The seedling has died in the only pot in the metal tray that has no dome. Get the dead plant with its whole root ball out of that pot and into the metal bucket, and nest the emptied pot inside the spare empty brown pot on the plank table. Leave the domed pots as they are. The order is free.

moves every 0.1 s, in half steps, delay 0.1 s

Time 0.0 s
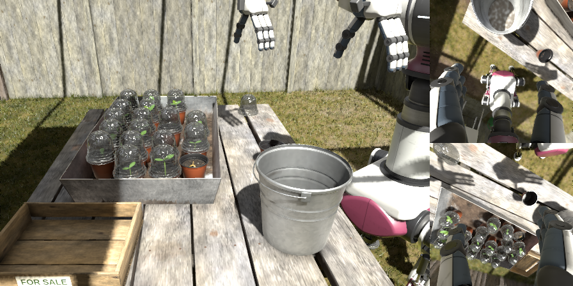C526 R529549544500600500558500418126t500425645i523574647m500574647r477574647e565489615 L586541450500600500442500582126t500576645i523426647m500426647r477426647e657471418

hold
R500506500 L500506500
R498518499e495510497 L498518499e493522490
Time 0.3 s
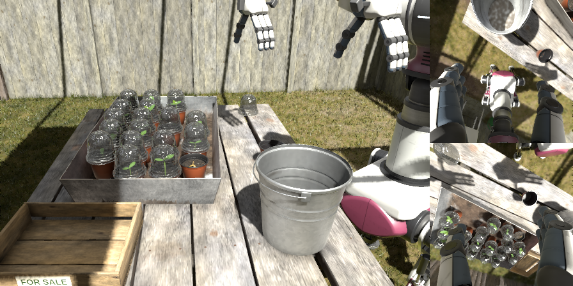C526 R529549544500600500558500418126t500425645i523574647m500574647r477574647e565489615 L586541450500600500442500582126t500576645i523426647m500426647r477426647e657471418

R498534499501500498500e493524496 L497534497501500498500e486540479
R497548497e487542497 L497550497e482554472
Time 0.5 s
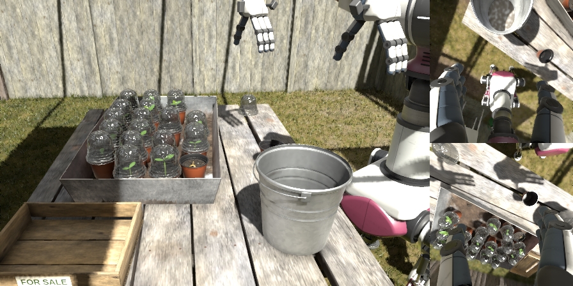C526 R529553544501600501558500419126t500425645i523574647m500574647r477574647e564491614 L586545450501600500442500582126t500576645i523426647m500426647r477426647e656475416

R497556497501500498500e485550500 L495558497501500498500e481556470
R498554501e484554502 L498554501e481552470
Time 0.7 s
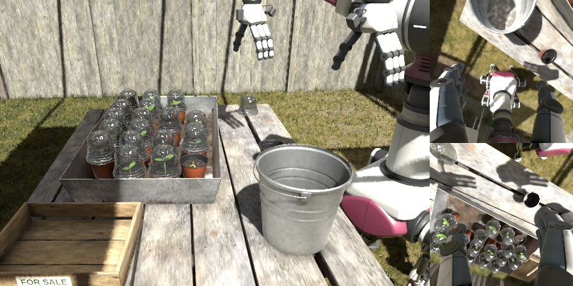C526 R529557543501600501558500418126t500425645i523574647m500574647r477574647e563494614 L585550449501600501442500582126t500576645i523426647m500426647r477426647e655479414

R501546502e487554504 L500544500e484546473
R499546498502500499500e483564505 L499544498502500499500e484548473
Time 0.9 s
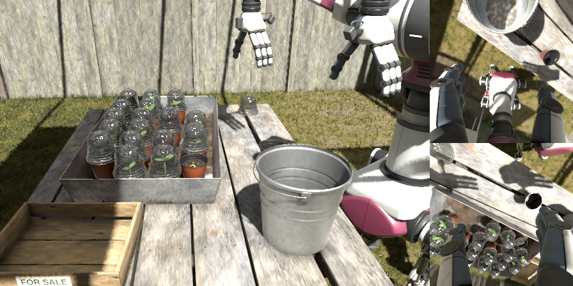C526 R529563543502600501558500419126t500425645i523574647m500574647r477574647e562499614 L585556450502600501442500582126t500576645i523426647m500426647r477426647e653484411

R499542498501500498500e480572503 L500542500e482546474
R499544498e477586506 L500544500e482548474
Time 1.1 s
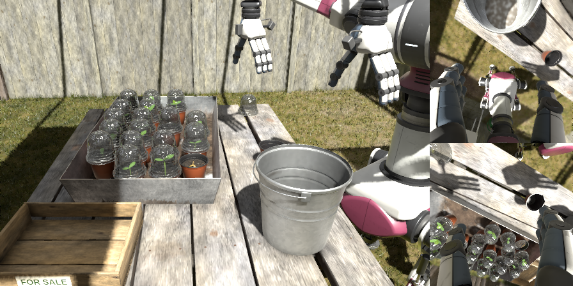C526 R529568543502600502558500418126t500425645i523574647m500574647r477574647e560506615 L585561449502600502442500582126t500576645i523426647m500426647r477426647e651489408

R502538499e481582505 L500538500e483544478
R502534499e483574505 L500534500e484540480
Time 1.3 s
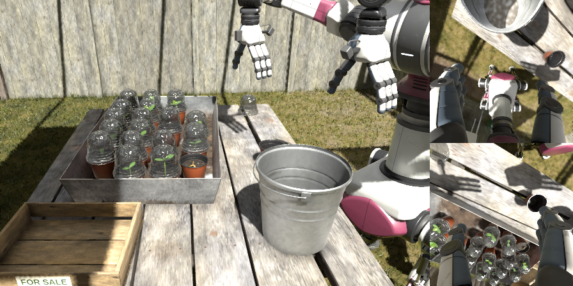C526 R529573543503600502558500418126t500425645i523574647m500574647r477574647e558515616 L585565449502600502442500581126t500576645i523426647m500426647r477426647e650494405

R500532500e484570502 L502532499499500498500e484538480
R501538502e482578503 L501536502e481544478
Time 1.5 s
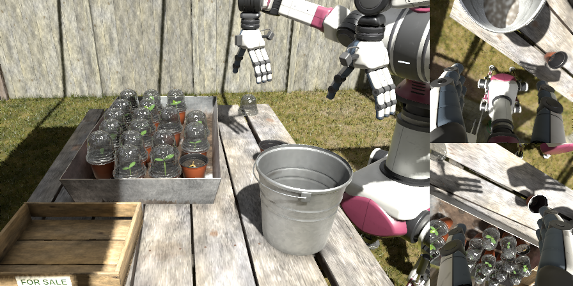C526 R529576543502600502558500418126t500425645i523574647m500574647r477574647e556523616 L585569449502600501442500581126t500576645i523426647m500426647r477426647e648499403

R501538502e484578502 L501538502e483544478
R501534502500500500500e486570502 L501534502e486540479
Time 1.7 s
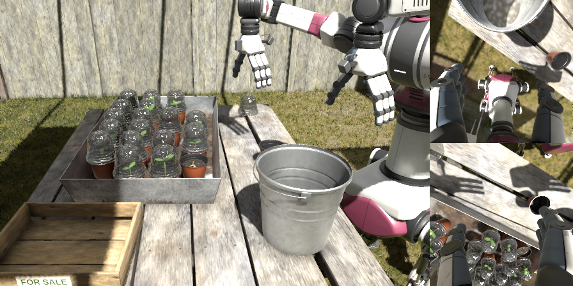C526 R529581543503600502558500418126t500425645i523574647m500574647r477574647e553535617 L585574449502600501442500581126t500576645i523426647m500426647r477426647e645505399

R502530501499500502500e487564499 L502530501499500502500e486538481
R500532500e490564501 L502530501e486538481
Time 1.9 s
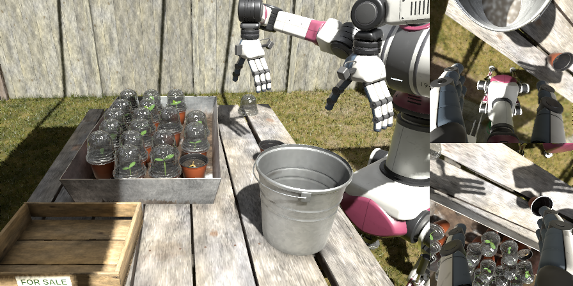C526 R529583543502600502558500418126t500425645i523574647m500574647r477574647e553538617 L585576450502600501442500581126t500576645i523426647m500426647r477426647e645507398

R501528502e489562499 L502526501e489536482
R502516501499500502500e491550498 L502514501499500502500e492528488
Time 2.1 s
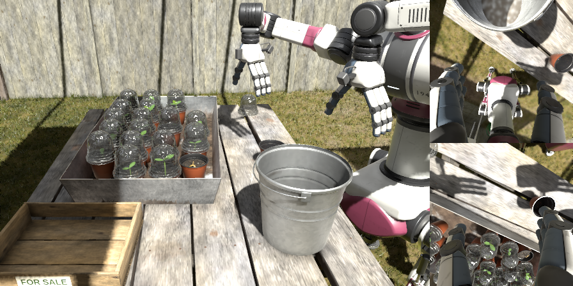C526 R529587544501600501558500418126t500425645i523574647m500574647r477574647e551548617 L585580450501600501442500581126t500576645i523426647m500426647r477426647e643513395

R502502501e496526501 L502502501
R502496501 L502496501
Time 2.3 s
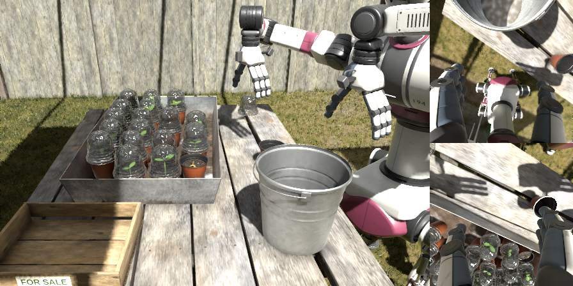C526 R529588544500600500558500418126t500425645i523574647m500574647r477574647e551551617 L585581450500600500442500581126t500576645i523426647m500426647r477426647e642515395

hold
hold
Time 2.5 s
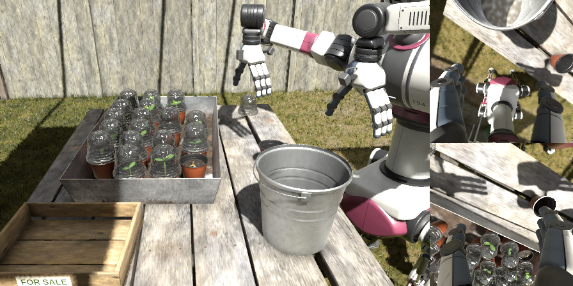C526 R530587544500600500558500418126t500425645i523574647m500574647r477574647e551552617 L586579450499600500442500581126t500576645i523426647m500426647r477426647e643515394

hold
hold
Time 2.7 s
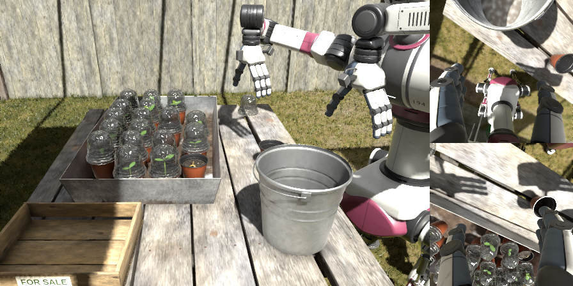C526 R529587544500600501558500418126t500425645i523574647m500574647r477574647e551552617 L586580450500600500442500581126t500576645i523426647m500426647r477426647e643515395

R483502476t500508500i500492500m500492500r500492500
R463504450t500512500i500488500m500488500r500488500e463476456 L500502500e499502498
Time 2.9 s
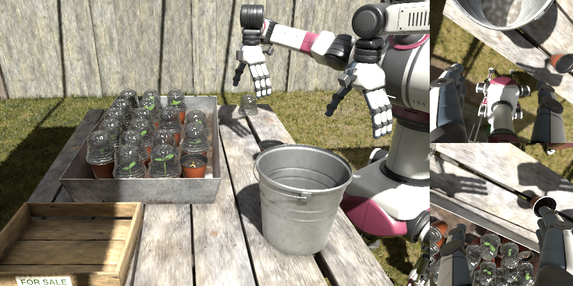C526 R529587543500600500558500418126t500425645i523574647m500574647r477574647e551552617 L586580450500600500442500581126t500576645i523426647m500426647r477426647e643515394

R447506430501502498500i500489500m500489500r500489500e448468434 Le498500501
R439506417503502495500t500509499i500490499m500490499r500490499
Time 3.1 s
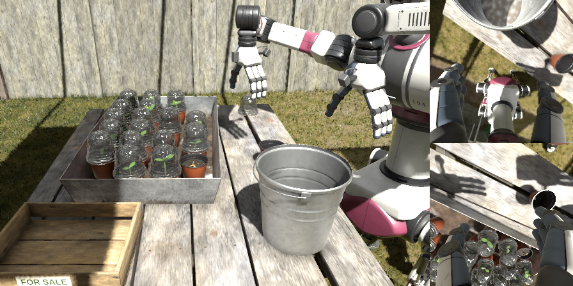C526 R524588537501600501558500418114t500433646i523564647m500564647r477564647e547549613 L586580450500600500442500581126t500576645i523426647m500426647r477426647e642515394

R436504412503502497500t500507499i500491499m500491499r500491499
R433506409503502497500t500506500i500496500m500496500r500496500
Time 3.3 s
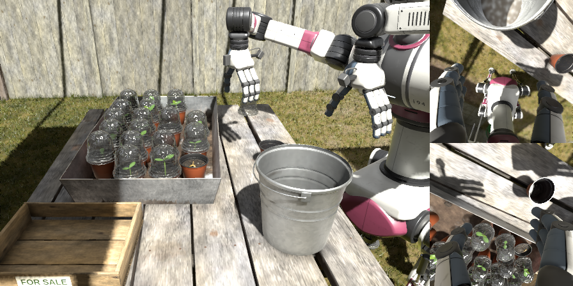C526 R518588528503600502557500418104t500437645i523559647m500559647r477559647e541545604 L586580450500600500442500581126t500576645i523426647m500426647r477426647e642515395

R430508407501504498500
R431506409501504498500t500504502i500495501m500495501r500495501
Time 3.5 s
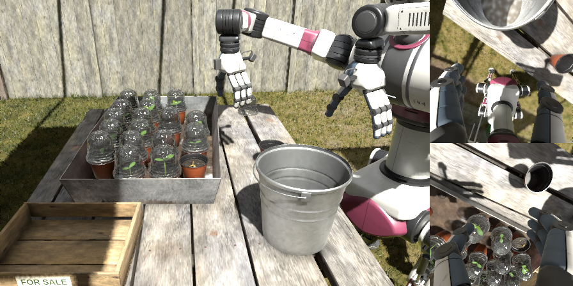C526 R511589519505600504556500417098t500441645i523556647m500556647r477556647e536541594 L586580450500600500442500581126t500576645i523426647m500426647r477426647e642515395

R433504411501502498500t500499500i500497500m500497500r500497500
R433506409503502497500t500503500i500498500m500498500r500498500
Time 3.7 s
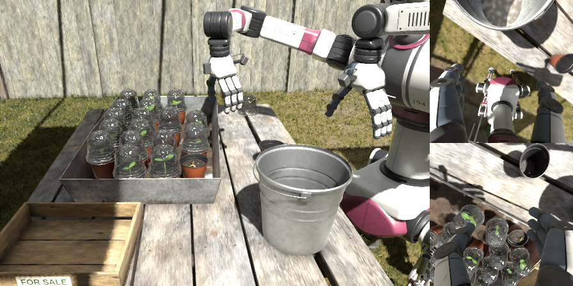C526 R504589509506600504555500417095t500442646i523555647m500555647r477555647e532538583 L586580450500600500442500581126t500576645i523426647m500426647r477426647e642515395

R431508409503502497500t500510500i500497500m500497500r500497500
R431510409501502498500t500502499i500501500m500501500r500501500
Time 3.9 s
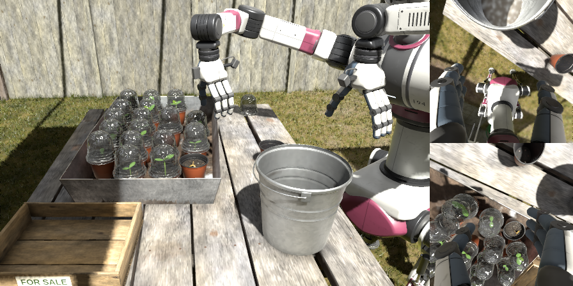C526 R497590500509599506555500416093t500442646i523553647m500553647r477553647e529537570 L586580450500600500442500581126t500576645i523426647m500426647r477426647e642515395

R434514415501502498500t500505500i500497500m500497500r500497500
R440520421502502499500t500498499i500502500m500502500r500502500
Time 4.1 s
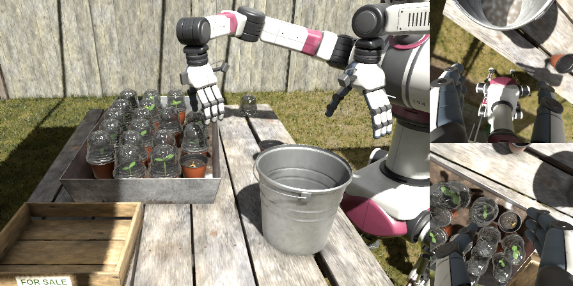C526 R488592488511599506554499416089t500446646i523553647m500553647r477553647e528538549 L586580450500600500442500581126t500576645i523426647m500426647r477426647e642515395

R453532434502502499500
R466544451
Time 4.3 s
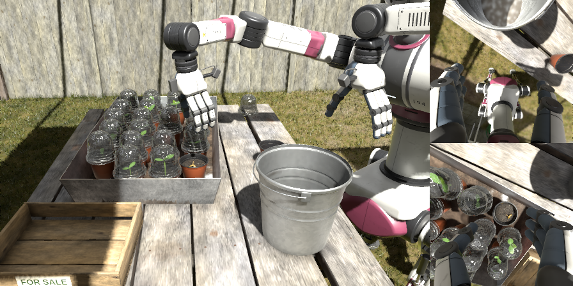C526 R484594482512599507553500415088t500446645i523552647m500552647r477552647e528539542 L586580450500600500442500581126t500576645i523426647m500426647r477426647e642515395

R481548476
R494544493
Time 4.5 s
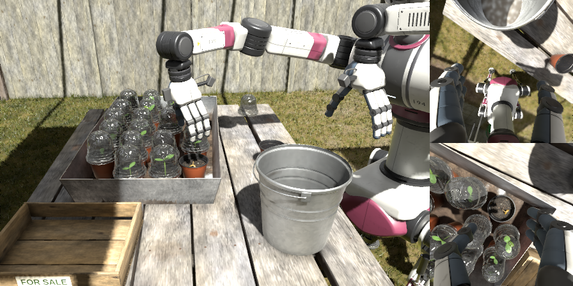C526 R481599478513599507553499415091t500445645i523554647m500554647r477554647e530543532 L586580450500600500442500581126t500576645i523426647m500426647r477426647e642515395

R501526502
R501510502
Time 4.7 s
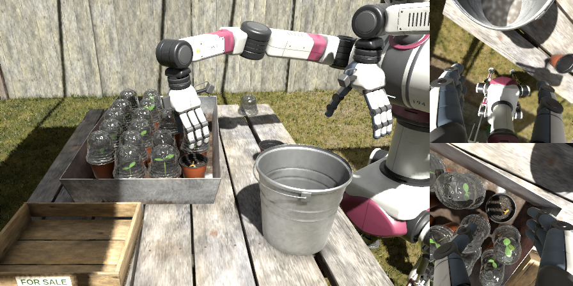C526 R481603478512599507553500415091t500445645i523554647m500554647r477554647e529546531 L586580450500600500442500581126t500576645i523426647m500426647r477426647e642515394

hold
hold
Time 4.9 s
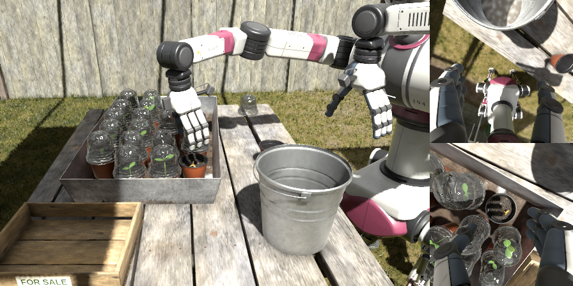C526 R481604478512599507553500415091t500445645i523554647m500554647r477554647e529546531 L586580450500600500442500581126t500576645i523426647m500426647r477426647e643515394

R503520503
R505542505
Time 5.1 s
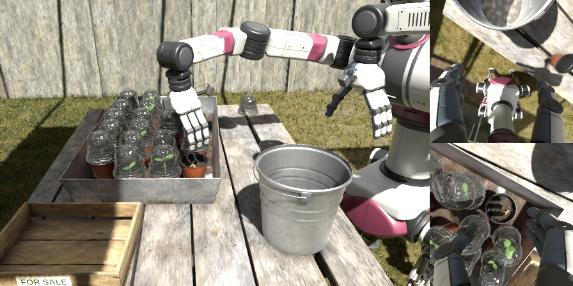C526 R481604478512599507553500415091t500445645i523554647m500554647r477554647e529546531 L586580450500600500442500581126t500576645i523426647m500426647r477426647e643515394

R508556506
R507556504500502500500
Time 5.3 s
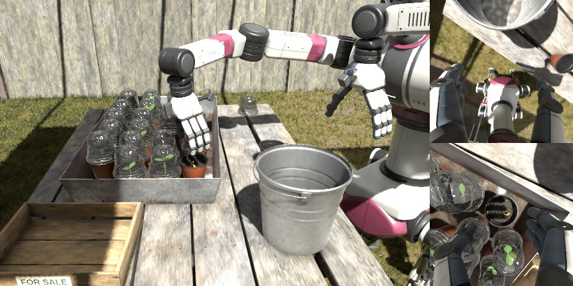C526 R482611479512599507553500415091t500445645i523554647m500554647r477554647e528549534 L586580450500600500442500581126t500576645i523426647m500426647r477426647e642515394

R507552504
R505548505
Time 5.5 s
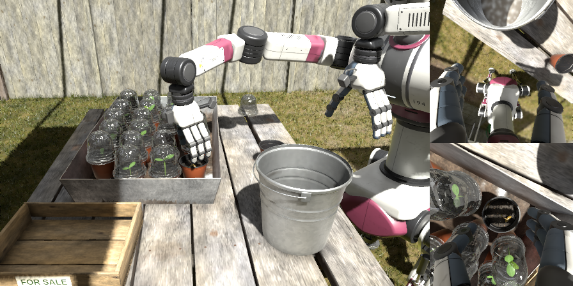C526 R483616479512599507553500415091t500445645i523554647m500554647r477554647e527551535 L586580450500600500442500581126t500576645i523426647m500426647r477426647e642515394

R503540503
R505534503
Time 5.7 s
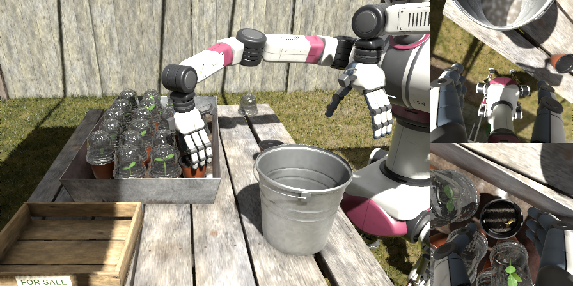C526 R483620479512599507552500415091t500445645i523554647m500554647r477554647e527552536 L586580450500600500442500581126t500576645i523426647m500426647r477426647e642515394

R504526501
R502520501
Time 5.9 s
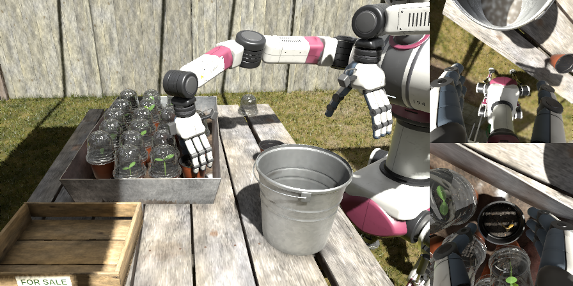C526 R484623479512599507552500415091t500445645i523554647m500554647r477554647e527554536 L586580450500600500442500581126t500576645i523426647m500426647r477426647e642515394

R500512500
hold
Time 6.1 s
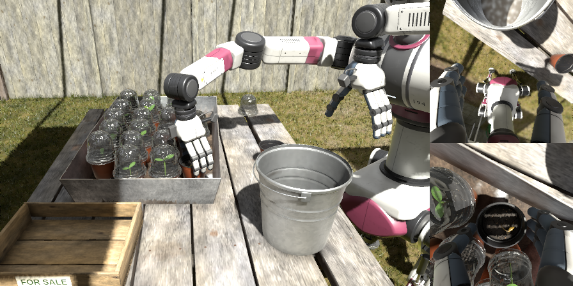C526 R484625480512599507552500415091t500445645i523554647m500554647r477554647e527555536 L586580450500600500442500581126t500576645i523426647m500426647r477426647e642515394

hold
Rt500505500i500497500m500497500r500497500
Rt500506500i500496500m500496500r500496500
hold
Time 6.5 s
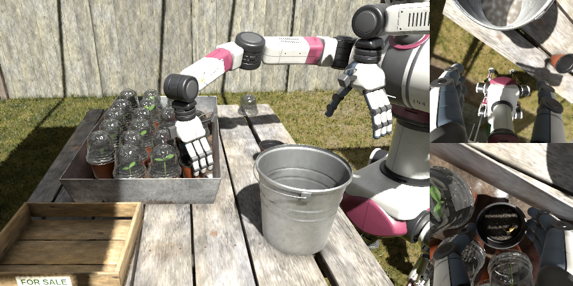C526 R484625479512599507552500415091t500445645i523554647m500554647r477554647e527555536 L586580450500600500442500581126t500576645i523426647m500426647r477426647e642515394

Rt500503500i500496500m500496500r500496500
Ri500496500m500496500r500496500
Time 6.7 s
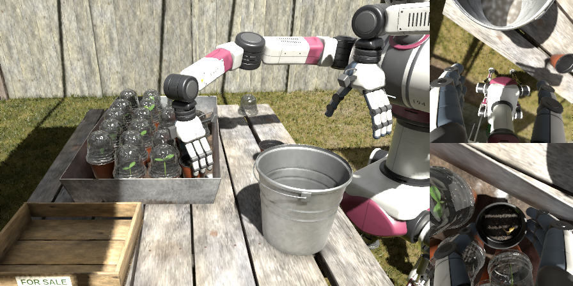C526 R484625479512599507552500415082t500450645i523549647m500549647r477549647e527555536 L586580450500600500442500581126t500576645i523426647m500426647r477426647e642515394

Ri500496500m500496500r500496500
Rt500502500i500496500m500496500r500496500
Rt500501500i500496500m500496500r500496500
Rt500498500i500496500m500501500r500496500
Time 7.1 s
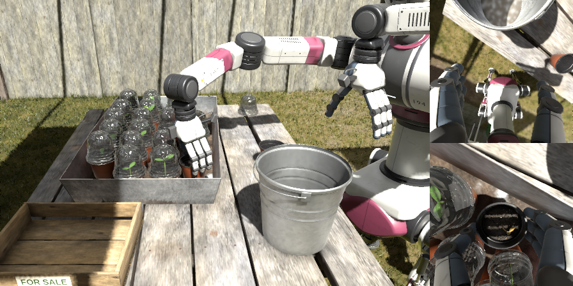C526 R484625479512599507552500415080t500450645i523546647m500547647r477546647e527555536 L586580450500600500442500581126t500576645i523426647m500426647r477426647e642515394

Ri500496500r500496500
Ri500495500r500495500
hold
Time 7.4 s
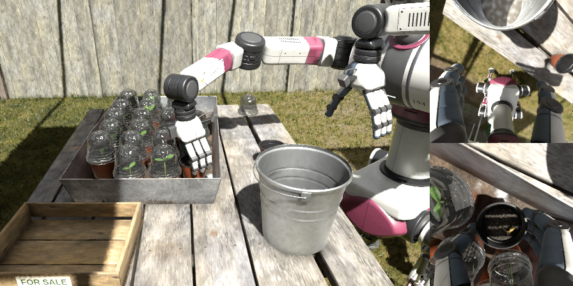C526 R484625479512599507552500415082t500448645i523543647m500548647r477542647e527555536 L586580450500600500442500581126t500576645i523426647m500426647r477426647e642515394

Ri500495500r500495500
Ri500500499r500495500
Ri500501500r500495500
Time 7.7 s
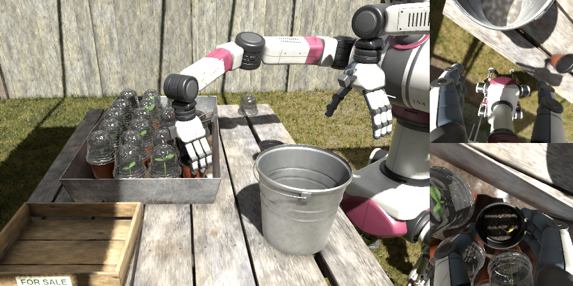C526 R484625479512599507552500415083t500447645i523540647m500548647r477539647e527555536 L586580450500600500442500581126t500576645i523426647m500426647r477426647e642515394

Rt500504500i500500499r500500499
Rt500509500i500497500m500498500r500499499
Rt500513500i500494500m500496500r500496499
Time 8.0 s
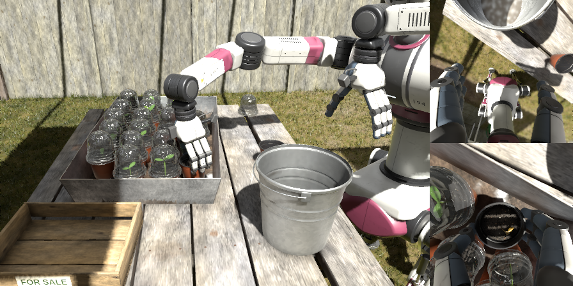C526 R484625479512599507552500415082t500449645i523541646m500548647r477539647e527555536 L586580450500600500442500581126t500576645i523426647m500426647r477426647e642515394

Rt500514500i500493500m500494500r500493500
hold
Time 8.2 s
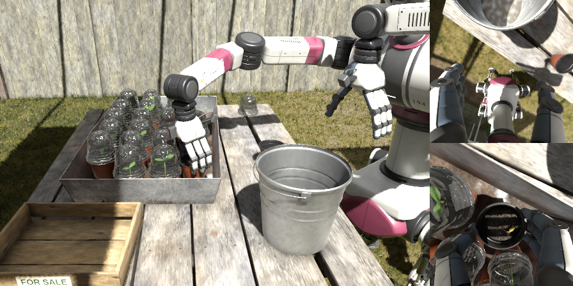C526 R484625479512599507552500415077t500452645i523540647m500547647r477540646e527555536 L586580450500600500442500581126t500576645i523426647m500426647r477426647e642515394

Rt500512499i500491499m500495499r500490499
Rm500495500
hold
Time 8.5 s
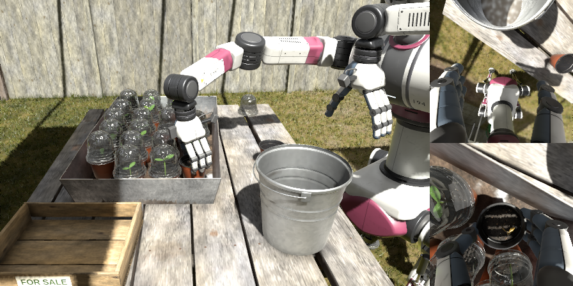C526 R484625479512599507552500415075t500453645i523540647m500545647r477539647e527555536 L586580450500600500442500581126t500576645i523426647m500426647r477426647e642515394

hold
R500482500
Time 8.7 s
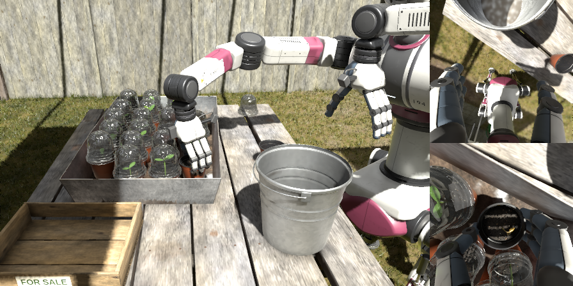C526 R484625479512599507552500415073t500454645i523539646m500544647r477538646e527555536 L586580450500600500442500581126t500576645i523426647m500426647r477426647e642515394

R500460500
R502436499
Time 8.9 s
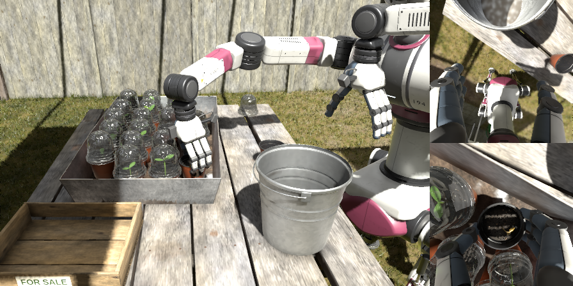C526 R484624480512599507552500415072t500454645i523539646m500544647r477537646e527554537 L586580450500600500442500581126t500576645i523426647m500426647r477426647e642515394

R502420499498498501500t500511499i500491499m500494499r500490499
R504406499489494505500
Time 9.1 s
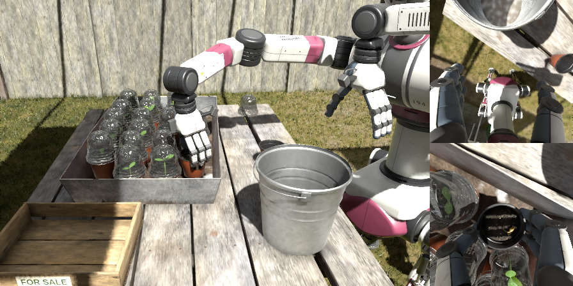C526 R484618479511599507553500415071t500455645i523537646m500544647r477537646e527551537 L586580450500600500442500581126t500576645i523426647m500426647r477426647e642515394

R506398498480488510500e495458557
R513404494474486511500e496466566
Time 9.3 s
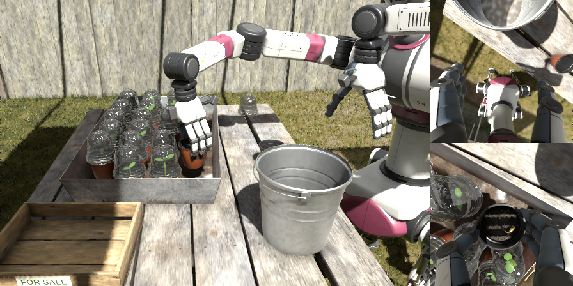C526 R484606479509600502555497417070t500455644i523537646m500543646r477536647e527544544 L586580450500600500442500581126t500576645i523426647m500426647r477426647e642515394

R514424490476486511500e502470558
R510456493485490506500
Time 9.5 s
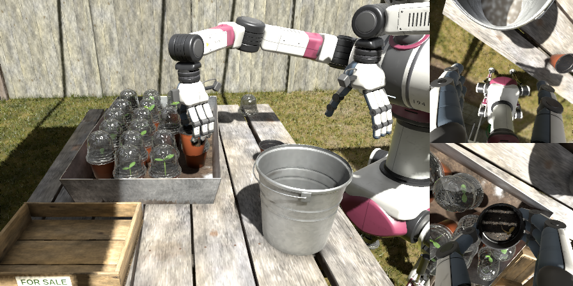C526 R486596478504600493560492420070t500455644i523536646m500542646r477536647e527541550 L586580450500600500442500581126t500576645i523426647m500426647r477426647e642515394

hold
hold
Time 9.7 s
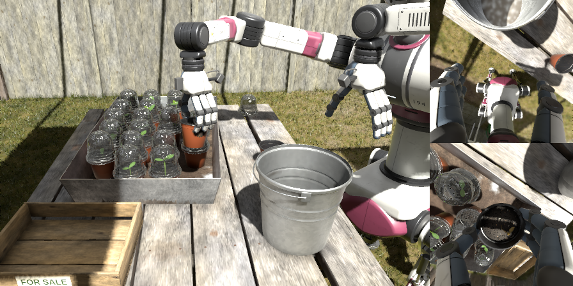C526 R487592478502599489562490422070t500455644i523536646m500542646r477536647e527540551 L586580450500600500442500581126t500576645i523426647m500426647r477426647e642515394

hold
hold
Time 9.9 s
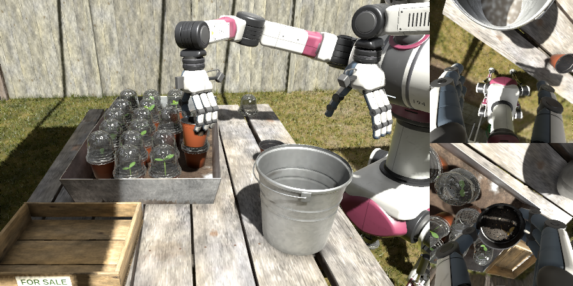C526 R486593477503599489562490422070t500455644i523536646m500542646r477536647e527540551 L586580450500600500442500581126t500576645i523426647m500426647r477426647e642515394

R508466492493496504500
R517436485485492506500
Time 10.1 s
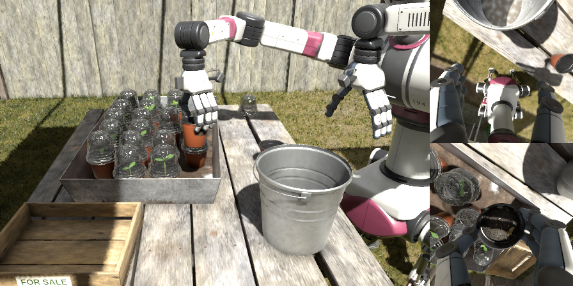C526 R486593478503599489562490422070t500455644i523536646m500542646r477536647e527540551 L586580450500600500442500581126t500576645i523426647m500426647r477426647e642515394

R530430475478488510500
R540444464472484512500
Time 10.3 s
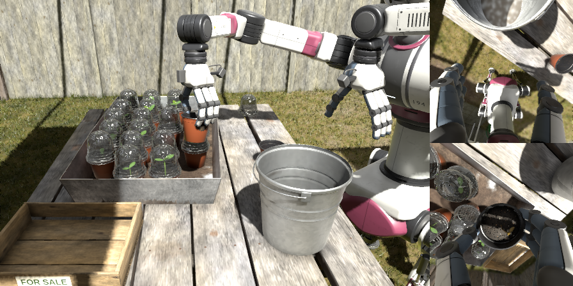C526 R488586476501599484565488425070t500455644i523536646m500542646r477536647e527538554 L586580450500600500442500581126t500576645i523426647m500426647r477426647e642515394

R546456456468482513500
R548458455466482514500
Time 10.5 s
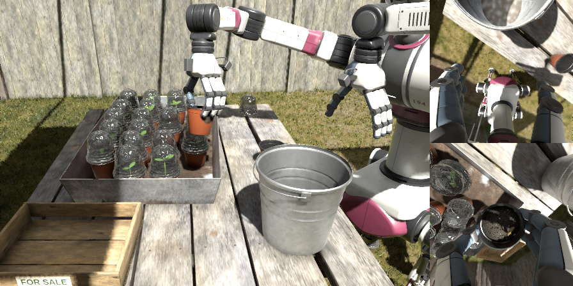C526 R492580472497597475569484430070t500455644i523536646m500542646r477536647e528536557 L586580450500600500442500581126t500576645i523426647m500426647r477426647e642515394

R552460454467482516500
R552464454469482515500
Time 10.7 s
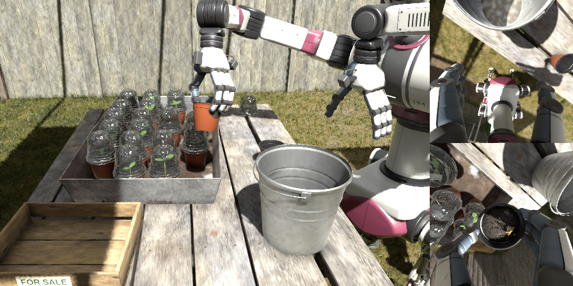C526 R497576467494593463575480437070t500455644i523536646m500542646r477536647e528536562 L586580450500600500442500581126t500576645i523426647m500426647r477426647e642515394

R551468452468482513500
R549468453468482513500
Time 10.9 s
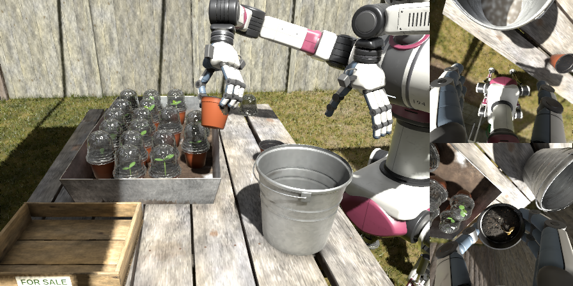C526 R502572462492588453580478444070t500455644i523536646m500542646r477536647e528536564 L586580450500600500442500581126t500576645i523426647m500426647r477426647e642515394

R551468452468482513500
R552470450466482514500
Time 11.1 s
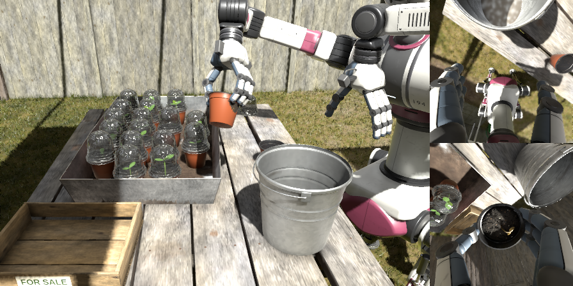C526 R507569456491581443584476452070t500455644i523536646m500542646r477535647e528536566 L586580450500600500442500581126t500576645i523426647m500426647r477426647e642515394

R552474450466482514500
R552478450468482513500
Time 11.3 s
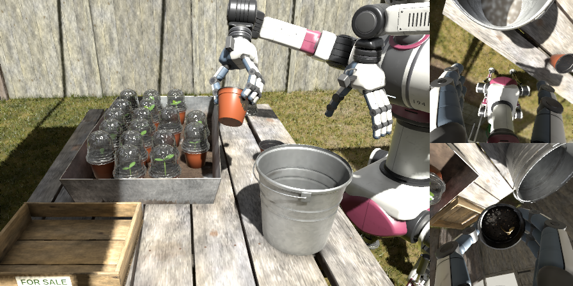C526 R514565449491571431589475463070t500455644i523536646m500542646r477535647e528538568 L586580450500600500442500581126t500576645i523426647m500426647r477426647e642515394

R552478448469482515500
R554482448467482516500
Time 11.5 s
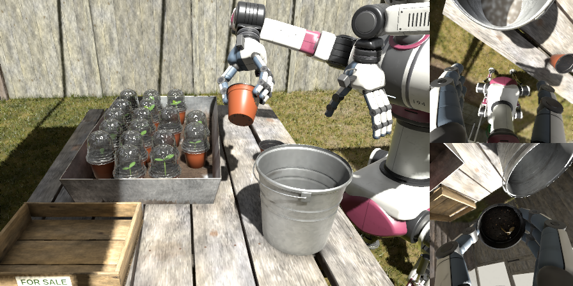C526 R518563445492565424592476469070t500455644i523536646m500542646r477535647e528539568 L586580450500600500442500581126t500576645i523426647m500426647r477426647e642515394

R554486448467482516500e492526486
R554490448466482514500
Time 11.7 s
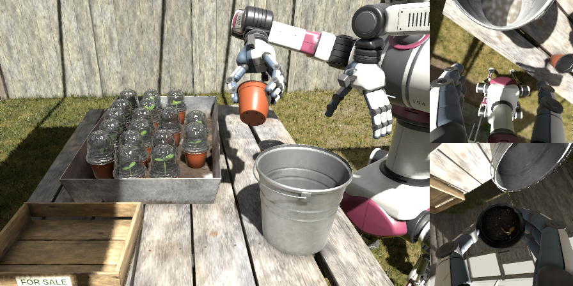C526 R525560438494553415596479480070t500455644i523536646m500542646r477535647e527541566 L586580450500600500442500581126t500576645i523426647m500426647r477426647e642515394

R553494446468482513500
R555496445467482516500
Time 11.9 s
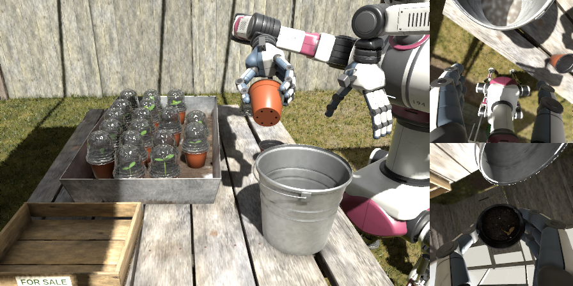C526 R531559432497543410598482488069t500455644i523536646m500542646r477535647e526544563 L586580450500600500442500581126t500576645i523426647m500426647r477426647e642515394

R555502445467482516500
R555506445468480513500
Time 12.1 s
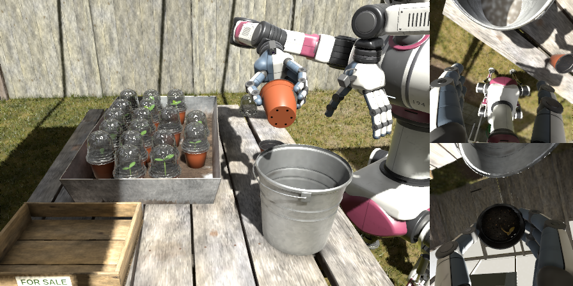C526 R537558426501532405599487497069t500455644i523536646m500542646r477535647e525548559 L586580450500600500442500581126t500576645i523426647m500426647r477426647e642515394

R550508449470482512500
R545506454472486512500
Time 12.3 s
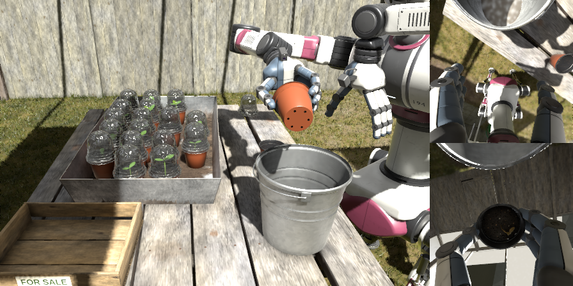C526 R541559421505524403599490503069t500455644i523536646m500542646r477535647e525551556 L586580450500600500442500581126t500576645i523426647m500426647r477426647e642515394

R536506465476488509500
R526504474477492506500
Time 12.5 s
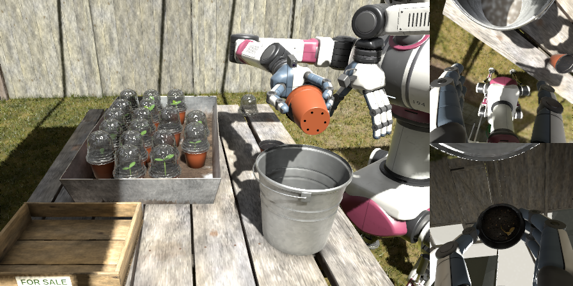C526 R546559416510515402599495509069t500455644i523536646m500542646r477535647e524558551 L586580450500600500442500581126t500576645i523426647m500426647r477426647e642515394

R515502486472496504500
R507504494465498500500
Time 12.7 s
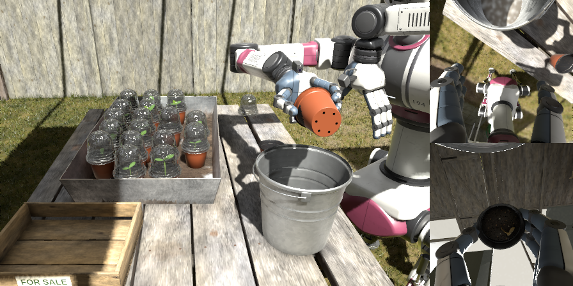C526 R549560413513507401599499513069t500455644i523536646m500542646r477535647e525565548 L586580450500600500442500581126t500576645i523426647m500426647r477426647e642515394

R500504500462500496500
R498504501462500496500
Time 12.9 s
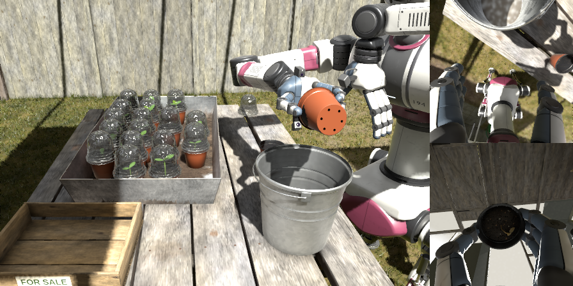C526 R550560413514492401599500514069t500455644i523536646m500542646r477535647e528584546 L586580450500600500442500581126t500576645i523426647m500426647r477426647e642515394

R498502501463500496500
R499504498463500496500
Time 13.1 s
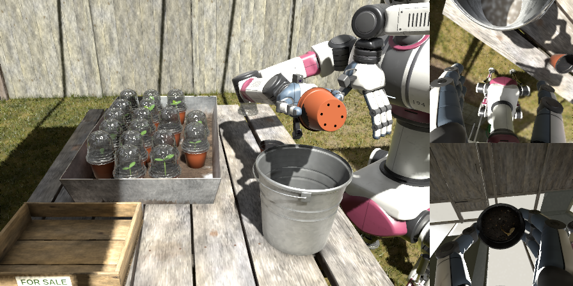C526 R550560413514482403599501514069t500455644i523536646m500542646r477535647e530591546 L586580450500600500442500581126t500576645i523426647m500426647r477426647e642515394

R499504498466500497500
R499504498470502498500
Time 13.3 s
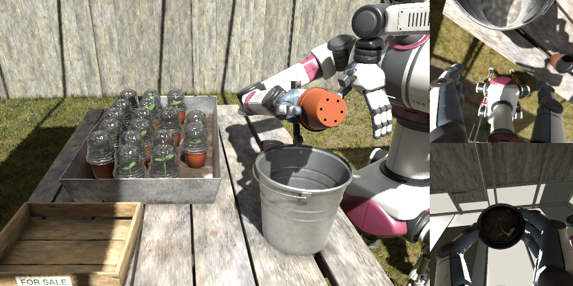C526 R550560413514470406599501514069t500456644i523536646m500542646r477535647e535601543 L586580450500600500442500581126t500576645i523426647m500426647r477426647e642515394

R500502500481502497500
hold
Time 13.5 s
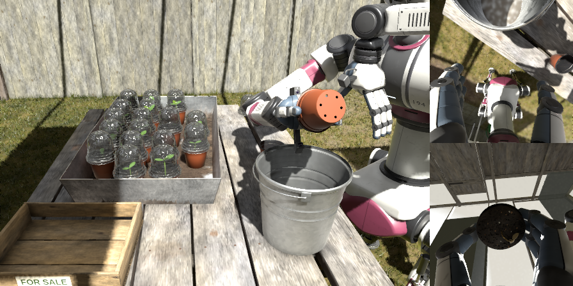C526 R550560413513460409599502513068t500456644i523536646m500541646r477535647e540608541 L586580450500600500442500581126t500576645i523426647m500426647r477426647e642515394

hold
hold
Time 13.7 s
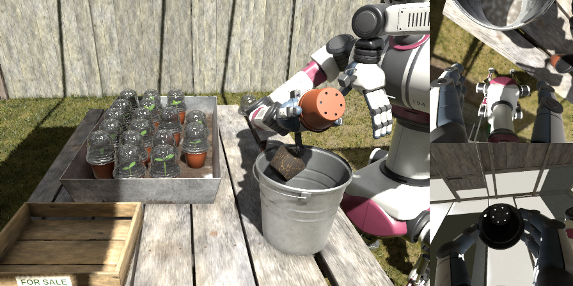C526 R550560413512456411599502513067t500456644i523535646m500541646r477534647e542611540 L586580450500600500442500581126t500576645i523426647m500426647r477426647e642515394

hold
hold
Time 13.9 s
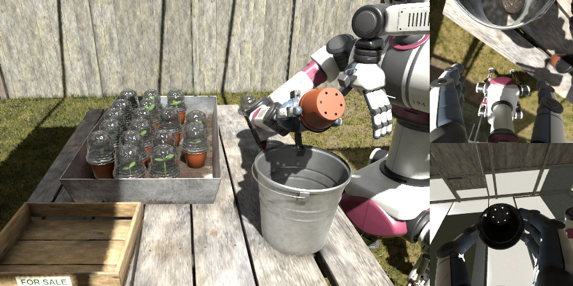C526 R550560413512456411599502513066t500457644i523535646m500541646r477534647e542611540 L586580450500600500442500581126t500576645i523426647m500426647r477426647e642515394

Rt500512500i500491499m500495500r500491499
R501498502
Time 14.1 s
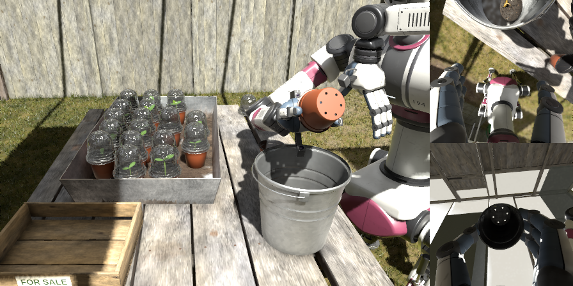C526 R550560413512456411599502513066t500457644i523535646m500541646r477534647e542611540 L586580450500600500442500581126t500576645i523426647m500426647r477426647e642515394

R500498523507500502500t500509500i500492499m500497500r500492499
R498498551515500502500t500508500i500493499m500498500r500493499
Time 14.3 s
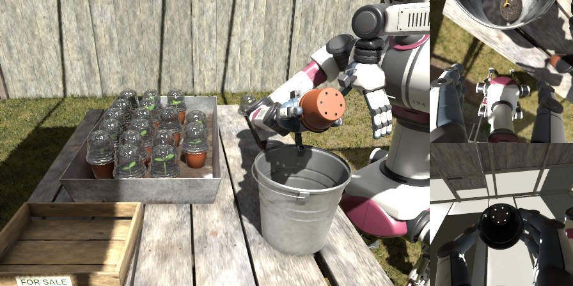C526 R550560413512456411599502513065t500458645i523534646m500540646r477533647e542611540 L586580450500600500442500581126t500576645i523426647m500426647r477426647e642515394

R498498567526500503500t500507500i500494499
R499496569534498503500m500499500r500494499
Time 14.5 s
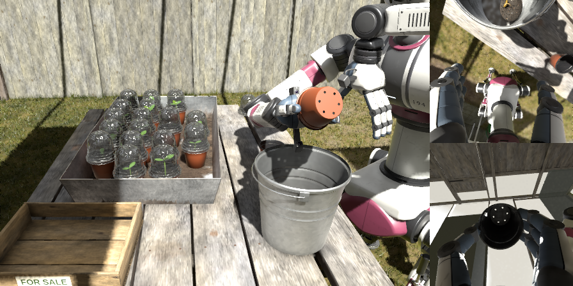C526 R550560418512461409599502513065t500458645i523534646m500540646r477533647e540609546 L586580450500600500442500581126t500576645i523426647m500426647r477426647e642515394

R498496567538498504500 L500500500
R496498568539500506500t500506499
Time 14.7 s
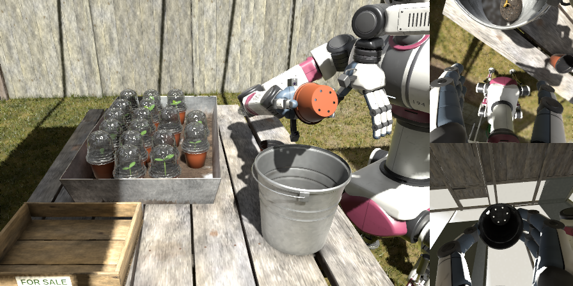C526 R550560426513475404599501513065t500457645i523534646m500540646r477533647e531594560 L586580450500600500442500581126t500576645i523426647m500426647r477426647e642515394

R496500568541500505500i500495499r500495499
R499502569540500503500
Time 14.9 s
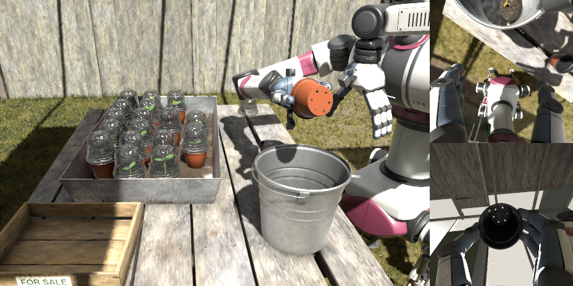C526 R549560432513486402599501513065t500457645i523534646m500540646r477533647e529587565 L586580450500600500442500581126t500576645i523426647m500426647r477426647e642515394

R496502568540500503500t500506500
R494506566541500505500e516346570
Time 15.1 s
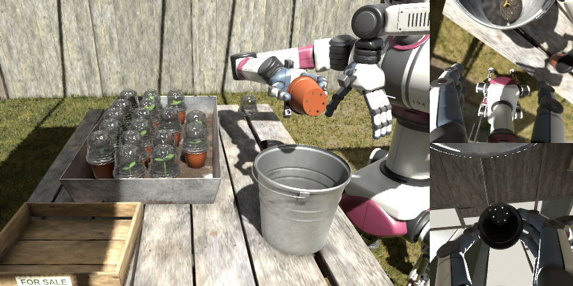C526 R549560439513500401599500513065t500457644i523534646m500540646r477533647e527572574 L586580450500600500442500581126t500576645i523426647m500426647r477426647e642515394

R494508566541500505500e526378563
R497510565543500505500e527422551
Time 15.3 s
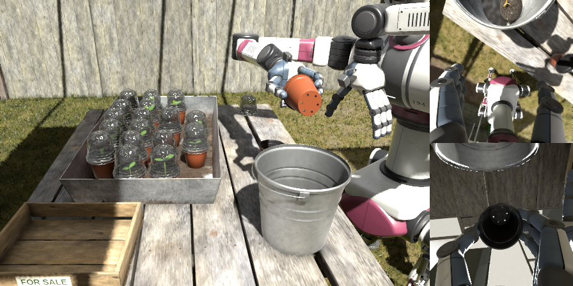C526 R548562448512518402599500513065t500457645i523534646m500540646r477533647e530551585 L586580450500600500442500581126t500576645i523426647m500426647r477426647e642515394

R501514562542500503500e523454537
R502516560542498503500
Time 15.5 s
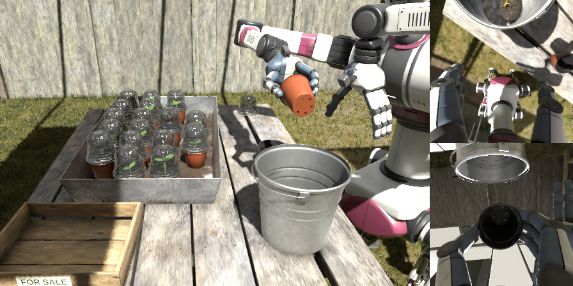C526 R548563453512529405599500512065t500457645i523534646m500540646r477533647e532548588 L586580450500600500442500581126t500576645i523426647m500426647r477426647e642515394

R500518560541498505500
R500520560541498505500
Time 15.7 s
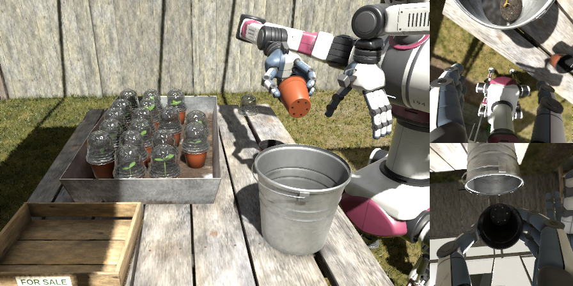C526 R548565460512543410599499512066t500457645i523534646m500540646r477533647e534545592 L586580450500600500442500581126t500576645i523426647m500426647r477426647e642515394

R500522558540500503500e507494509
R499524556542500503500e501498502
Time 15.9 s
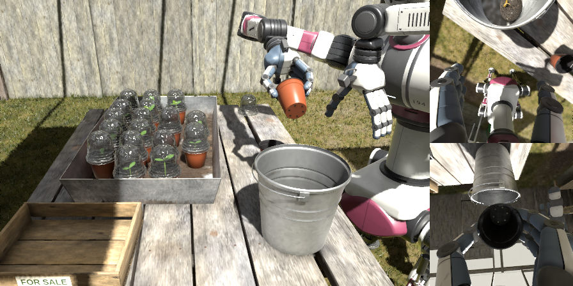C526 R548568467511555417599499512066t500457645i523534646m500540646r477533647e535543594 L586580450500600500442500581126t500576645i523426647m500426647r477426647e642515394

R499528554543500505500
R498530552541500505500
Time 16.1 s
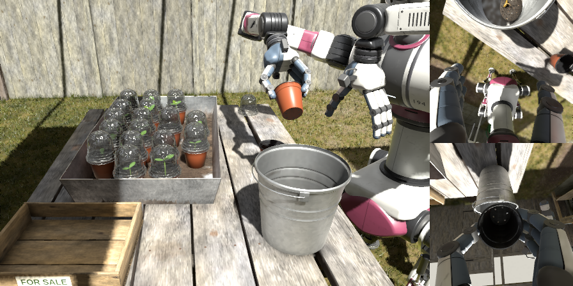C526 R548571475510569429599497512066t500457645i523534646m500540646r477533647e536543595 L586580450500600500442500581126t500576645i523426647m500426647r477426647e642515394

R498530552541500505500e495496489
R496532553543500505500e491498482
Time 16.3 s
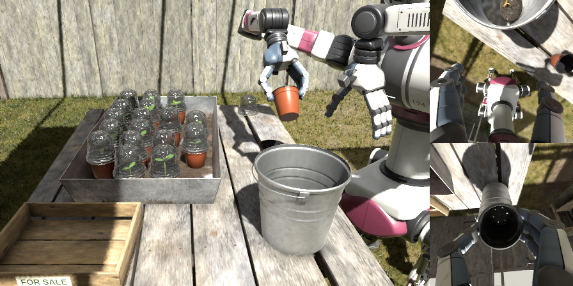C526 R548574479509577437599498512066t500457645i523534646m500540646r477533647e536542595 L586580450500600500442500581126t500576645i523426647m500426647r477426647e642515394

R496534551543500505500
R497536549541500505500
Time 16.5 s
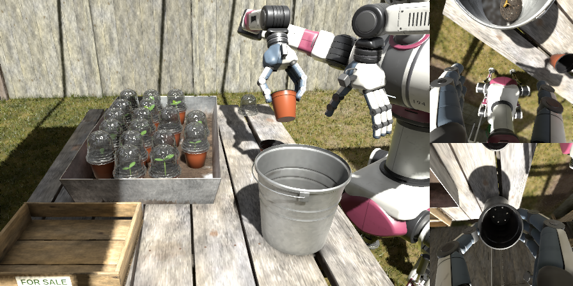C526 R548577486508585449599497512066t500457645i523534646m500540646r477533647e535542594 L586580450500600500442500581126t500576645i523426647m500426647r477426647e642515394

R497536549541500505500
R498538551541500505500
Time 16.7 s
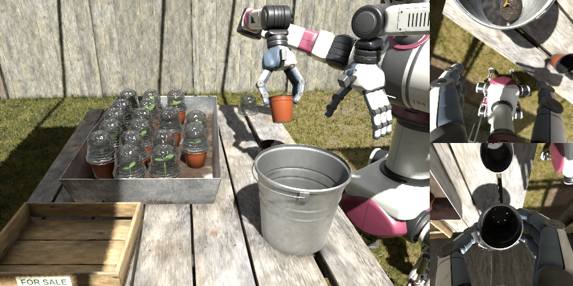C526 R547581491507592461599497511066t500457645i523534646m500540646r477533647e535541592 L586580450500600500442500581126t500576645i523426647m500426647r477426647e642515394

R497542549541500505500
R498546546540502503500
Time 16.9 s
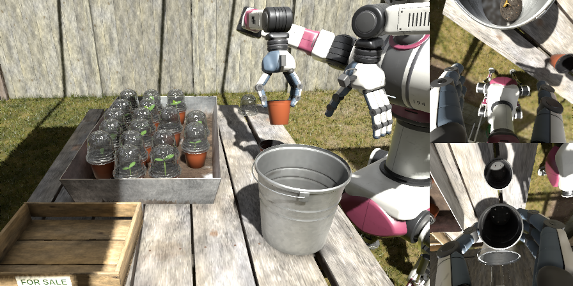C526 R547585497505597475599497511066t500457645i523534646m500540646r477533647e534540590 L586580450500600500442500581126t500576645i523426647m500426647r477426647e642515394

R500552544534502503500
R499560540526500503500
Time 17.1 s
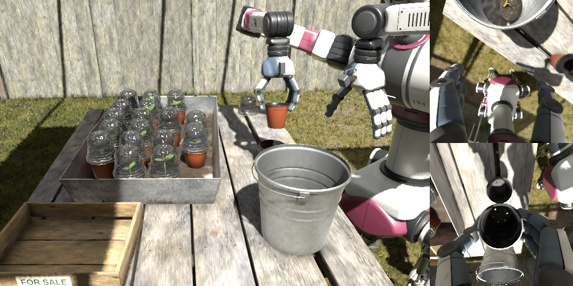C526 R547591504504600492599497510066t500457645i523534646m500540646r477533647e533539586 L586580450500600500442500581126t500576645i523426647m500426647r477426647e642515395

R499560527515500502500
R499554511
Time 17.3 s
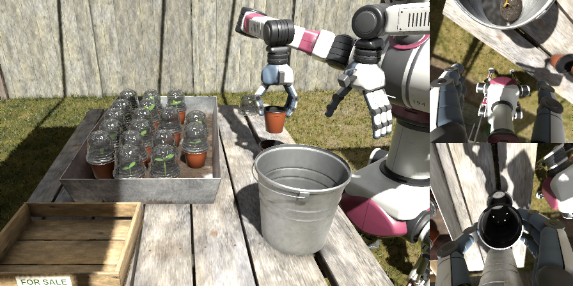C526 R547598508503600501599497510066t500457645i523534646m500540646r477533647e532541586 L586580450500600500442500581126t500576645i523426647m500426647r477426647e642515394

R501534502
hold
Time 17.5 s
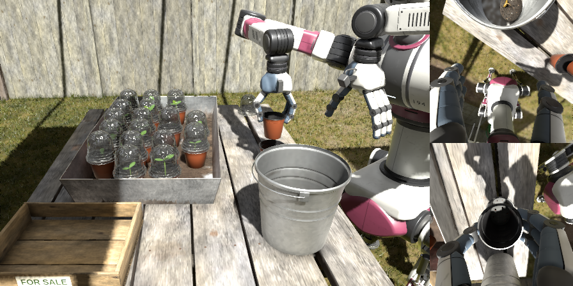C526 R547603508503600502600497509066t500457645i523534646m500540646r477533647e532542586 L586580450500600500442500581126t500576645i523426647m500426647r477426647e642515394

hold
R499500498
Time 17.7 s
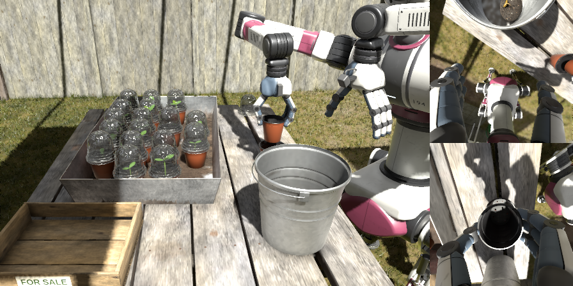C526 R547604509503600502600497509066t500457645i523534646m500540646r477533647e532542586 L586580450500600500442500581126t500576645i523426647m500426647r477426647e642515394

hold
hold
R502514493504500501500
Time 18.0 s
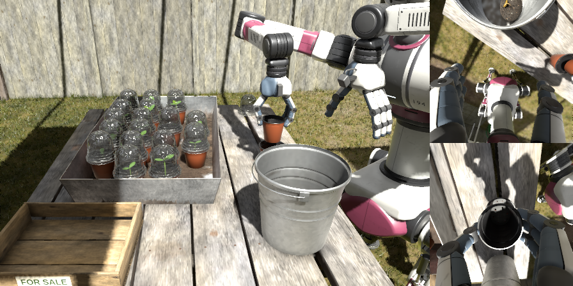C526 R547604508503600502600497509066t500457645i523534646m500540646r477533647e532542586 L586580450500600500442500581126t500576645i523426647m500426647r477426647e642515394

R503530489509500502500
R503542489509500502500
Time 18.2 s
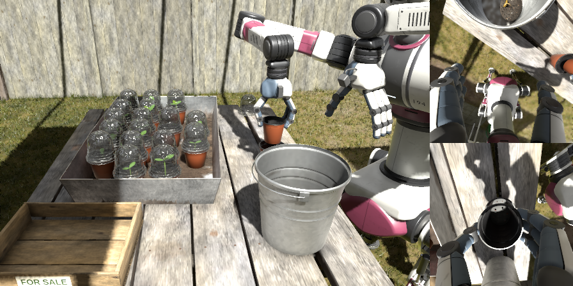C526 R547606508503600504600497509066t500457645i523534646m500540646r477533647e531542585 L586580450500600500442500581126t500576645i523426647m500426647r477426647e642515394

R501546496
R500544500502500499500e493524490
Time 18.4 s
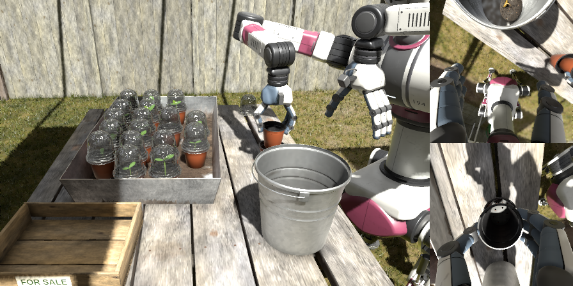C526 R547610507502600507600497509066t500457645i523534646m500540646r477533647e530543581 L586580450500600500442500581126t500576645i523426647m500426647r477426647e642515394

R500538500
R500532500
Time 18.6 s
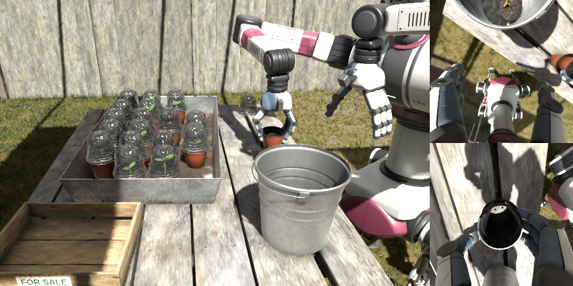C526 R547615507502600507600497509066t500457645i523534646m500540646r477533647e529545580 L586580450500600500442500581126t500576645i523426647m500426647r477426647e642515394

R501524502
R502518501
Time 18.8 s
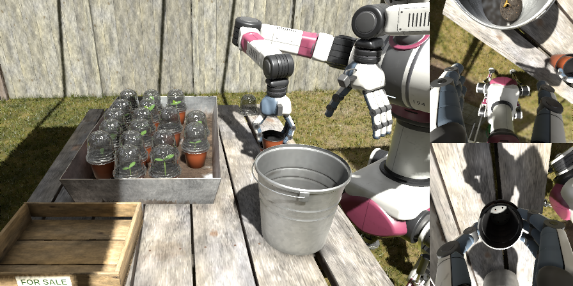C526 R547619507502600507600497509066t500457645i523534646m500540646r477533647e529547579 L586580450500600500442500581126t500576645i523426647m500426647r477426647e642515394

R500514500
R500508500
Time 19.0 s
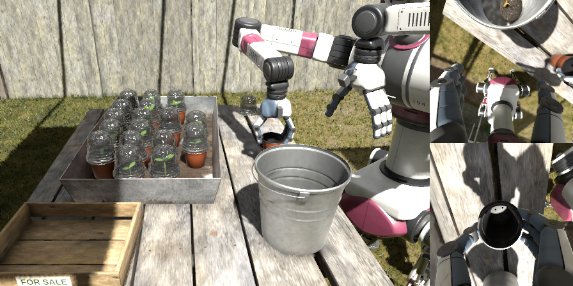C526 R547620507502600507600497509066t500457645i523534646m500540646r477533647e529548579 L586580450500600500442500581126t500576645i523426647m500426647r477426647e642515394

R500502500
R500500500
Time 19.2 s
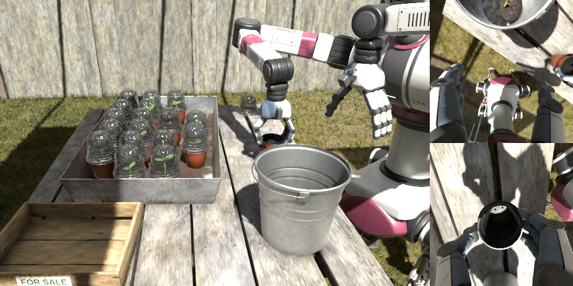C526 R547621507502600507600497509066t500457645i523534646m500540646r477533647e528548579 L586580450500600500442500581126t500576645i523426647m500426647r477426647e642515394

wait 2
Rt500503500i500498500m500500501r500498500
Rt500499500i500499500m500499500r500499500
Rt500498500i500502500m500501500r500502500
Rt500497500i500503500m500503500r500503500
Rt500497500i500504500m500505500r500504500
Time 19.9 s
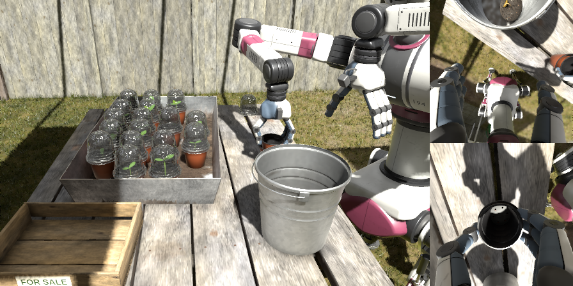C526 R547621507502600507600497509068t500454645i523535646m500540647r477534647e528548579 L586580450500600500442500581126t500576645i523426647m500426647r477426647e642515394

Rt500493500i500512500m500508500r500512500
Rt500485500i500520500m500515500r500520500
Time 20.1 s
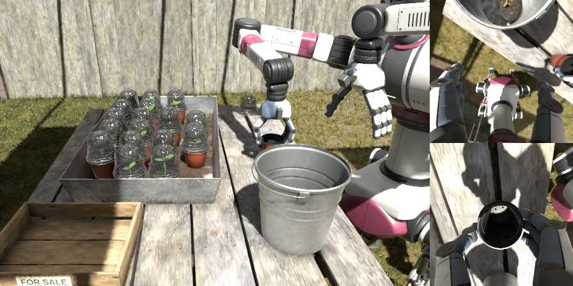C526 R547621507502600507600497509072t500453645i523537646m500543647r477537647e529548579 L586580450500600500442500581126t500576645i523426647m500426647r477426647e642515394

Rt500486500i500520500m500514500r500521500
Rt500491500m500511500
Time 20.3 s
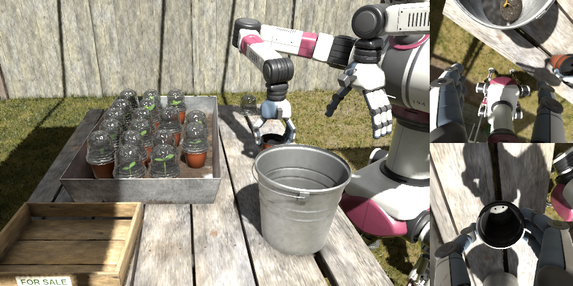C526 R547621507502600507600497509082t500449645i523545647m500548647r477544647e529548579 L586580450500600500442500581126t500576645i523426647m500426647r477426647e642515394

Rt500496500
hold
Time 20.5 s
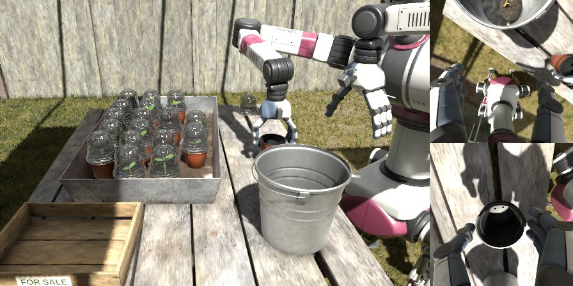C526 R547621507502600507600497509098t500441645i523557647m500557647r477556647e529548579 L586580450500600500442500581126t500576645i523426647m500426647r477426647e642515394

hold
hold
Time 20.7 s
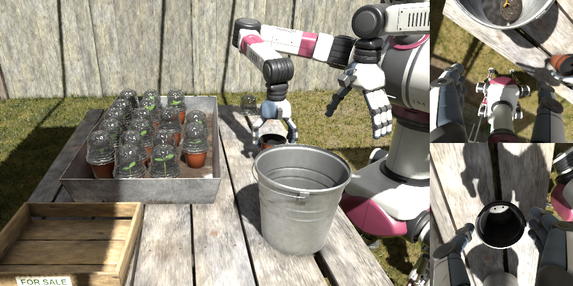C526 R547621507502600507600497509100t500441645i523558646m500559647r477559647e529548579 L586580450500600500442500581126t500576645i523426647m500426647r477426647e642515394

hold
R500490500
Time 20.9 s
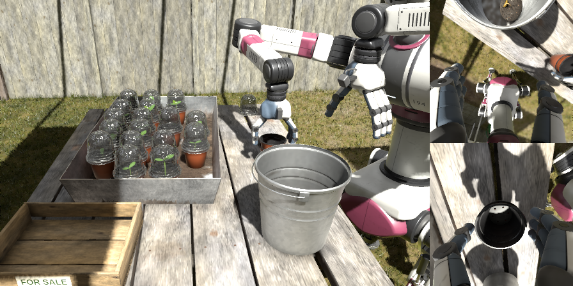C526 R547621507502600507600497509101t500440645i523558646m500559647r477559647e529548579 L586580450500600500442500581126t500576645i523426647m500426647r477426647e642515394

R499474498
R499454498
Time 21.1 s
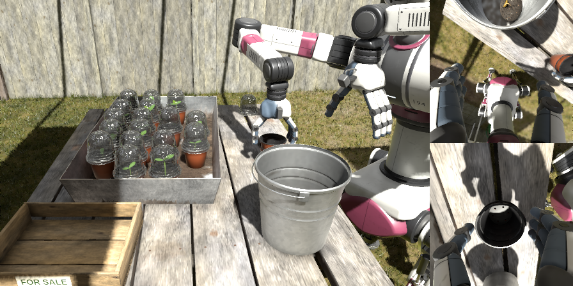C526 R547619507502600507600497509101t500440645i523558646m500559647r477559647e529548579 L586580450500600500442500581126t500576645i523426647m500426647r477426647e642515394

R499438498
R499426498
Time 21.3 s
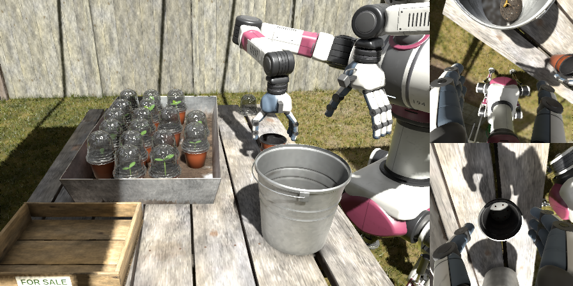C526 R547612507502600507600497509101t500440645i523558646m500559647r477559647e529544580 L586580450500600500442500581126t500576645i523426647m500426647r477426647e642515394

R499418496
R499422496
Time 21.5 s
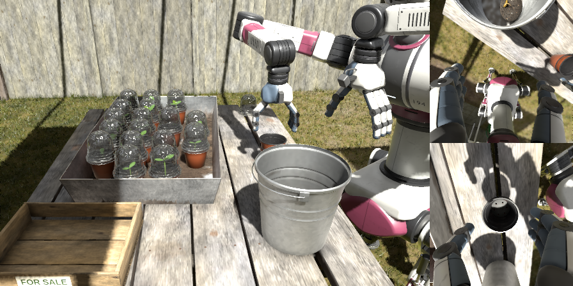C526 R547603506502600507600497509101t500440645i523559646m500559647r477559647e530540580 L586580450500600500442500581126t500576645i523426647m500426647r477426647e642515394

R499432496
R499454498
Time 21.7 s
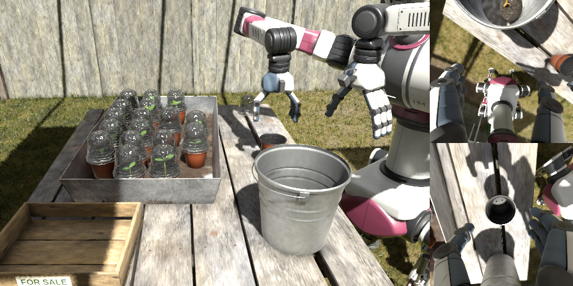C526 R547596506502600507600497509101t500440645i523559646m500559647r477559647e531537580 L586580450500600500442500581126t500576645i523426647m500426647r477426647e642515394

R500478500
R500496500
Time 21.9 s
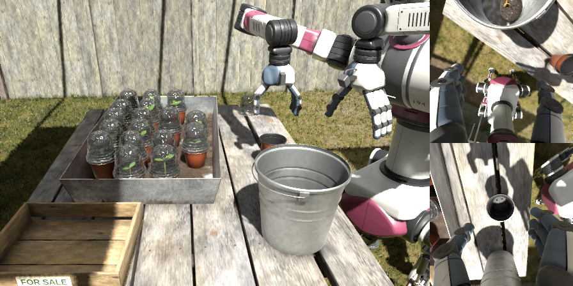C526 R547593506502600507600497509101t500440645i523559646m500559647r477559647e532536580 L586580450500600500442500581126t500576645i523426647m500426647r477426647e642515394

hold
hold
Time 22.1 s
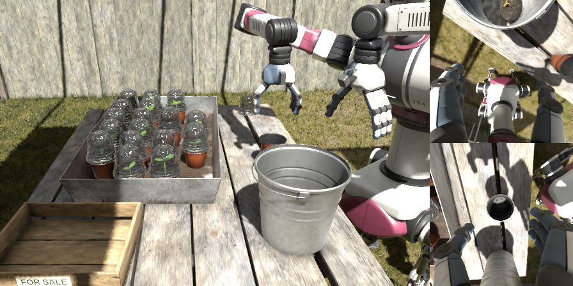C526 R547593506502600507600497509101t500440645i523559646m500559647r477559647e532536580 L586580450500600500442500581126t500576645i523426647m500426647r477426647e642515394

hold
hold
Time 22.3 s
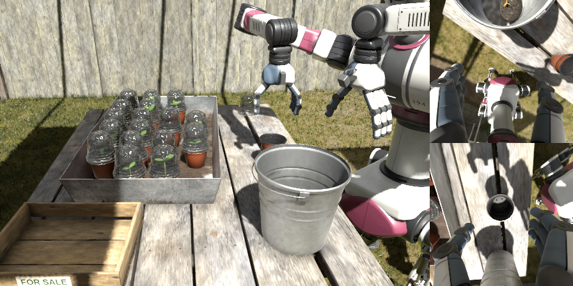C526 R547593506502600507600497509101t500440645i523559646m500559647r477559647e532536580 L586580450500600500442500581126t500576645i523426647m500426647r477426647e642515394

hold
hold
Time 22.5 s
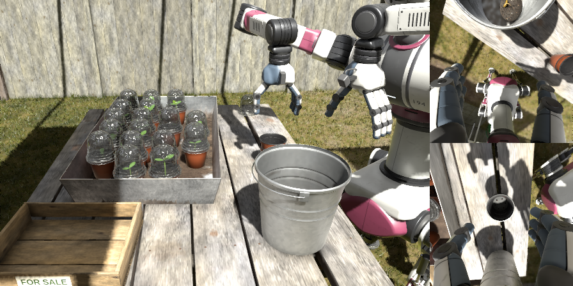C526 R547593506502600507600497509101t500440645i523559646m500559647r477559647e532536580 L586580450500600500442500581126t500576645i523426647m500426647r477426647e642515394

hold
hold
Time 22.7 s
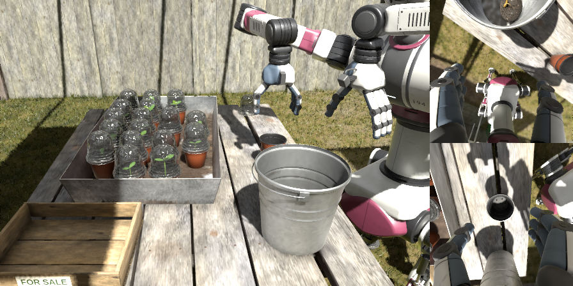C526 R547593506502600507600497509101t500440645i523559646m500559647r477559647e532536580 L586580450500600500442500581126t500576645i523426647m500426647r477426647e642515394

done
